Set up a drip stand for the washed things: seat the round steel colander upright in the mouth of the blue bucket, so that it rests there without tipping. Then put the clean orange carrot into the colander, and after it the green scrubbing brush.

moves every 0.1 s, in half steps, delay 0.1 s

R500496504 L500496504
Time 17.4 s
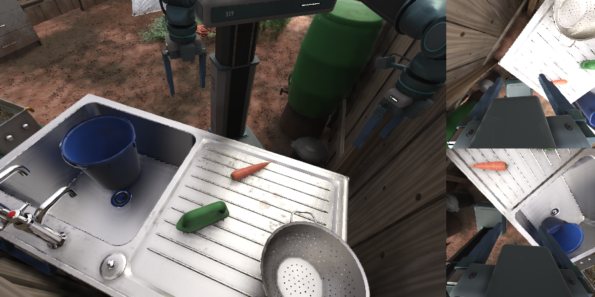C550 R480592388500600500408500460080e486529413 L597592344500600500409500459080e596529370

R500500504 L500500504
R500510502e500514500 L500510502e500514500
R500526502e500528500 L500524502e500528500
R500540502e500540500 L500540502e500540500
R500552504e500546502 L500550504e500546502
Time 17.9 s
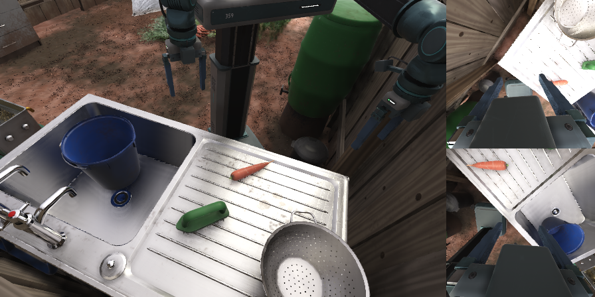C550 R480595388500600500408500460080e486532413 L597595344500600500409500459080e596532370

R500558504e500548502 L500556504e500548502
R502556504e500546502 L500556504e500546500
R502558504e500546500 L500556502e500546500
R500556502e500546500 L500556502e500546500
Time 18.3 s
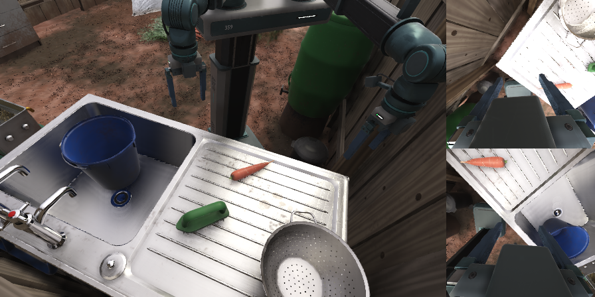C550 R480605388500600500408500460080e486542413 L597605344500600500409500459080e596542370

R500556502e500546500 L500556504e500546500
R500556502e500546500 L500556504e500546502
R500556504e500546502 L502556504e500546500
R500556504e500546502 L502556502e500546500
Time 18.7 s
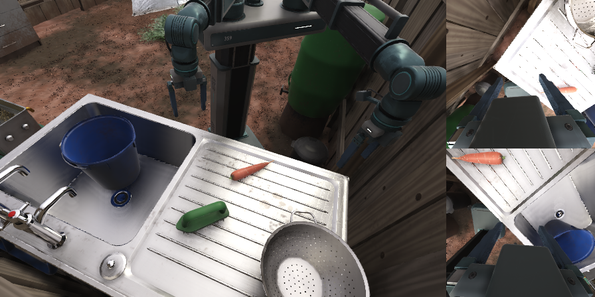C550 R480615388500600500408500460080e486552413 L597615344500600500409500459080e596552370

R500554504e500546502 L500554502e500546500
R500548502e500546500 L500548502e500546500
R500536502e500540500 L500536504e500540502
R500518504e500522500 L500518504e500522502
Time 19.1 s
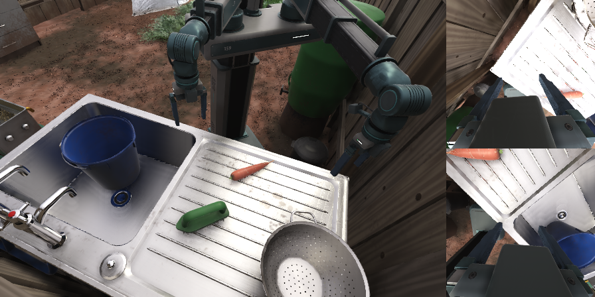C550 R480625388500600500408500460080e486562413 L597625344500600500409500459080e596562370

R500502504 L500502504
hold
hold
hold
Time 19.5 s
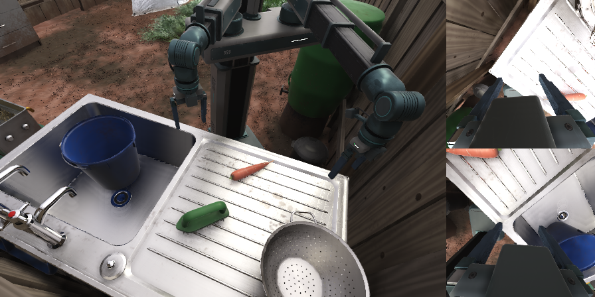C550 R479628388500600500408500460080e486565413 L597628344500600500409500459080e596565370

R516498486500506498468 L500498518500502500500
R532498466502514496500 L501498538500504500500
R548496446503522492500 L499498561500508500500
R558496431503528490500 L499496575500510500500
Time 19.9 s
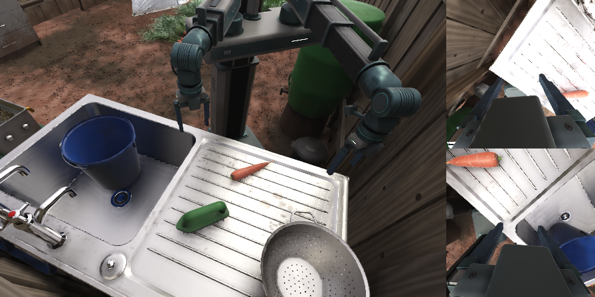C550 R485628382503600501405503468062e489565406 L597628350500600500407500462080e595565376

R567494422503532488500 L498496583500510500500
R569494417503532488500 L498496587500510500500
R566494414501532488500 L496496587500512500500
R566494412501530488500 L496498587500512500500
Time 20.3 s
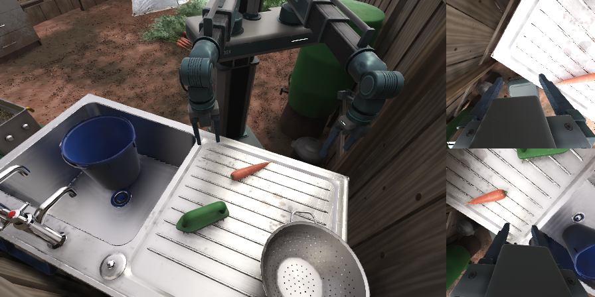C550 R497627366511599502401511488048e494565393 L596628365500600500405500468080e595565389

R564494412499530488500 L498498587500512500500
R562492412499530488500 L498498587500510500500
R562492410499530488500 L498496587500510500500
R559492406499530490500 L496496587500510500500
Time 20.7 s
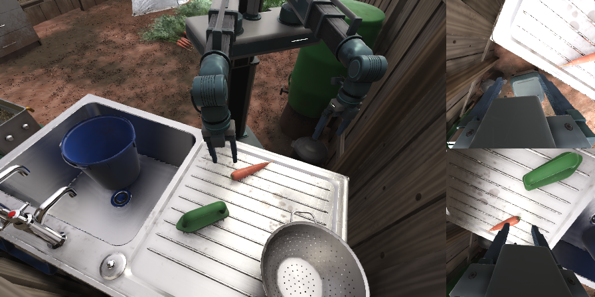C550 R511627348519598498402519509048e500565376 L595628383500600499403500476080e594565407

R559492406497528490500 L498496587500512500500
R555490405495528489500 L498496587502512500500
R553490405495528489500 L498496587502512500500
R551490403495528489500 L496498587500510500500
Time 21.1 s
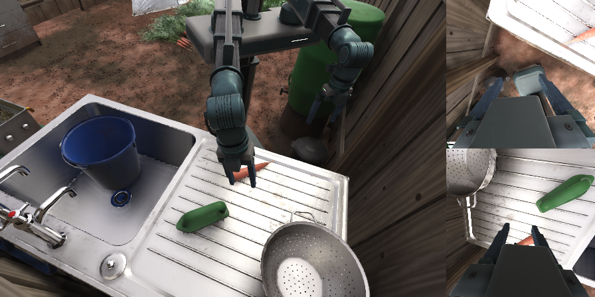C550 R522625327525596492408526529048e507565360 L594628400500600500401500484080e593565424

R551490401495528491500 L496498587500510500500
R547488404495528491500 L498498585500510500500
R542490410495526491500 L499498579500510500500
R535490421495522493500 L498498569500510500500
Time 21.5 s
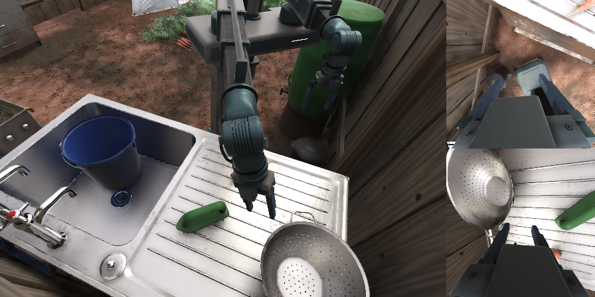C550 R533624307529594484418533546048e514565344 L594628418500600499400500492080e592565442

R527490438495516495500 L498498555
R519490453496512497500 L499496540502504500500
R511492473498508498500 L499496526
R505494487498504498500 L500498514500502500500
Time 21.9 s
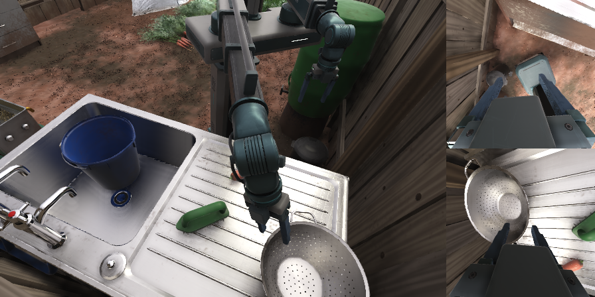C550 R538623294531593478424538554048e518565334 L593627428500600500400500496080e592565453

hold
R500496502
R500496502500500500500
hold
hold
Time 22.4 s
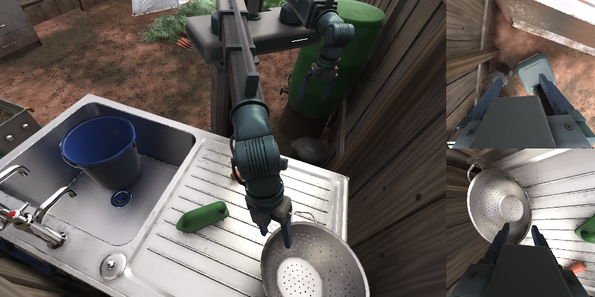C550 R538623293531592478425538554048e518565333 L593628429500600500400500497080e591565455

hold
L500496504
hold
L500496504
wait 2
L500498502
R500504504e502506500 L500504502e502506498
R500518504e502522500 L500520502e502522498
R500536502e502538498 L500538502e502538500
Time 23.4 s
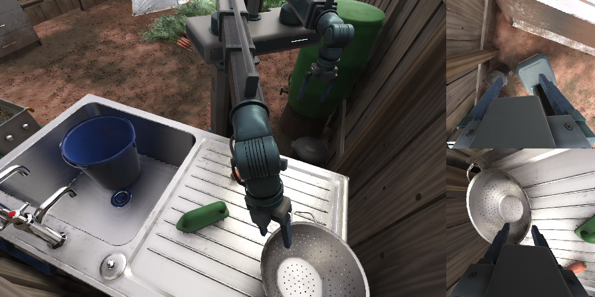C550 R538624293531592478425538554048e518565333 L593628429500600500400500497080e591565455

R500548502e503546496 L500550502e502546500
R500554502e505548495 L500554502e502548500
R500550502e504546498 L500552504e500546500
R500542502e500546500 L500546504e500546500
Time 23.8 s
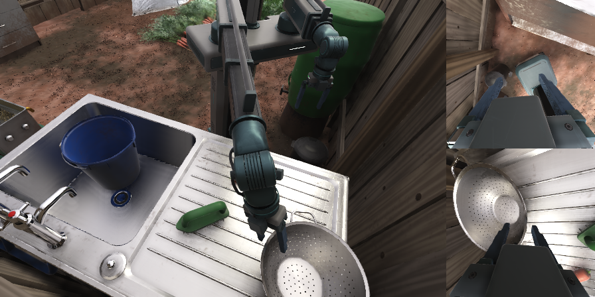C550 R538634293530593478425537554048e518574333 L593638429500600500400500497080e592574455

R500528502e496534502 L500530502e502534498
hold
hold
hold
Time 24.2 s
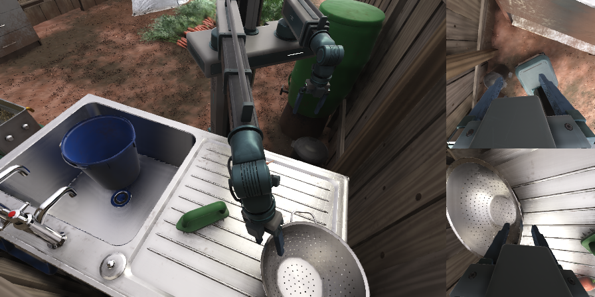C550 R538639293531592478425538554048e518581333 L593644429500600500400500497080e592581455

hold
L500498502
R500496504500500500460
R500496504500500500460
R500496502500500500460
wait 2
R500496502500500500464
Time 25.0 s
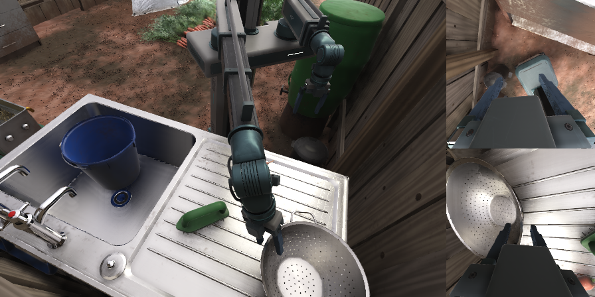C550 R538639293531592478425538554028e518581333 L593644429500600500400500497080e591581455

hold
hold
hold
hold
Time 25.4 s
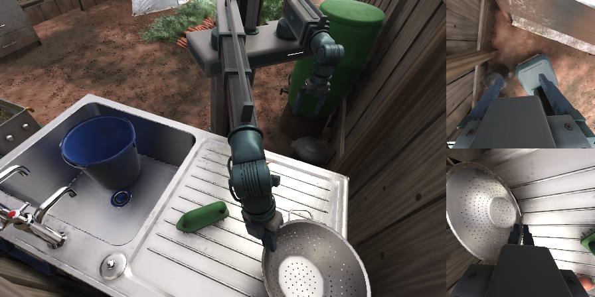C550 R538639293531593478425538554008e518581332 L593644429500600500400500497080e591581455

hold
hold
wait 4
R502488504e500492502 L500490504e502492500
R502474504e500480502 L500476504e502480500
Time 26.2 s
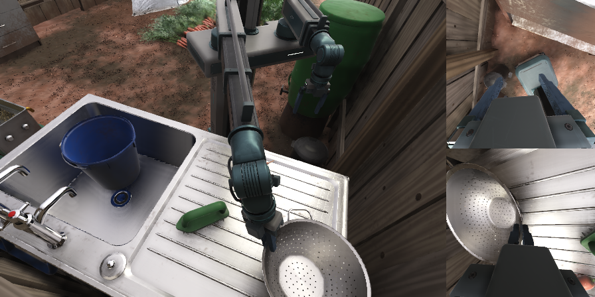C550 R538639293530593478425538555007e518581332 L593644429500600500400500497080e591581455

R500456502e498464502 L500460502e502464498
R500442502e493456505 L500446502e502456498
R500430502e487452510 L500436502e502452498
R500432504498500496500e489454509 L500438504e502454498
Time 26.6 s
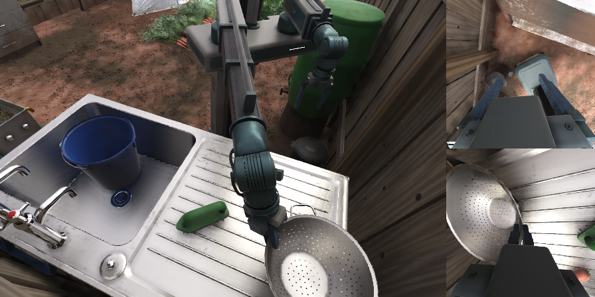C550 R538632293531593478425538554007e519574332 L593636429500600500400500497080e592574455

R500434504e493454507 L500438504e502454498
R500436502e496454502 L500438502e502454498
R500438500e498454502 L500438502e502454498
R500438502e498454502 L500438502e502454498
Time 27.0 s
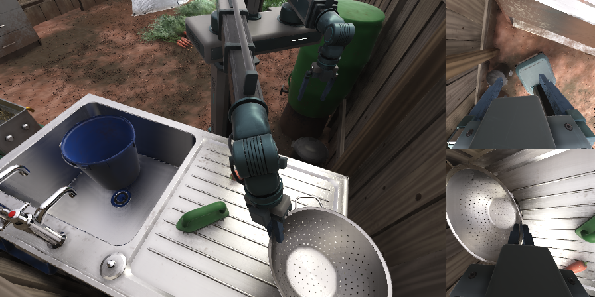C550 R538621293532592477426539554007e518564333 L593626429500600500400500497080e591564455

R500444504e502454500 L500446504e502454498
R500456504e504462498 L500458504e502462498
hold
R500490502498500498500
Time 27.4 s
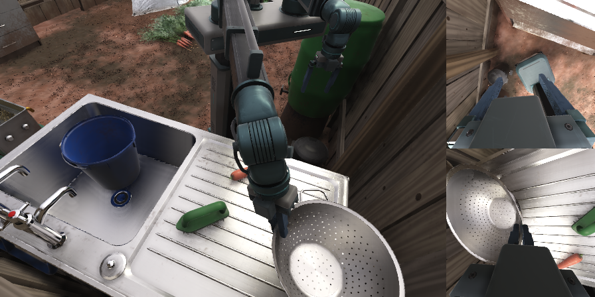C550 R538612293531593478425538554007e518555333 L593617429500600500400500497080e592555455

hold
L500498502
hold
R498492504498502496500
R485494512498510498500
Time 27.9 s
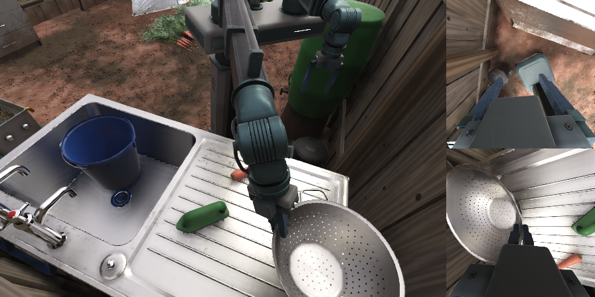C550 R538613293531593478425538554007e518554333 L593617429500600500400500497080e591554455

R468494520498518498500
R449494530498526498500
R438492538500534496500
R431494544500538496500
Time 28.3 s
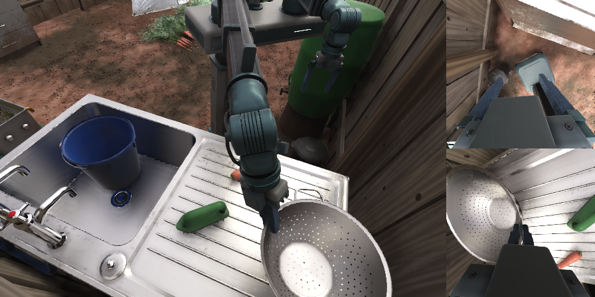C550 R532613296528593474432538563007e514554338 L593617429500600500400500497080e591554455

R425494545498540498500
R421494548498540500500
R421494550498540498500
R420494552500540498500
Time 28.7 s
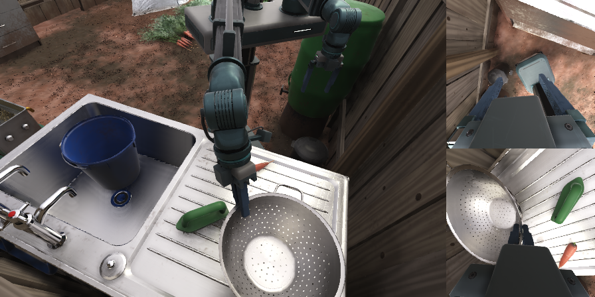C550 R516613305519593467452538579007e506554351 L593617429500600500400500497080e591554455

R418494554498540498500
R418494556498540498500
R418494558498538498500
R416494558498538500500
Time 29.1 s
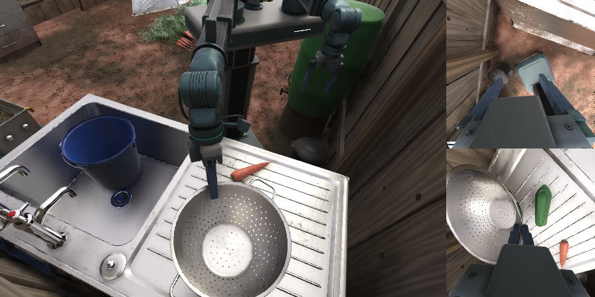C550 R499613316510593463478538590007e496554364 L593617429500600500400500497080e592554455

R417494560498540500500
R417494564498540500500
R415494566498540500500
R415494568498540500500
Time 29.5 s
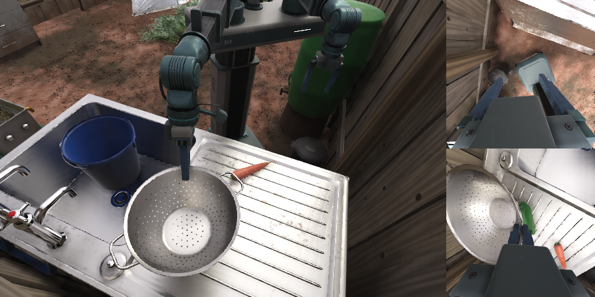C550 R482613328499593463504537593007e487554376 L593617429500600500400500497080e592554455

R418494570498540500500
R418494572498540500500
R418494572498540500500
R418494574498540500500
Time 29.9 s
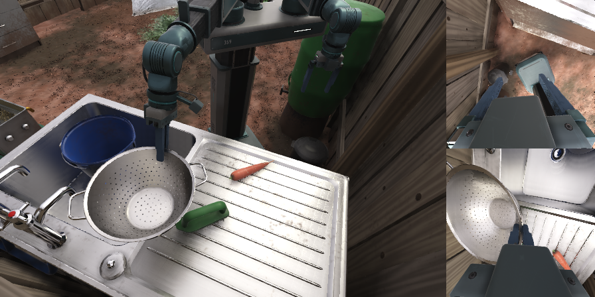C550 R464613342489593465531537588007e478554388 L593617429500600500400500497080e592554455

R420494576498540500500
R421494580498540500500
R423494582498540502500
R423492582500540502500
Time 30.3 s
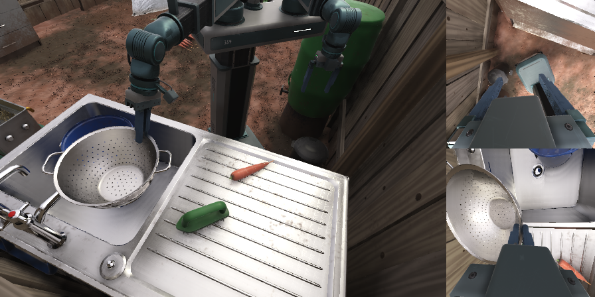C550 R447613357480593470556536575007e469554399 L593617429500600500400500497080e592554455

R425492581500540502500
R427492583498540500500
R430492585498540502500
R432492587500540502500
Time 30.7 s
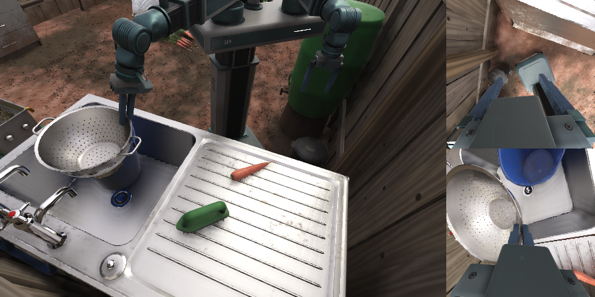C550 R429613376471593478577536553007e459554413 L593617429500600500400500497080e592554455

R434492586500540502500
R434492588500540500500
R438492586498538502500
R445492579500536502500
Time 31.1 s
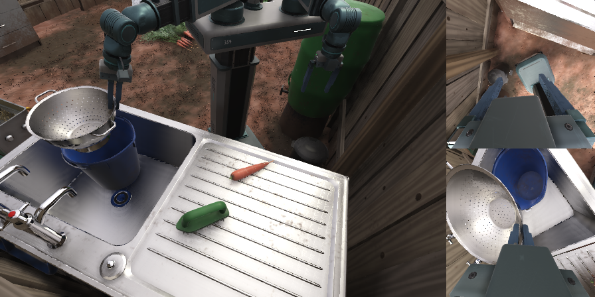C550 R417613391467594487588535532007e452554420 L593617429500600500400500497080e592554455

R456492570500530502500
R466492554500524502500
R474492539500518502500
R487492524500510502500
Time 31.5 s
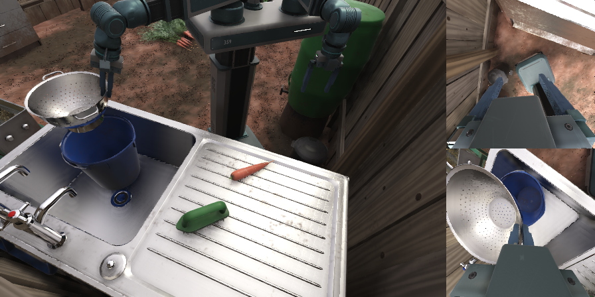C550 R406613406465594495593535511007e446554428 L593617429500600500400500497080e592554455

R493492513498504502500
R501492506498502504500
R502492502
R502492500500500504500
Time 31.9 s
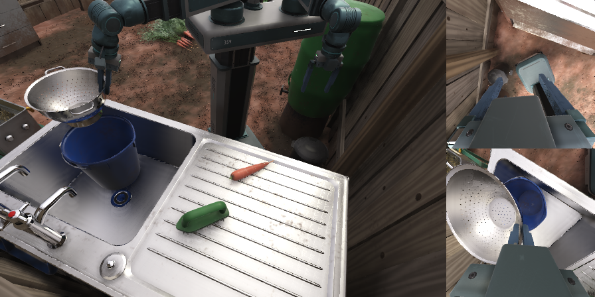C550 R404613409464593497593536506007e444554429 L593617429500600500400500497080e592554455

hold
hold
hold
R502500504500500504500e504506500 L500504502e502506498
R502510504e504516500 L500514502e502516498
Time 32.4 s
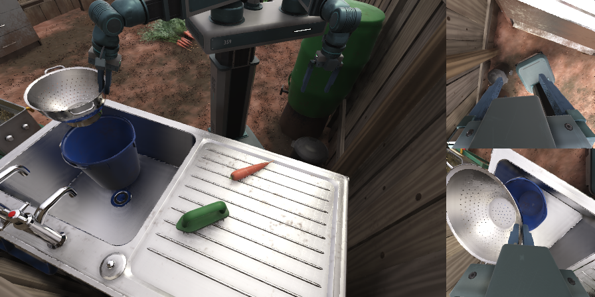C550 R404613408464593497593536506007e444554429 L593617429500600500400500497080e592554455

R502522502e502528500 L502526502e502528498
R500532502e500538500 L502536502e502538498
R500542502e498544500 L502546502e502544498
R500550502e496546500 L502554502e502546498
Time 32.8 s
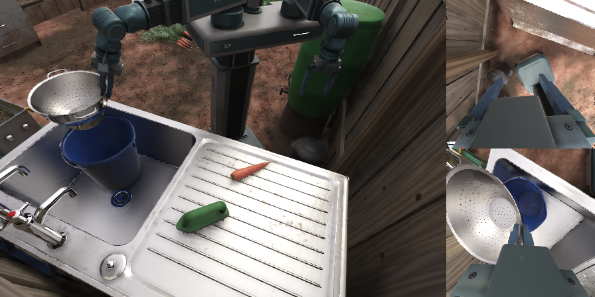C550 R404618409463593498593537507007e445559429 L593622429500600500400500497080e591559455

R502554502e494546499 L502558502e502546500
R502554502e496546498 L500558502e500546500
R502552502e500546500 L500558502e500546500
R500550502e502546500 L502556502e502546500
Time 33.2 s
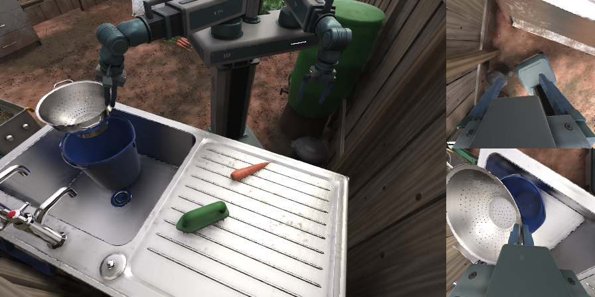C550 R404628409465594498593535507007e444569429 L593632429500600500400500497080e592569455

R502552502e500546500 L502558502e502546500
R502552502e500546500 L502558502e502546500
R502550502e500546500 L500558502e500546500
R500550502e500546500 L502556502e502546500
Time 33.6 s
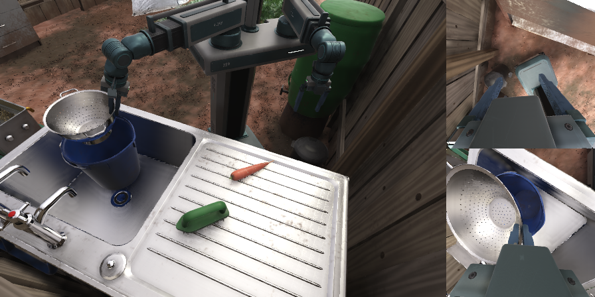C550 R404638409465594498593535507007e444579429 L593642429500600500400500497080e592579455

R500552502e500546500 L502560502e502546500
R500552502e500546500 L502558502e502546500
R502552502e500546500 L500558502e500546500
R502552502e502546500 L500558502e500546500
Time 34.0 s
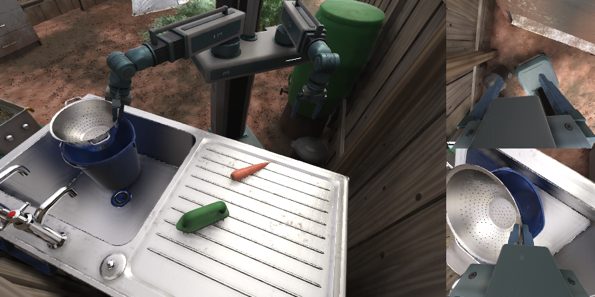C550 R404648409465594498593535507007e444589429 L593652429500600500400500497080e592589455

R502550500e502546500 L502556502e500546500
R500550500e502546500 L502556502e502546500
R500550502e500546500 L502558502e502546500
R502548502e502546502 L500554502e500546500
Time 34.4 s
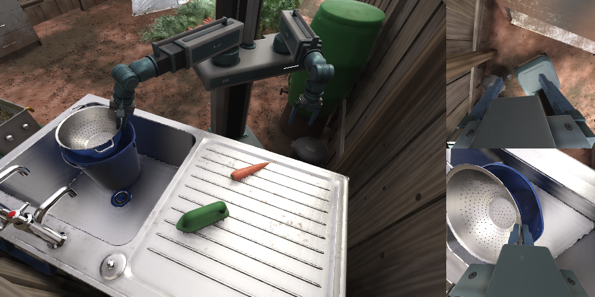C550 R404658409465594498593535507007e444599428 L593662429500600500400500497080e592599455

R502542502e506546501 L500548502e500546500
R502530502e508540501 L502538502e502540500
R500516502e502524502 L502522502e502524500
R500502502
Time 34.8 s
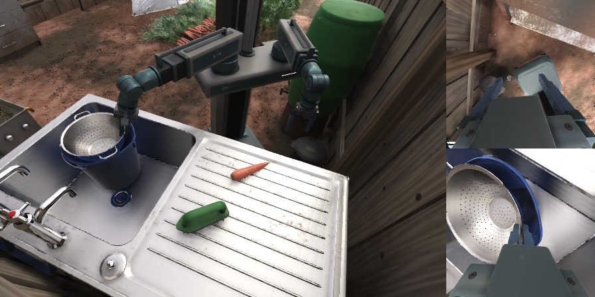C550 R404668409463593498593537506007e445609429 L593672429500600500400500497080e591609455

hold
hold
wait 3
R502498502 L502500502
L502502502
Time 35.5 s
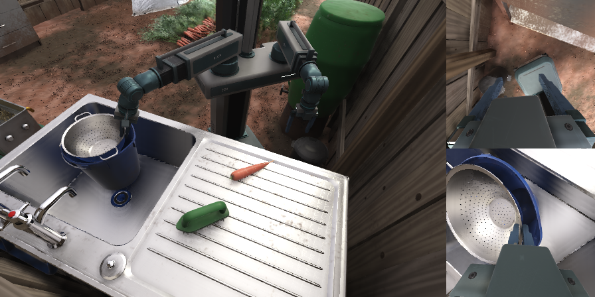C550 R404668409464593498593537507007e445610429 L593673429500600500400500497080e591610455

R500500502 L500504502
R500502502 L500506502
R500504502 L500508502
R502504502 L502508502
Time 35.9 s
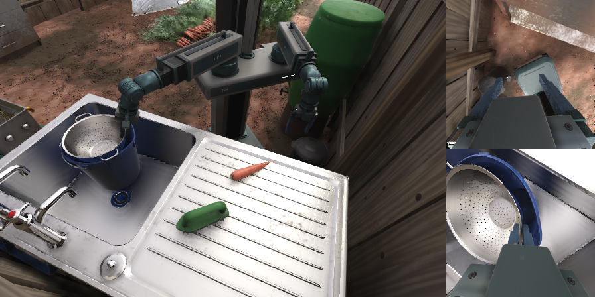C550 R404670409463593498593537507007e445611429 L593674429500600500400500497080e591611455

R500504502 L502508502
R500504502 L502508502
R502494502e502498500 L502496502e500498500
hold
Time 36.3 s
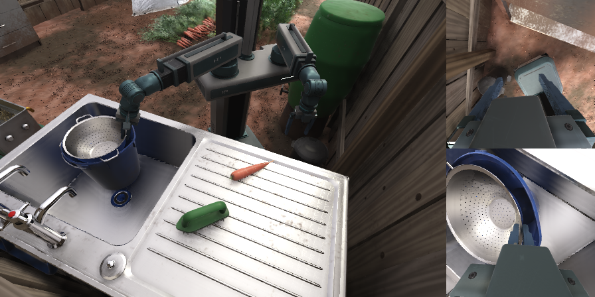C550 R404672409463593497593537506007e445613429 L593676429500600500400500497080e591613455

hold
hold
hold
R500496502500500500510 L500498502
R500496502500500500507
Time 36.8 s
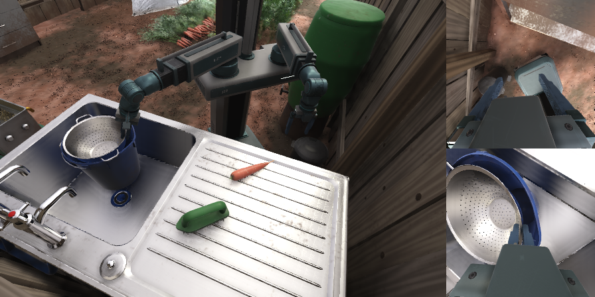C550 R404671409464593498593537507007e445612429 L593675429500600500400500497080e592612455

hold
hold
hold
hold
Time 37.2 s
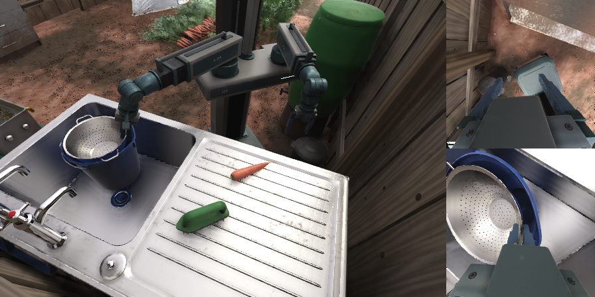C550 R404671409464593498593536507016e444612429 L593675429500600500400500497080e591612455

hold
R502492502499500506500
R504486502497500512500
R506478501498500520500
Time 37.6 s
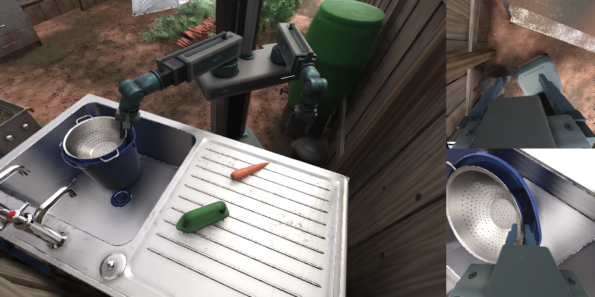C550 R404671409462593498592538507014e445612429 L593675429500600500400500497080e591612455

R508472503499500526500
R514468502497500527500
R516470502497500525500
R514476502498500518500
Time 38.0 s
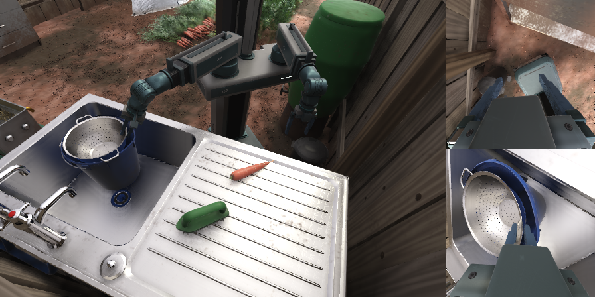C550 R406666409448585496585552506014e455612431 L593675429500600500400500497080e591612455

R510482501499500512500
R506490503
R502494502500500502500
hold
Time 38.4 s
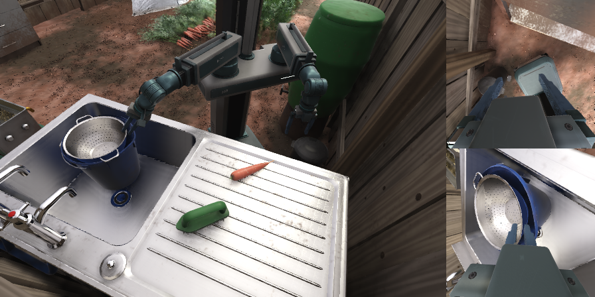C550 R408662409440580496580560506014e461612432 L593675429500600500400500497080e591612455

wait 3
R502498502
R502498504
hold
hold
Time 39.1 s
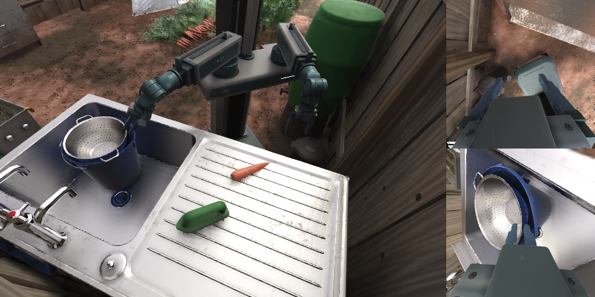C550 R408662409440580496580560506014e461612432 L593675429500600500400500497080e591612455

hold
R500494500 L500496500
R500484500e500488500 L500486500e500488500
R502468502e502472500 L502470502e500472500
R502452502e504460502 L502454502e500460500
R500440502e506454501 L500442502e500454500
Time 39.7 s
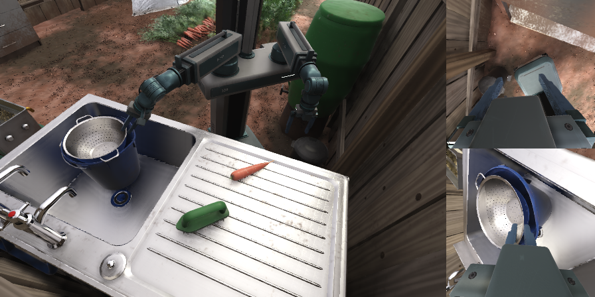C550 R408660409440580496580560506014e461610432 L593672429500600500400500497080e591610455

R500436502e508452501 L500436502e500452500
R500440502e506454501 L500438502e500454500
R500442502e502454500 L502440502e500454500
R500444502e500454500 L500440500e500454500
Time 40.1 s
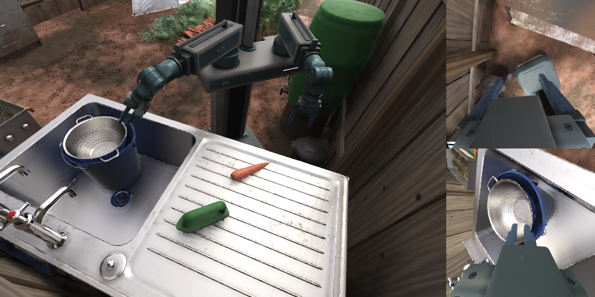C550 R409649409438579496578562506014e462600432 L593662429500600500400500497080e591600455

R500444502e500454500 L500440500e500454500
R500448502e498454500 L500444502e500454500
R500458502e494456499 L502454502e500456502
R502476502e496474498 L502472502e500474500
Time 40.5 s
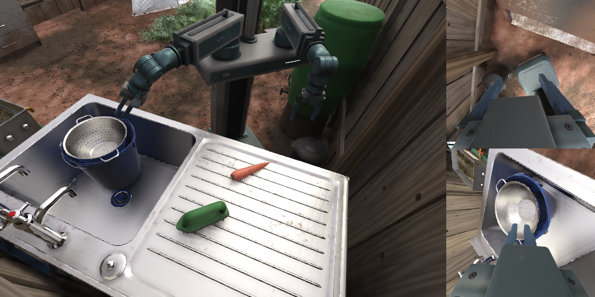C550 R408638409439579496579561506014e461587432 L593651429500600500400500497080e591587455

hold
R502500500
hold
hold
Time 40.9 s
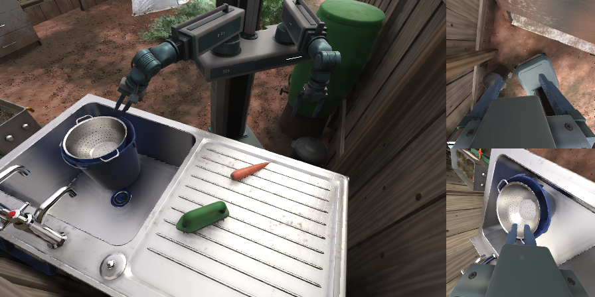C550 R408637409440580496580560506014e461586432 L593649429500600500400500497080e591586455

R516500486500492498540
R535502470500484496540
R553506453501476494540
R568510444503468492540
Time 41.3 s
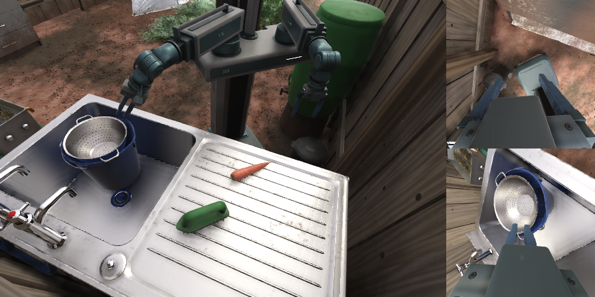C550 R413637405442581492580559511014e463586432 L593649429500600500400500497080e591586455

R577512436503464490540
R583512436503462488534
R587512439503462488500
R590510443505462489500
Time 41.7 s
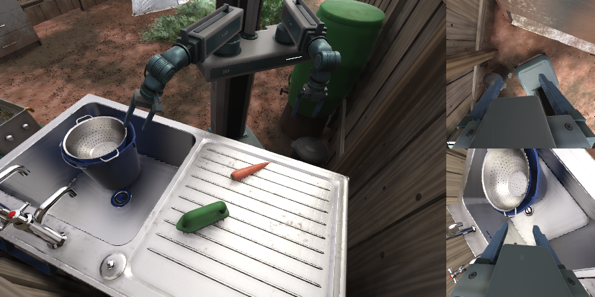C550 R429640392452585480578552534055e470586427 L593649429500600500400500497080e591586455

R591510449505462489500
R591510453505462489500
R592510457507464489500
R592508459507464491500
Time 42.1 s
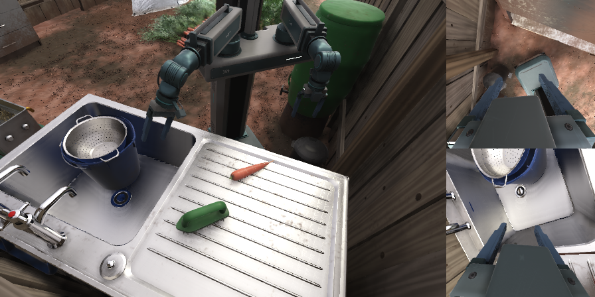C550 R448642381464589472570545556062e479586423 L593649429500600500400500497080e591586455

R590508463507462491500
R589508469507462491500
R587508473509462491500
R588508475509462493500
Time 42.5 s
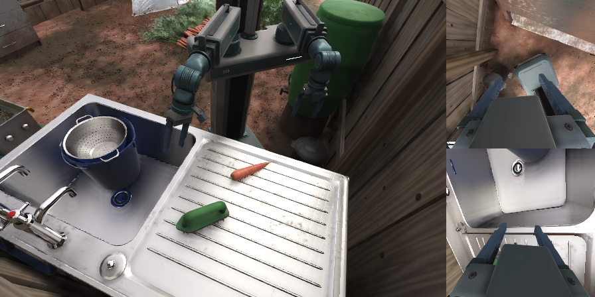C550 R467644373477593470555538575062e487586418 L593649429500600500400500497080e591586455

R588506477509462493500
R586506482509462495500
R583506486511462495500
R579504489511462495500
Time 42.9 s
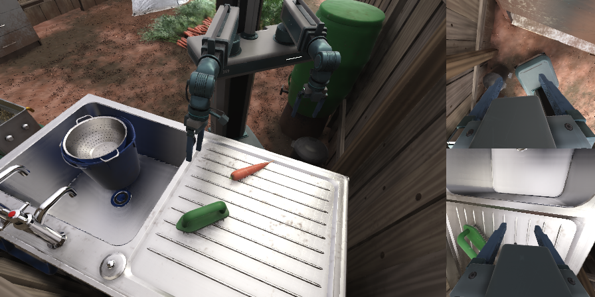C550 R485646369489595472533530589062e495586412 L593649429500600500400500497080e591586455

R577504489512464497500
R573504491510464497500
R572502493510462497500
R568502498512462499500
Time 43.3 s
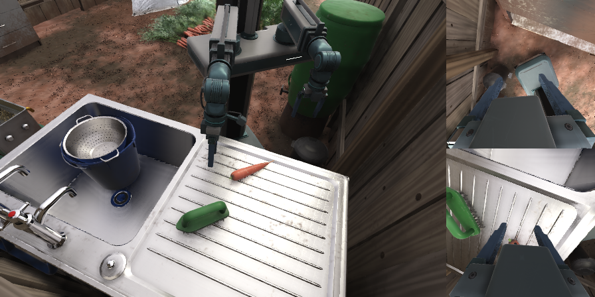C550 R500648366498598478509522597062e503586406 L593649429500600500400500497080e591586455

R564502496512462501500
R562502497512462501500
R558500497510464501500
R554500500510464501500
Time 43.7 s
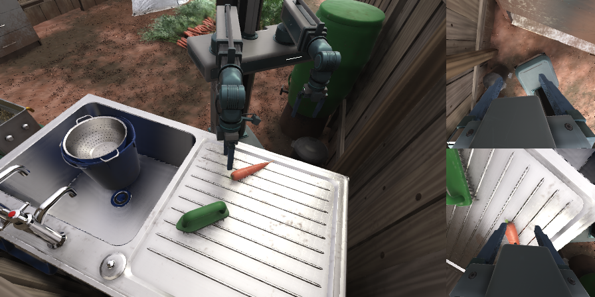C550 R514649366502599487481514597062e511586400 L593649429500600500400500497080e591586455

R552500498510464503500
R548500496510462503500
R540498497510466503500
R534498498508470503500
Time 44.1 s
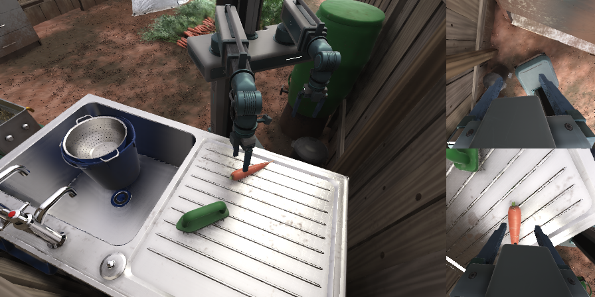C550 R524649365502600495456506590062e520586394 L593649429500600500400500497080e591586455

R526498497506478503500
R518498498504484503500
R510498501502490502500
hold
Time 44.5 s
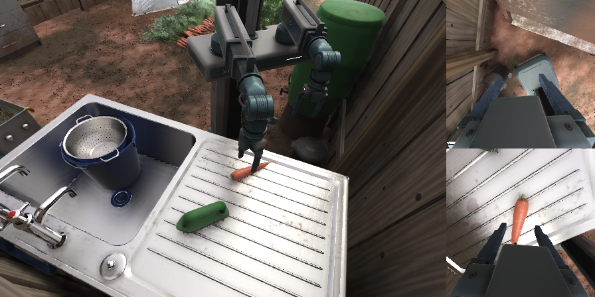C550 R529649364500600499443501582062e525586390 L593649429500600500400500497080e591586455

R502498502500498500500
hold
hold
hold
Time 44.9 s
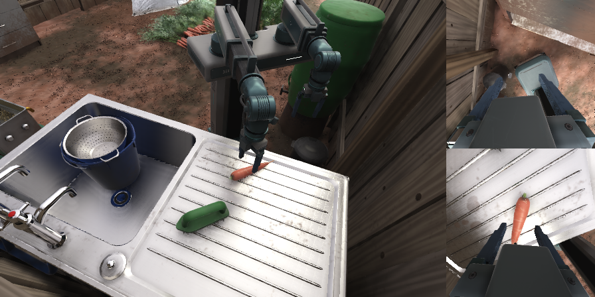C550 R530649364500600500442500581062e526586389 L593649429500600500400500497080e591586455

R500502502 L500502502
R500516502e500518500 L500516502e500518500
R500532502e500534500 L500534502e500534500
R500546502e500544498 L500546502e500544500
R500548502e500548498 L500550502e500548500
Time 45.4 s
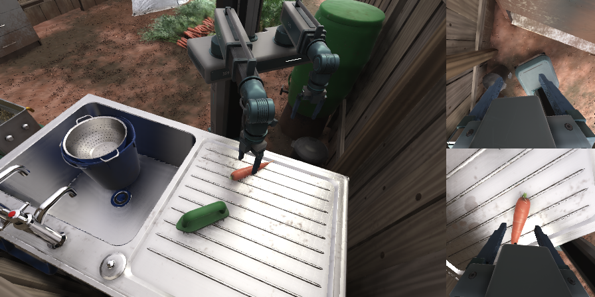C550 R530653364500600499442501581062e526590389 L593653429500600500400500497080e592590455

R500544502e500546498 L500544502e500546500
R500528502e500532498 L500530502e500532500
R500510502
hold
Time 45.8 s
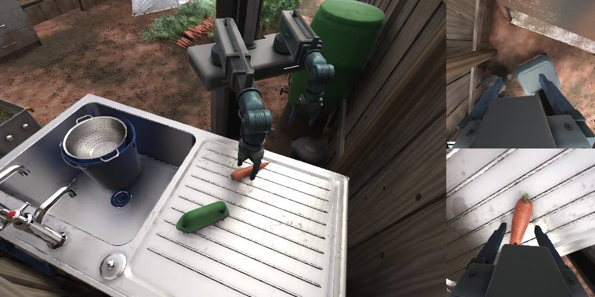C550 R530662364500600499442501581062e526599390 L593662429500600500400500497080e592599455

hold
hold
R502498498500512500460
R503498496500522500460
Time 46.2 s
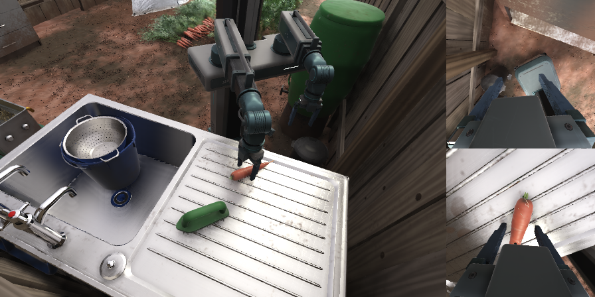C550 R530662364500600499442501581062e526599390 L593662429500600500400500497080e592599455

R503498496500520500460
R502498500500512500500
R502498502500504500460
R500498502500500500467
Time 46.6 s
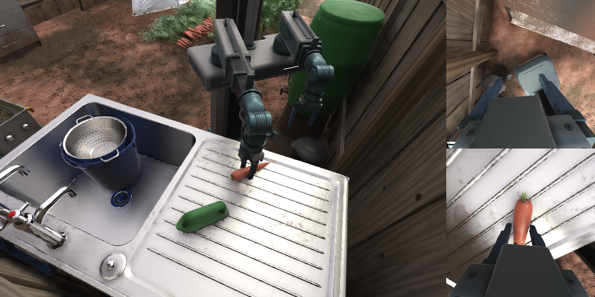C550 R530662363500600500452500588033e527599388 L593662429500600500400500497080e592599455

hold
hold
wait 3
R500492502 L498494502
R500480502e502482498 L498480502e500482500
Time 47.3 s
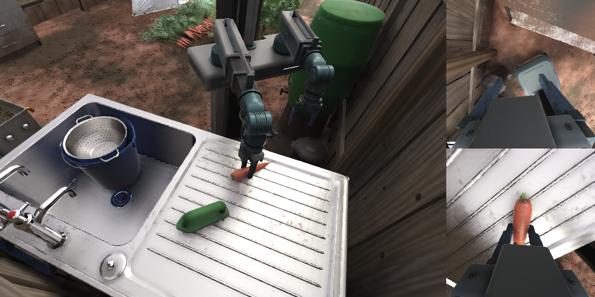C550 R530662363500600500453500588032e527599388 L593662429500600500400500497080e592599455

R500462502e502466498 L500464502e500466500
R500452502e502456498 L500452502e500456500
R500454502e502458498 L500456502e500458500
R500468502e502472498 L500470502e500472500
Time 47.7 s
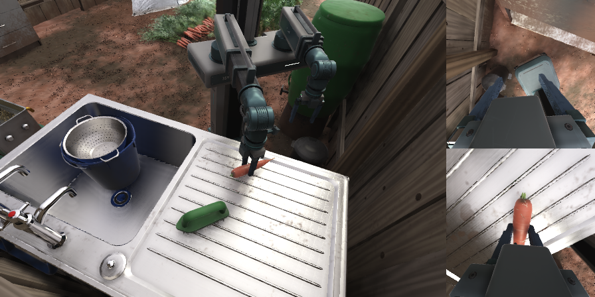C550 R530656363500600500453500588032e527593388 L593656429500600500400500497080e591593455

hold
hold
hold
hold
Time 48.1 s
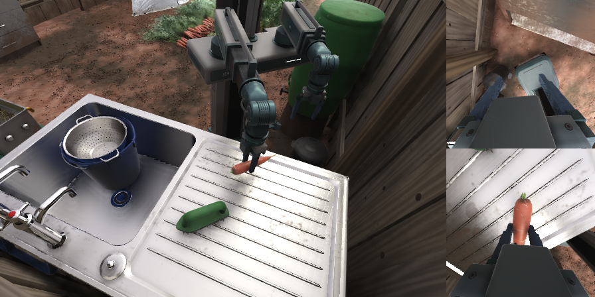C550 R530652363500600500452500588032e527589388 L593652429500600500400500497080e591589455

hold
R479496509
R452496516500502500500
R424496525
R407496529
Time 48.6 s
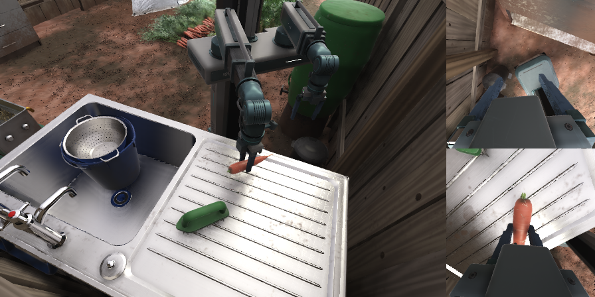C550 R526652364500600500453500588032e523589390 L593652429500600500400500497080e591589455

R395496533
R389496533
R387496534500502502500
R389496533
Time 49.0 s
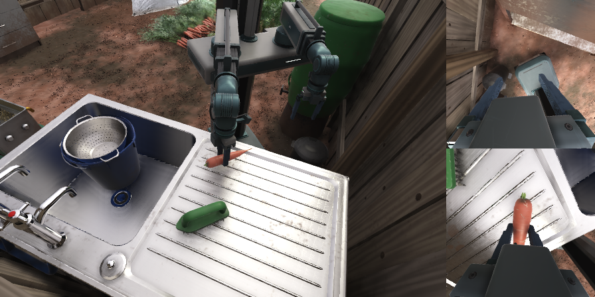C550 R505652370501600500453500588032e506589396 L593652429500600500400500497080e592589455

R389498535
R389496535
R389496533500502500500
R389498533
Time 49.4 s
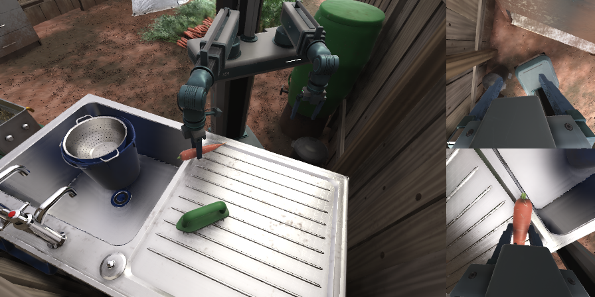C550 R482652377500600500454500589032e487589402 L593652429500600500400500497080e592589455

R389498533
R389496533500502502500
R389496533
R389496533
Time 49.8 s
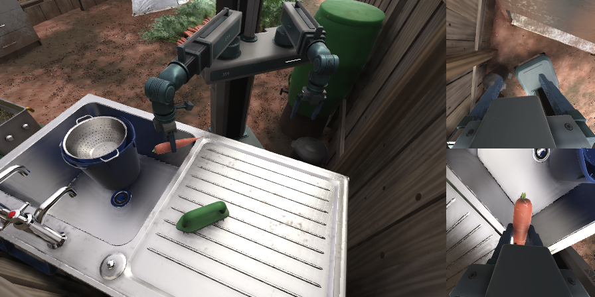C550 R458652383501600500455500589032e469589407 L593652429500600500400500497080e592589455

R391496533
R391496533
R389496535500502502500
R389496535
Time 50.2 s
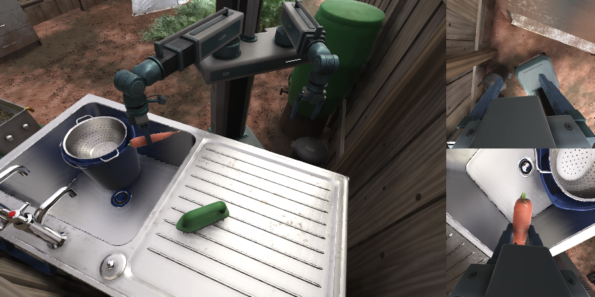C550 R435652390500600500456500590032e450589411 L593652429500600500400500497080e592589455

R391496533
R391496533500502500500
R389496533
R389496533
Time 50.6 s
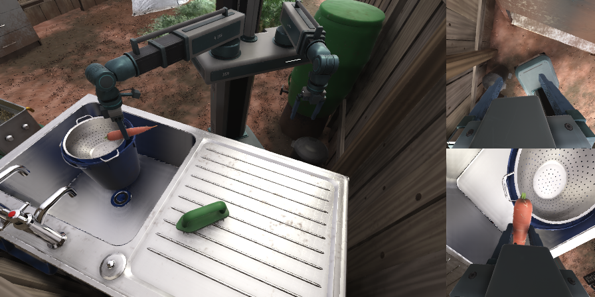C550 R412652397500600500457500590032e430589415 L593652429500600500400500497080e592589455

R389496533
R393496533500502502500
R401496530
R415496526
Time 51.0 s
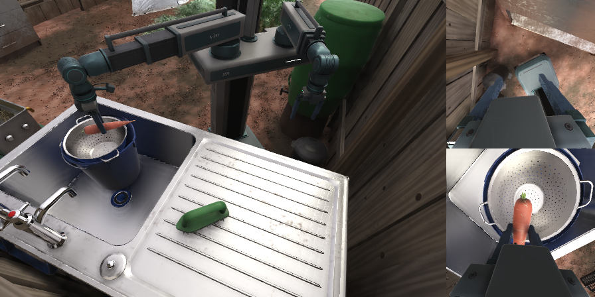C550 R386652404500600500458500591032e404589420 L593652429500600500400500497080e592589455

R432496522
R452496516
R471496511
R487496506
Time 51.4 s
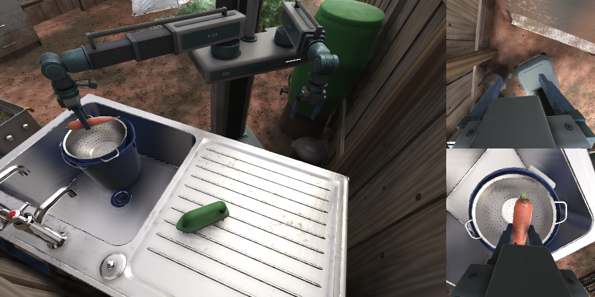C550 R373652408500600500458500591032e395589422 L593652429500600500400500497080e592589455

hold
R500496502
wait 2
R502500502 L500502502
R502510500e498514498 L500512502e500514500
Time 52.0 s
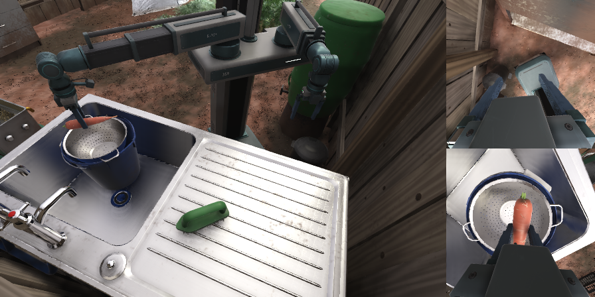C550 R371652408500600500458500591032e393589422 L593652429500600500400500497080e592589455

R502526500e498530498 L502528502e500530500
R500542500e498540498 L502544500e500540500
R500554502e498546500 L502556500e500546500
R502556502e500548500 L502558502e500548500
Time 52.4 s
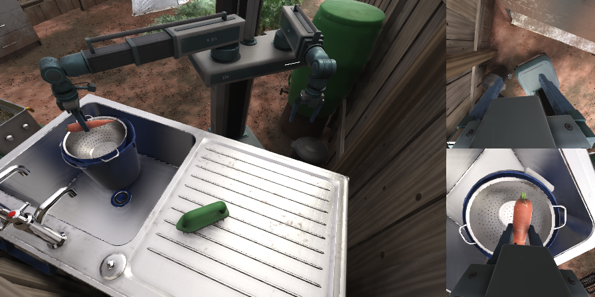C550 R371658408500600500458500591032e393595422 L593657429500600500400500497080e591595455

R502554502e500546500 L502556502e500546500
R502556502e500546500 L502558502e500546500
R500554502e498546500 L500556502e500546500
R502556502e498546500 L500558502e500546500
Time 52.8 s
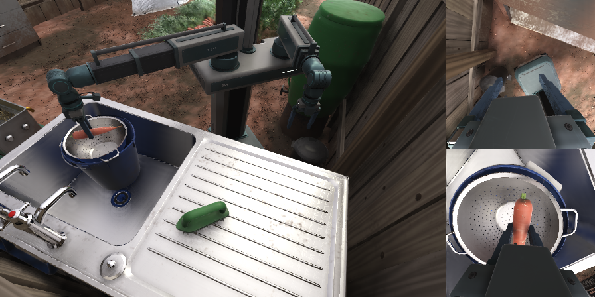C550 R371668408500600500458500591032e393605422 L593668429500600500400500497080e592605455

R502554502e500546498 L500556502e500546500
R502546502e500546498 L502550500e500546500
R500532502e498536498 L502534502e500536500
hold
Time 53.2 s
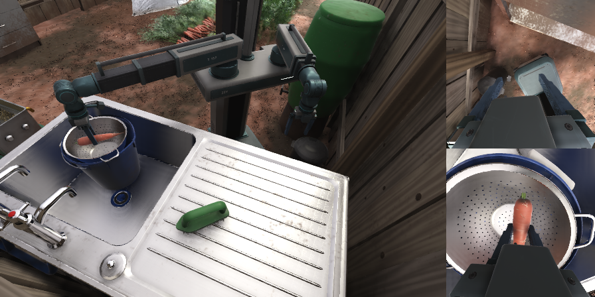C550 R372678408500600500458500591032e393615422 L593678429500600500400500497080e591615455

L502500502
hold
hold
hold
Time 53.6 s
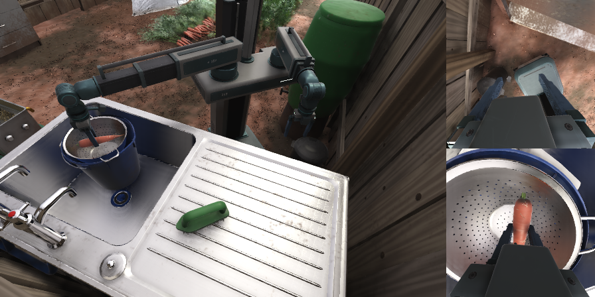C550 R371680408500600500458500591032e393617422 L593680429500600500400500497080e592617455

R502498500 L500500502
hold
R502500502 L500502502
R500500502 L502504500
R500502502 L502504500
R500502500 L502506502
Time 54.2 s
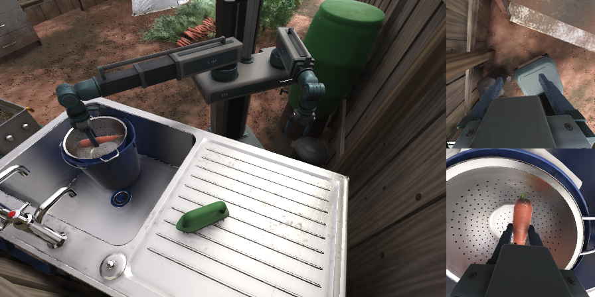C550 R372680408500600500458500591032e393618422 L593680429500600500400500497080e591618455

R502504502 L500506502
R502506502 L500508502
R502506502 L500508502
R502506502 L502508502
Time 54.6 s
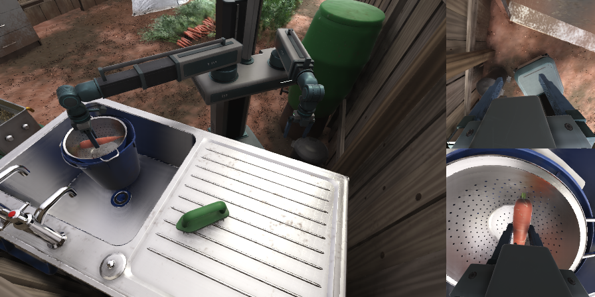C550 R372682408500600500458500591032e393619422 L593682429500600500400500497080e591619455

R500506502 L502508500
R500508500 L500510500
R500496500e500498500 L500496502e500498500
hold
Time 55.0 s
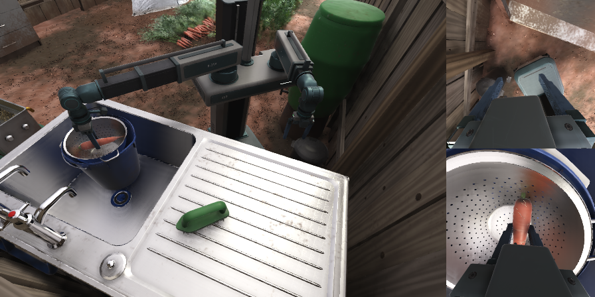C550 R372684408500600500458500591032e393621422 L593684429500600500400500497080e591621455

hold
R502496502
hold
R502496502500500500515
hold
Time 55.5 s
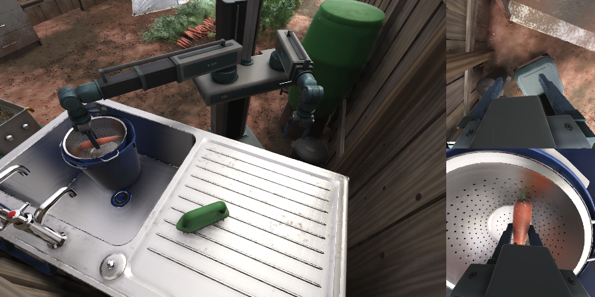C550 R372683408500600500458500591032e393620422 L593683429500600500400500497080e591620455

hold
hold
hold
hold
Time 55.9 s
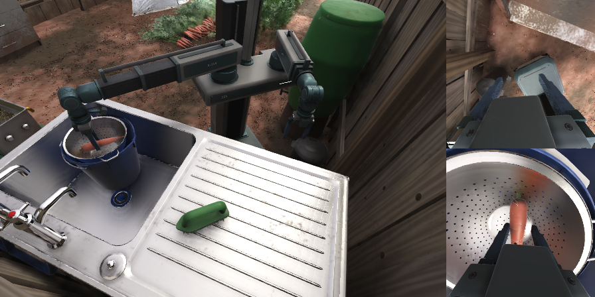C550 R372683408500600500458500591047e393620422 L593683429500600500400500497080e591620455

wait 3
R502488502e500490502 L502490500e500490500
R502474502e500478502 L502476500e500478500
R502462502e500464500 L502462502e500464500
R500452502e500458500 L502454502e500458502
R500442502e500454500 L500444502e500454500
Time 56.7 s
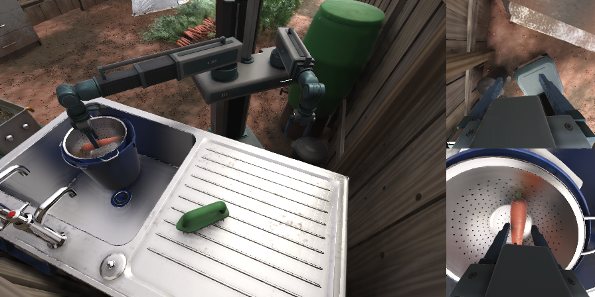C550 R372678408500600500458500591047e393614422 L593678429500600500400500497080e592614455

R500436502e500454500 L500438502e500454500
R502436502e500454500 L500438502e500454500
R502438500e502454500 L502440502e500454500
R502436500e500454500 L502438502e500454500
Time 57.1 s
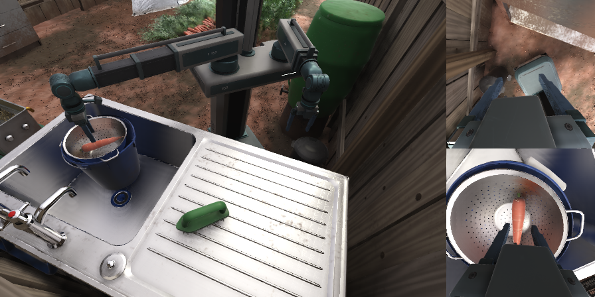C550 R372669408500600500458500591047e393606422 L593669429500600500400500497080e591606455

R502438502e500454500 L502438502e500454500
R502438502e500454502 L502440502e500454500
R502436502e500454502 L502438502e500454500
R500438502e500454500 L502440500e500454500
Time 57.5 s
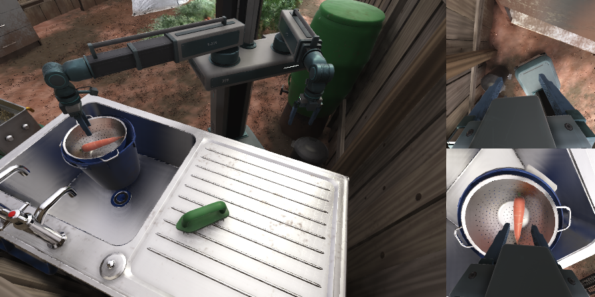C550 R372659408500600500458500591047e393596422 L593659429500600500400500497080e591596455

R500438502e500454500 L502440500e500454500
R502436502e500454500 L500438502e500454500
R502438502e502454500 L500438502e500454502
R502438502e500454500 L502440502e500454500
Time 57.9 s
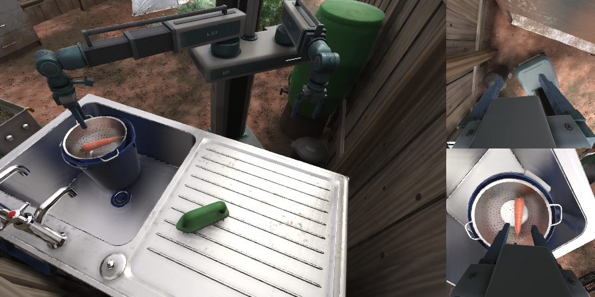C550 R372648408500600500458500591047e393584422 L593648429500600500400500497080e591584455

R502440502e500454500 L502442502e500454500
R502448502e500454500 L502450502e500454500
R502460502e500464500 L502462502e500464500
R500478500e500482500 L502480502e500482500
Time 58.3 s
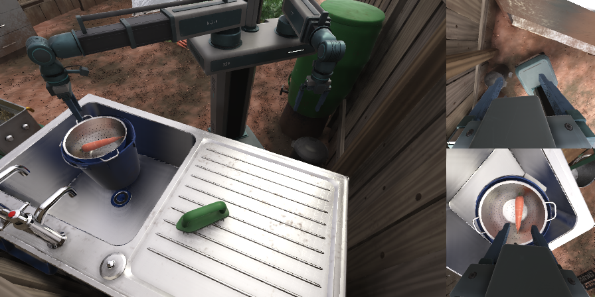C550 R372639408500600500458500591047e393576422 L593639429500600500400500497080e591576455

hold
R502498502
hold
hold
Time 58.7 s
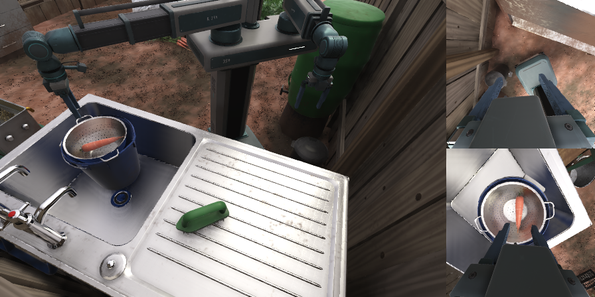C550 R372637408500600500458500591047e393574422 L593637429500600500400500497080e592574455

R504496500500500500507
R521498487
R541496473
R563496456
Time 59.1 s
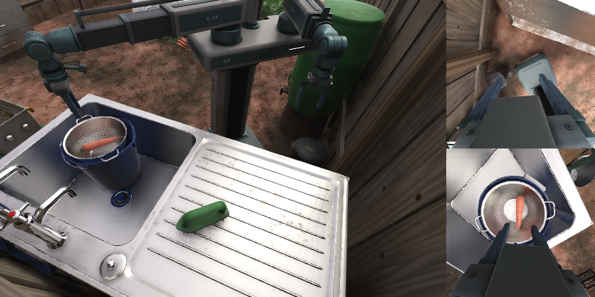C550 R373637407500600500458500591052e394574421 L593637429500600500400500497080e592574455

R580496444
R591496437
R595498432498502500500
R595498432
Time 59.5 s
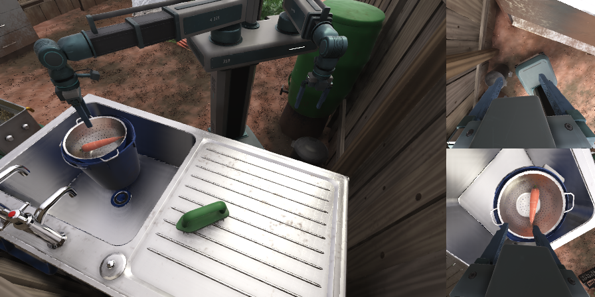C550 R388637396500600500458500591054e408574412 L593637429500600500400500497080e591574455

R595498432
R595498434500500500500
R595498434
R595498432500502500500
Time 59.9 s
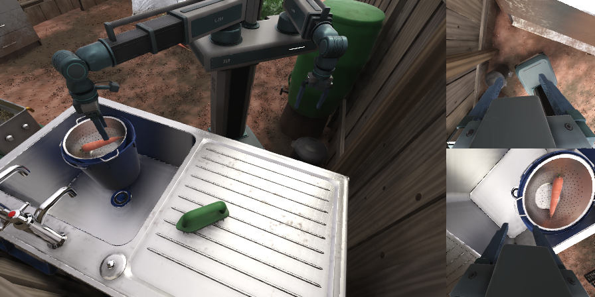C550 R408637382499600500459500591054e425574401 L593637429500600500400500497080e591574455

R595498432
R595498432
R595498434
R593498435
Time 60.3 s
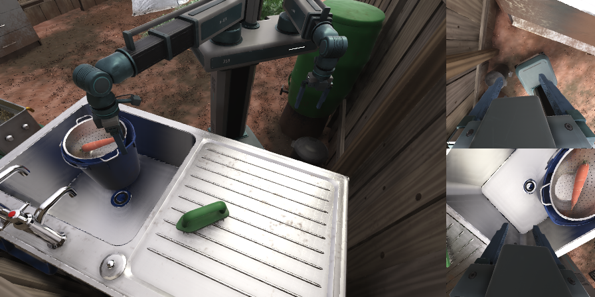C550 R427637368499600500460499592054e442574389 L593637429500600500400500497080e591574455

R593498435
R595498432498502498500
R595498432
R595498432
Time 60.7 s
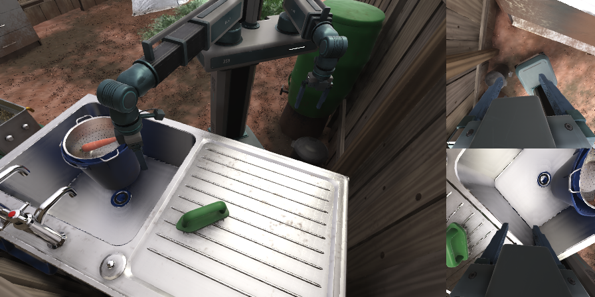C550 R447637353499600500460500592054e458574377 L593637429500600500400500497080e591574455

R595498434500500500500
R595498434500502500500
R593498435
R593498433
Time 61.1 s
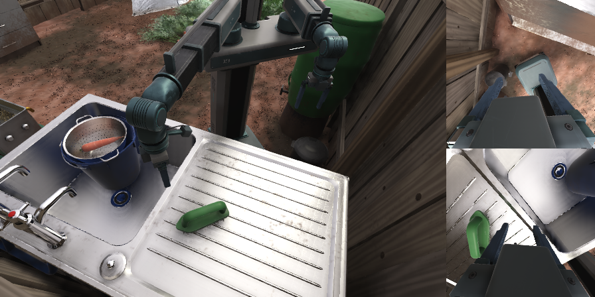C550 R467637339499600500461500592054e474574364 L593637429500600500400500497080e591574455

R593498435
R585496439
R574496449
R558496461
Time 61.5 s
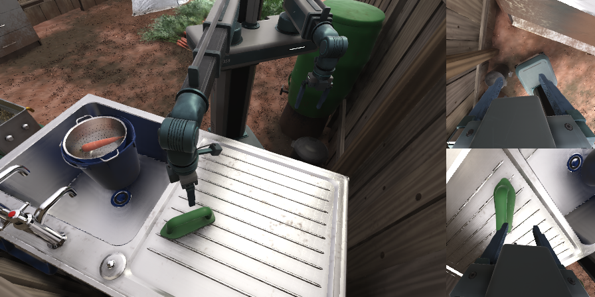C550 R485637325499600500461500592054e490574350 L593637429500600500400500497080e591574455

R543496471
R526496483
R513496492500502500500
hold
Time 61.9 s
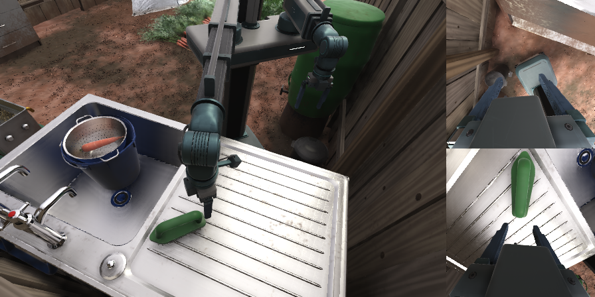C550 R495637318499600500461500592054e498574344 L593637429500600500400500497080e591574455

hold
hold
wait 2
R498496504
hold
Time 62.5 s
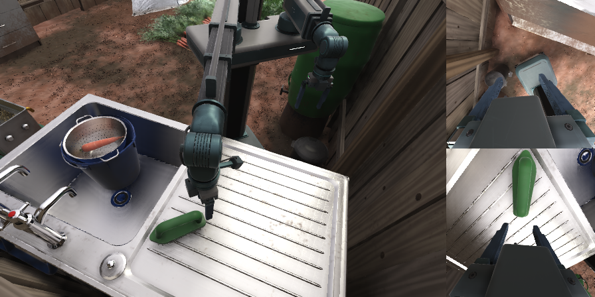C550 R495637318499600500462500593054e498574343 L593637429500600500400500497080e592574455

hold
hold
R481496494
R460496485498498498500
R439498477
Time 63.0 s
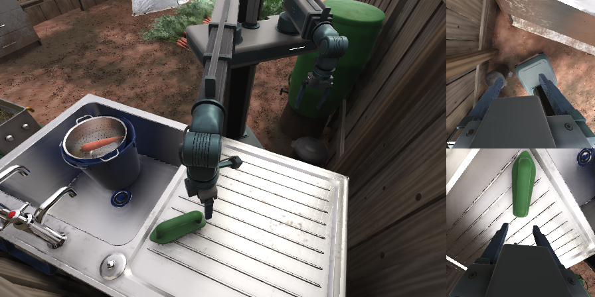C550 R493637317499600500462500592054e494574342 L593637429500600500400500497080e591574455

R432496474500498500500
R441496477500498500500
R456496483
R473496493
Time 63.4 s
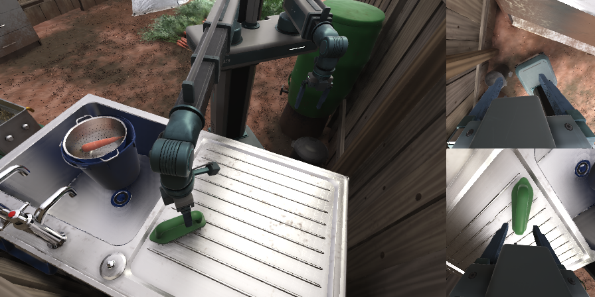C550 R480637312500600500460501592054e484574337 L593637429500600500400500497080e592574455

R488496497
R496496500
hold
hold
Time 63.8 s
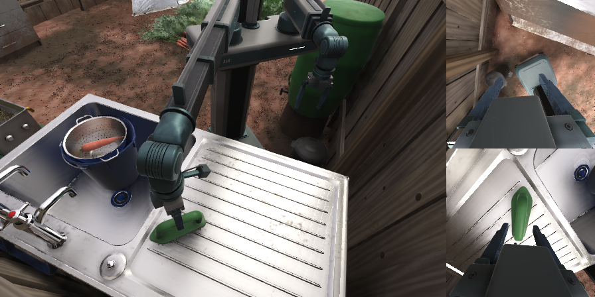C550 R478637310500600500460501592054e482574336 L593637429500600500400500497080e592574455

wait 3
R502496502
hold
hold
R502496504
hold
R500498504 L500500502
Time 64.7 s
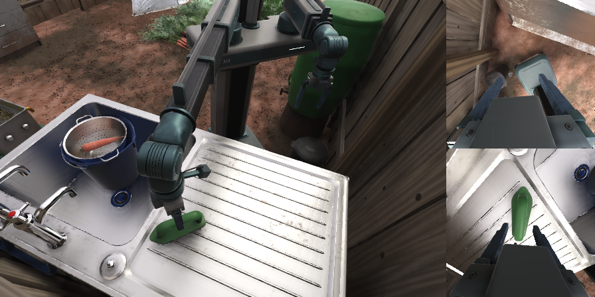C550 R478637310500600499460501592054e482574336 L593637429500600500400500497080e591574455

R500506502e500510498 L500508502e500510500
R500522502e500526498 L500524502e500526500
R500540502e500540498 L500542502e500540500
R500550502e500546500 L500552502e500546500
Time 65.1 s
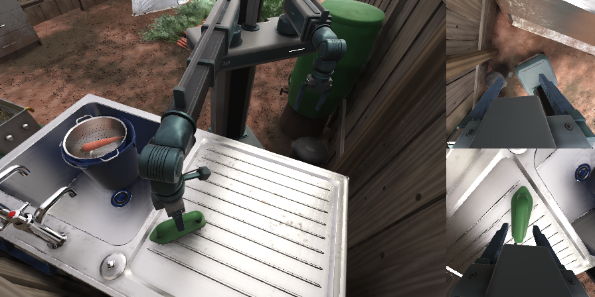C550 R478641310500600499460501592054e482576336 L593640429500600500400500497080e591576455

R500552502e500548500 L500552504e500548500
R500544504e500546500 L500546504e500546500
R500530504e500534500 L500532504e500534500
hold
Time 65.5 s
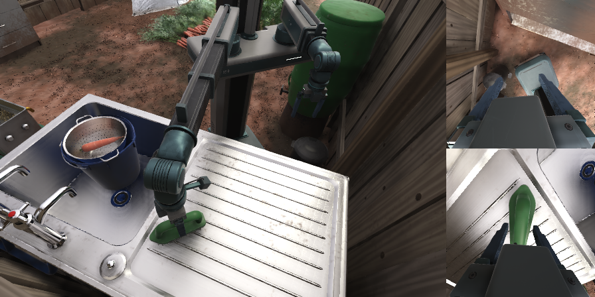C550 R478651311500600499460501592054e482587336 L593650429500600500400500497080e591587455

L500498502
hold
hold
hold
R500496502500500500460
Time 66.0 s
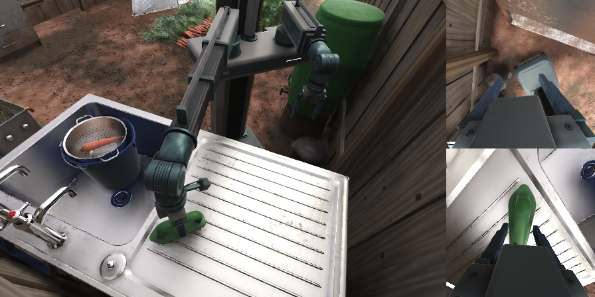C550 R478651310500600500460501592054e482588336 L593651429500600500400500497080e591588455

R500496502500500500460
R502496502500500500460
hold
R500496502500500500460
R500496504500500500466
hold
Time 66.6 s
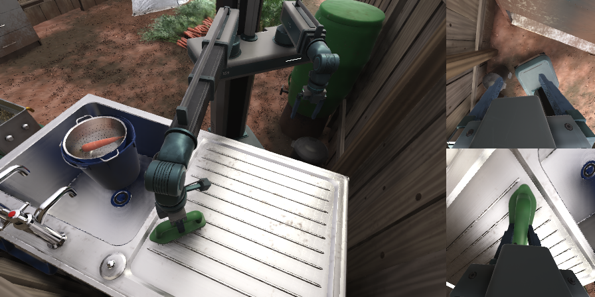C550 R478651310500600500460500592025e482588336 L593651429500600500400500497080e591588455

hold
R500496502
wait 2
R500494502 L502496502
R500482502e500486502 L502484502e500486500
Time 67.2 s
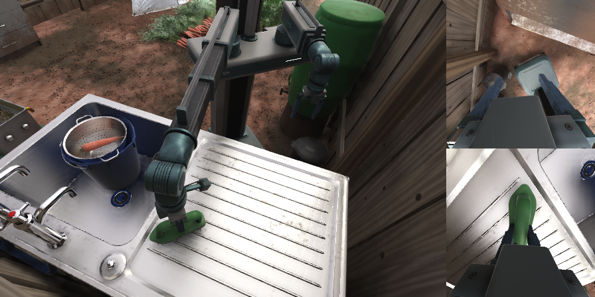C550 R478651310500600500461500592025e482588336 L593651429500600500400500497080e591588455

R500466502e500470502 L500466504e500470500
R500452504e500458502 L500454504e500458502
R500454504e500460502 L500456504e500460500
R500468502e500472500 L500470502e500472500
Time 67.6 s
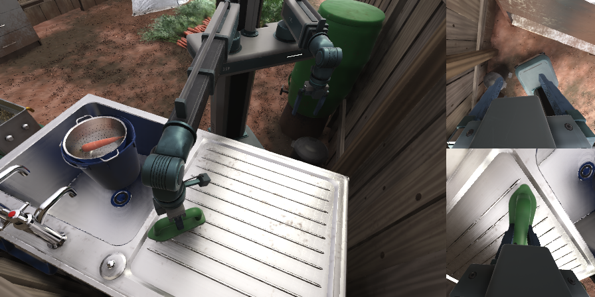C550 R478645311500600500460500592025e482583336 L593645429500600500400500497080e591583455

hold
hold
hold
R502496504
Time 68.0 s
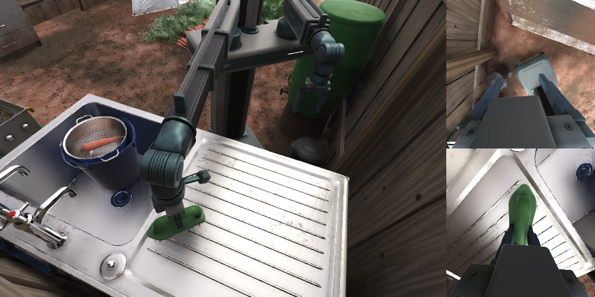C550 R478643310500600500460500592025e482580336 L593642429500600500400500497080e591580455

hold
R493496511
R477496525500498500500
R455496546500496500500
R437496564498494500500
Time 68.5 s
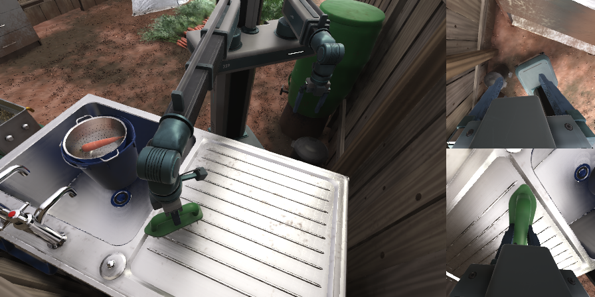C550 R475643313500600500460500592025e481580337 L593642429500600500400500497080e591580455

R426496575498494500500
R419496582500494500500
R415496585502494500500
R415496585500492502500
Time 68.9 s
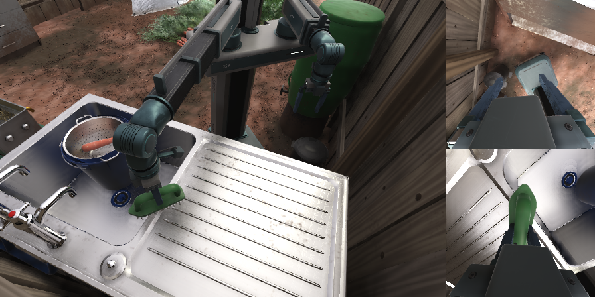C550 R459643329501600499456501590025e468580351 L593642429500600500400500497080e591580455

R417496584500492502500
R417496584500494500500
R415496585500494500500
R415496585500494500500
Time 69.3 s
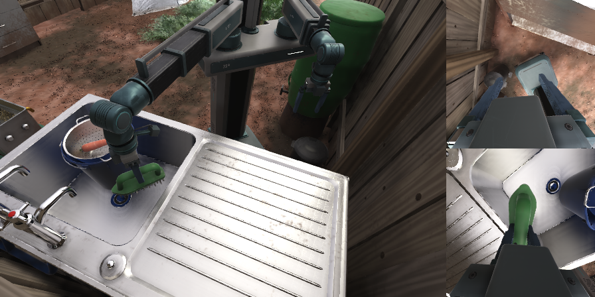C550 R441643346501600499451501587025e453580367 L593642429500600500400500497080e591580455

R415496585500492502500
R415496583500492502500
R417496582500494500500
R417496584500494500500
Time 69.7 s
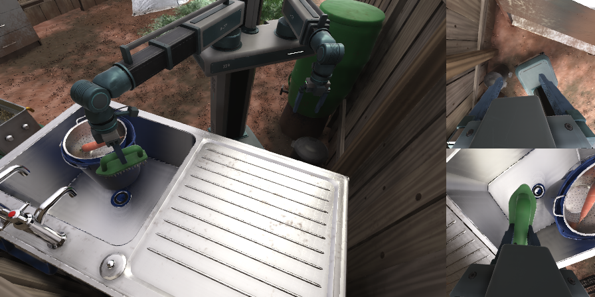C550 R423643362500600499447501584025e439580383 L593642429500600500400500497080e591580455

R417496584502494500500
R415496585502492502500
R415496583500492502500
R417496582500494502500
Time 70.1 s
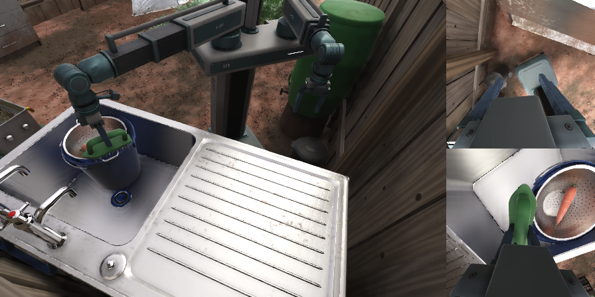C550 R405643380501600500442501582025e424580397 L593642429500600500400500497080e591580455

R421496580500494500500
R428496573500494500500
R441496561
R455496548500496502500
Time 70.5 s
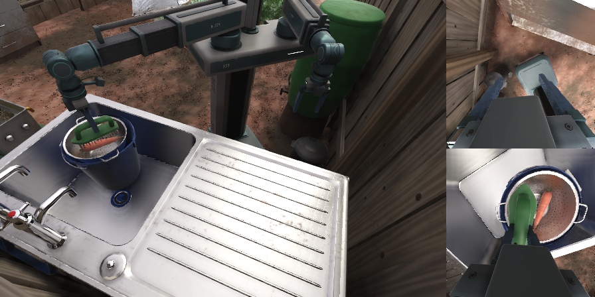C550 R388643396501600499439501579025e407580413 L593642429500600500400500497080e591580455

R470496532
R482496518
R493496509
hold
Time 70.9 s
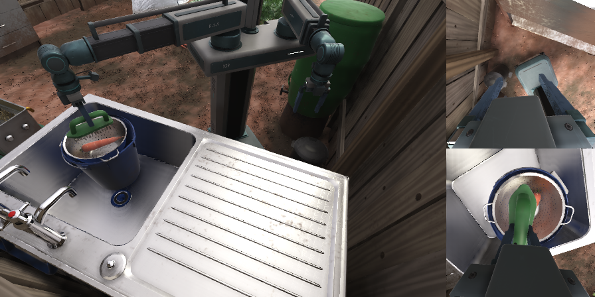C550 R383643401500600500438501578025e404580416 L593642429500600500400500497080e591580455

hold
R502496502
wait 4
R502496500
hold
hold
hold
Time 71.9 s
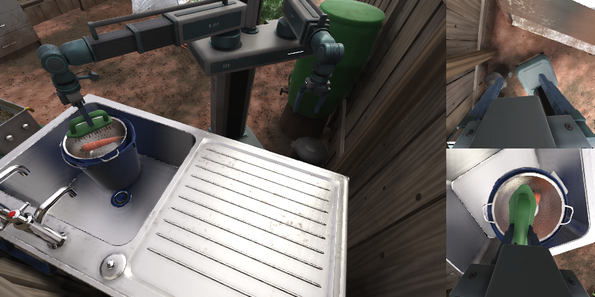C550 R383643401500600500438500578025e403580416 L593642429500600500400500497080e591580455

R502500502 L502502502
R502510502e500514500 L502512502e500514500
R502526502e498530500 L502528502e500530500
R502542502e498540500 L502544502e500540500
R502554502e498546500 L502556502e500546500
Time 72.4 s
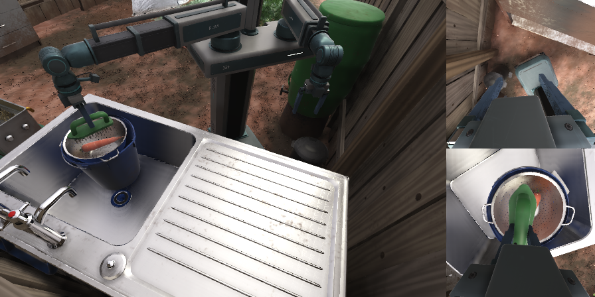C550 R383645401500600500438500578025e403582416 L593645429500600500400500497080e591582455

R502556502e498548500 L502558502e500548500
R502554502e498546500 L502556502e500546500
R500554502e498546500 L502556502e500546500
R500554502e498546500 L500556502e500546500
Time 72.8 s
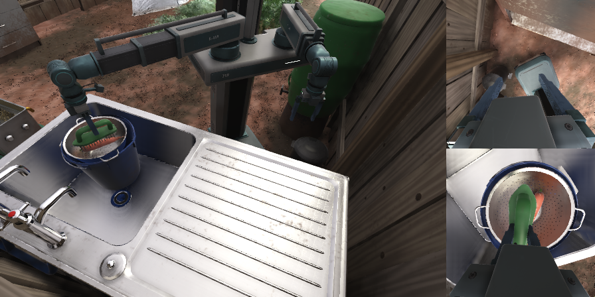C550 R383656401500600500438500578025e404593416 L593655429500600500400500497080e592593455

R502550502e498546500 L500554502e500546500
R502540502e500546500 L502544502e500546500
R502524502e500528500 L502526502e500528500
hold
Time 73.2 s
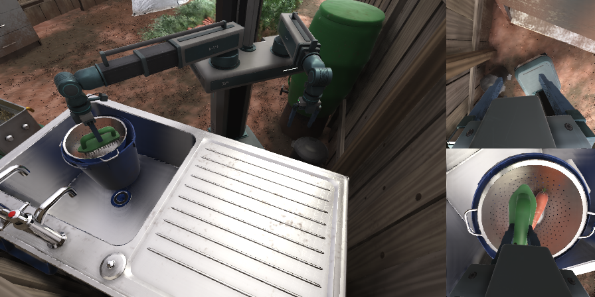C550 R383666401500600500438500578025e404604416 L593666429500600500400500497080e592604455

hold
hold
hold
hold
hold
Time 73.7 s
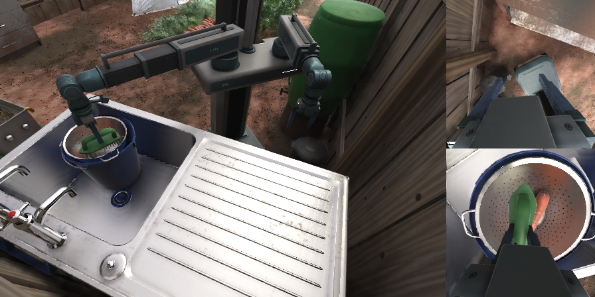C550 R383666401500600500438500578025e404604416 L593666429500600500400500497080e591604455

hold
R502498502 L502500502
R502500502 L502502502
R502502502 L502504502
R500502502 L502504502
R500504502 L502506502
R502504502 L500506502
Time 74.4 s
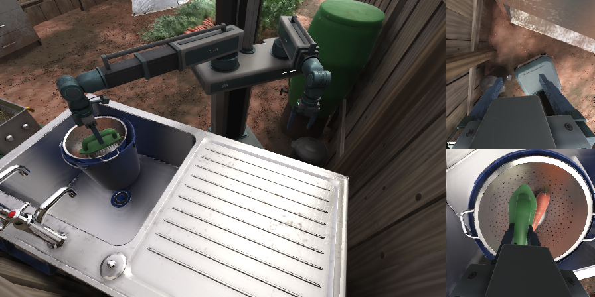C550 R383668401500600500438500578025e403605416 L593667429500600500400500497080e592605455

R502494502 L502498502
hold
R500492502 L502494502
hold
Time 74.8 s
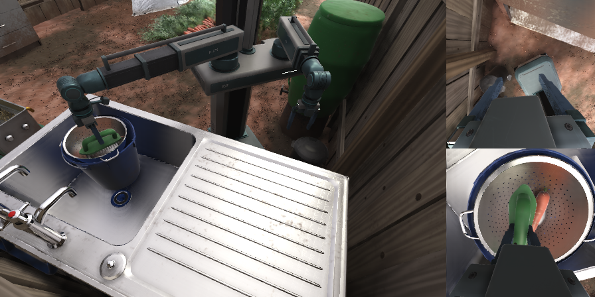C550 R383668401500600500438500578025e404605416 L593667429500600500400500497080e592605455

hold
R502498502500500500520
hold
hold
hold
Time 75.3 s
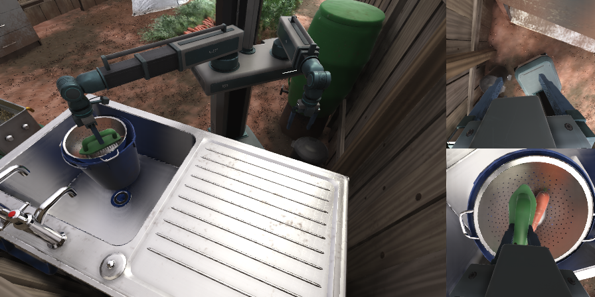C550 R383668401500600500438500578033e403605416 L593667429500600500400500497080e592605455

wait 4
R502496502 L502496502
R502486502e500490500 L502488502e500490500
R500474502e500476500 L502476502e500476500
R500458502e500464500 L500460502e500464500
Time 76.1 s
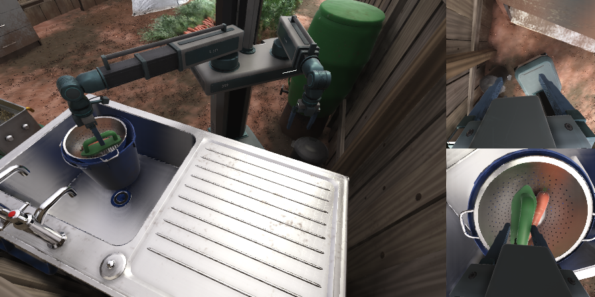C550 R383667401500600500438500578045e404604416 L593667429500600500400500497080e592604455

R500446502e500456500 L500448502e500456500
R502436502e500452500 L502438502e500452500
R502438502e500454500 L502438502e500454500
R502436500e500454500 L502438502e500454500
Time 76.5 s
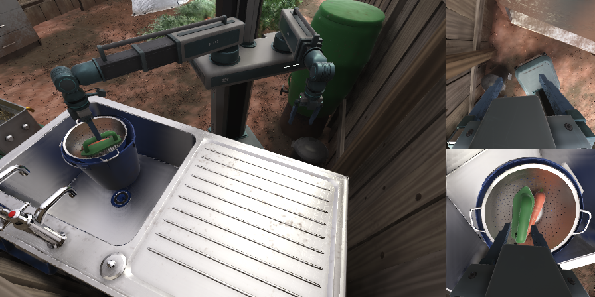C550 R383658401500600500438500578045e403595416 L593658429500600500400500497080e592595455

R502436500e500454500 L500438502e500454500
R502438502e500454500 L502440500e500454500
R502438502e500454502 L502440500e500454500
R500438502e500454500 L502438502e500454500
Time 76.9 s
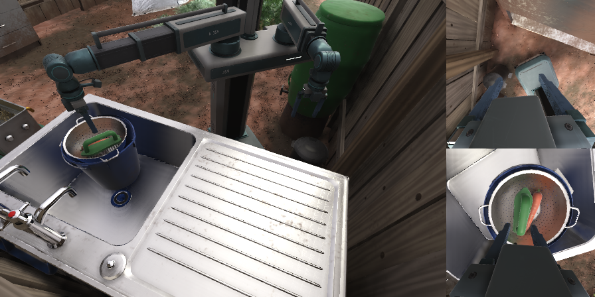C550 R383648401500600500438500578045e403585416 L593648429500600500400500497080e592585455

R500438502e500454500 L500440502e500454502
R502438502e500454502 L500440502e500454500
R502444502e500454502 L502446502e500454500
R502454502e500458500 L502456502e500458500
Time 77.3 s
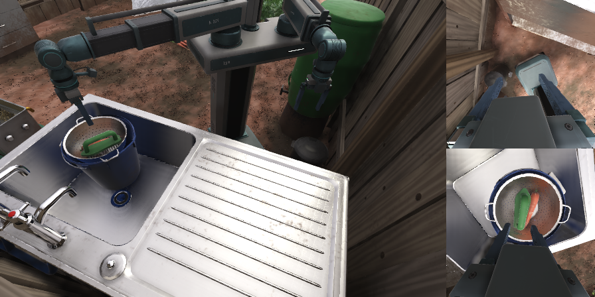C550 R383638401500600500438500578045e403575416 L593638429500600500400500497080e591575455

R502472502e500476500 L502474502e500476500
hold
hold
hold
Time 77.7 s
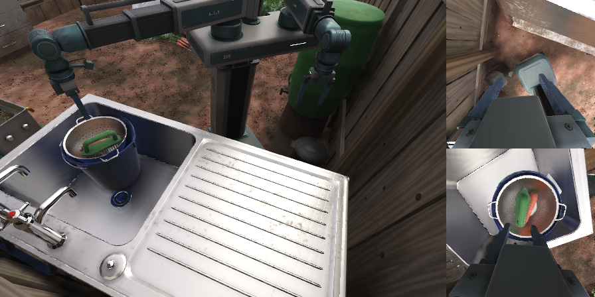C550 R383632401500600500438500578045e403570416 L593632429500600500400500497080e592570455

hold
hold
hold
hold
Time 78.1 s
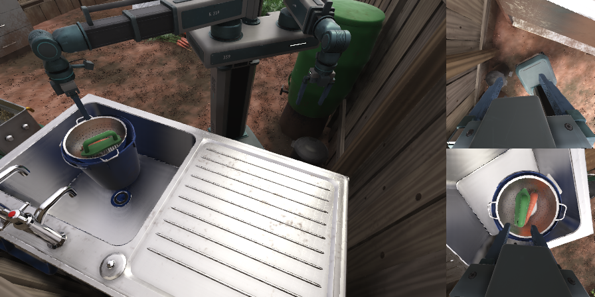C550 R383633401500600500438500578045e403570416 L593632429500600500400500497080e592570455

hold
hold
hold
hold
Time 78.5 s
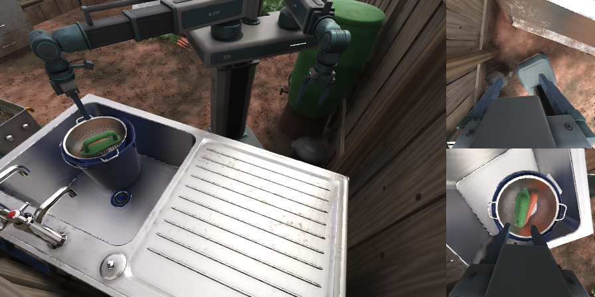C550 R383633401500600500438500578045e403570416 L593632429500600500400500497080e592570455

done
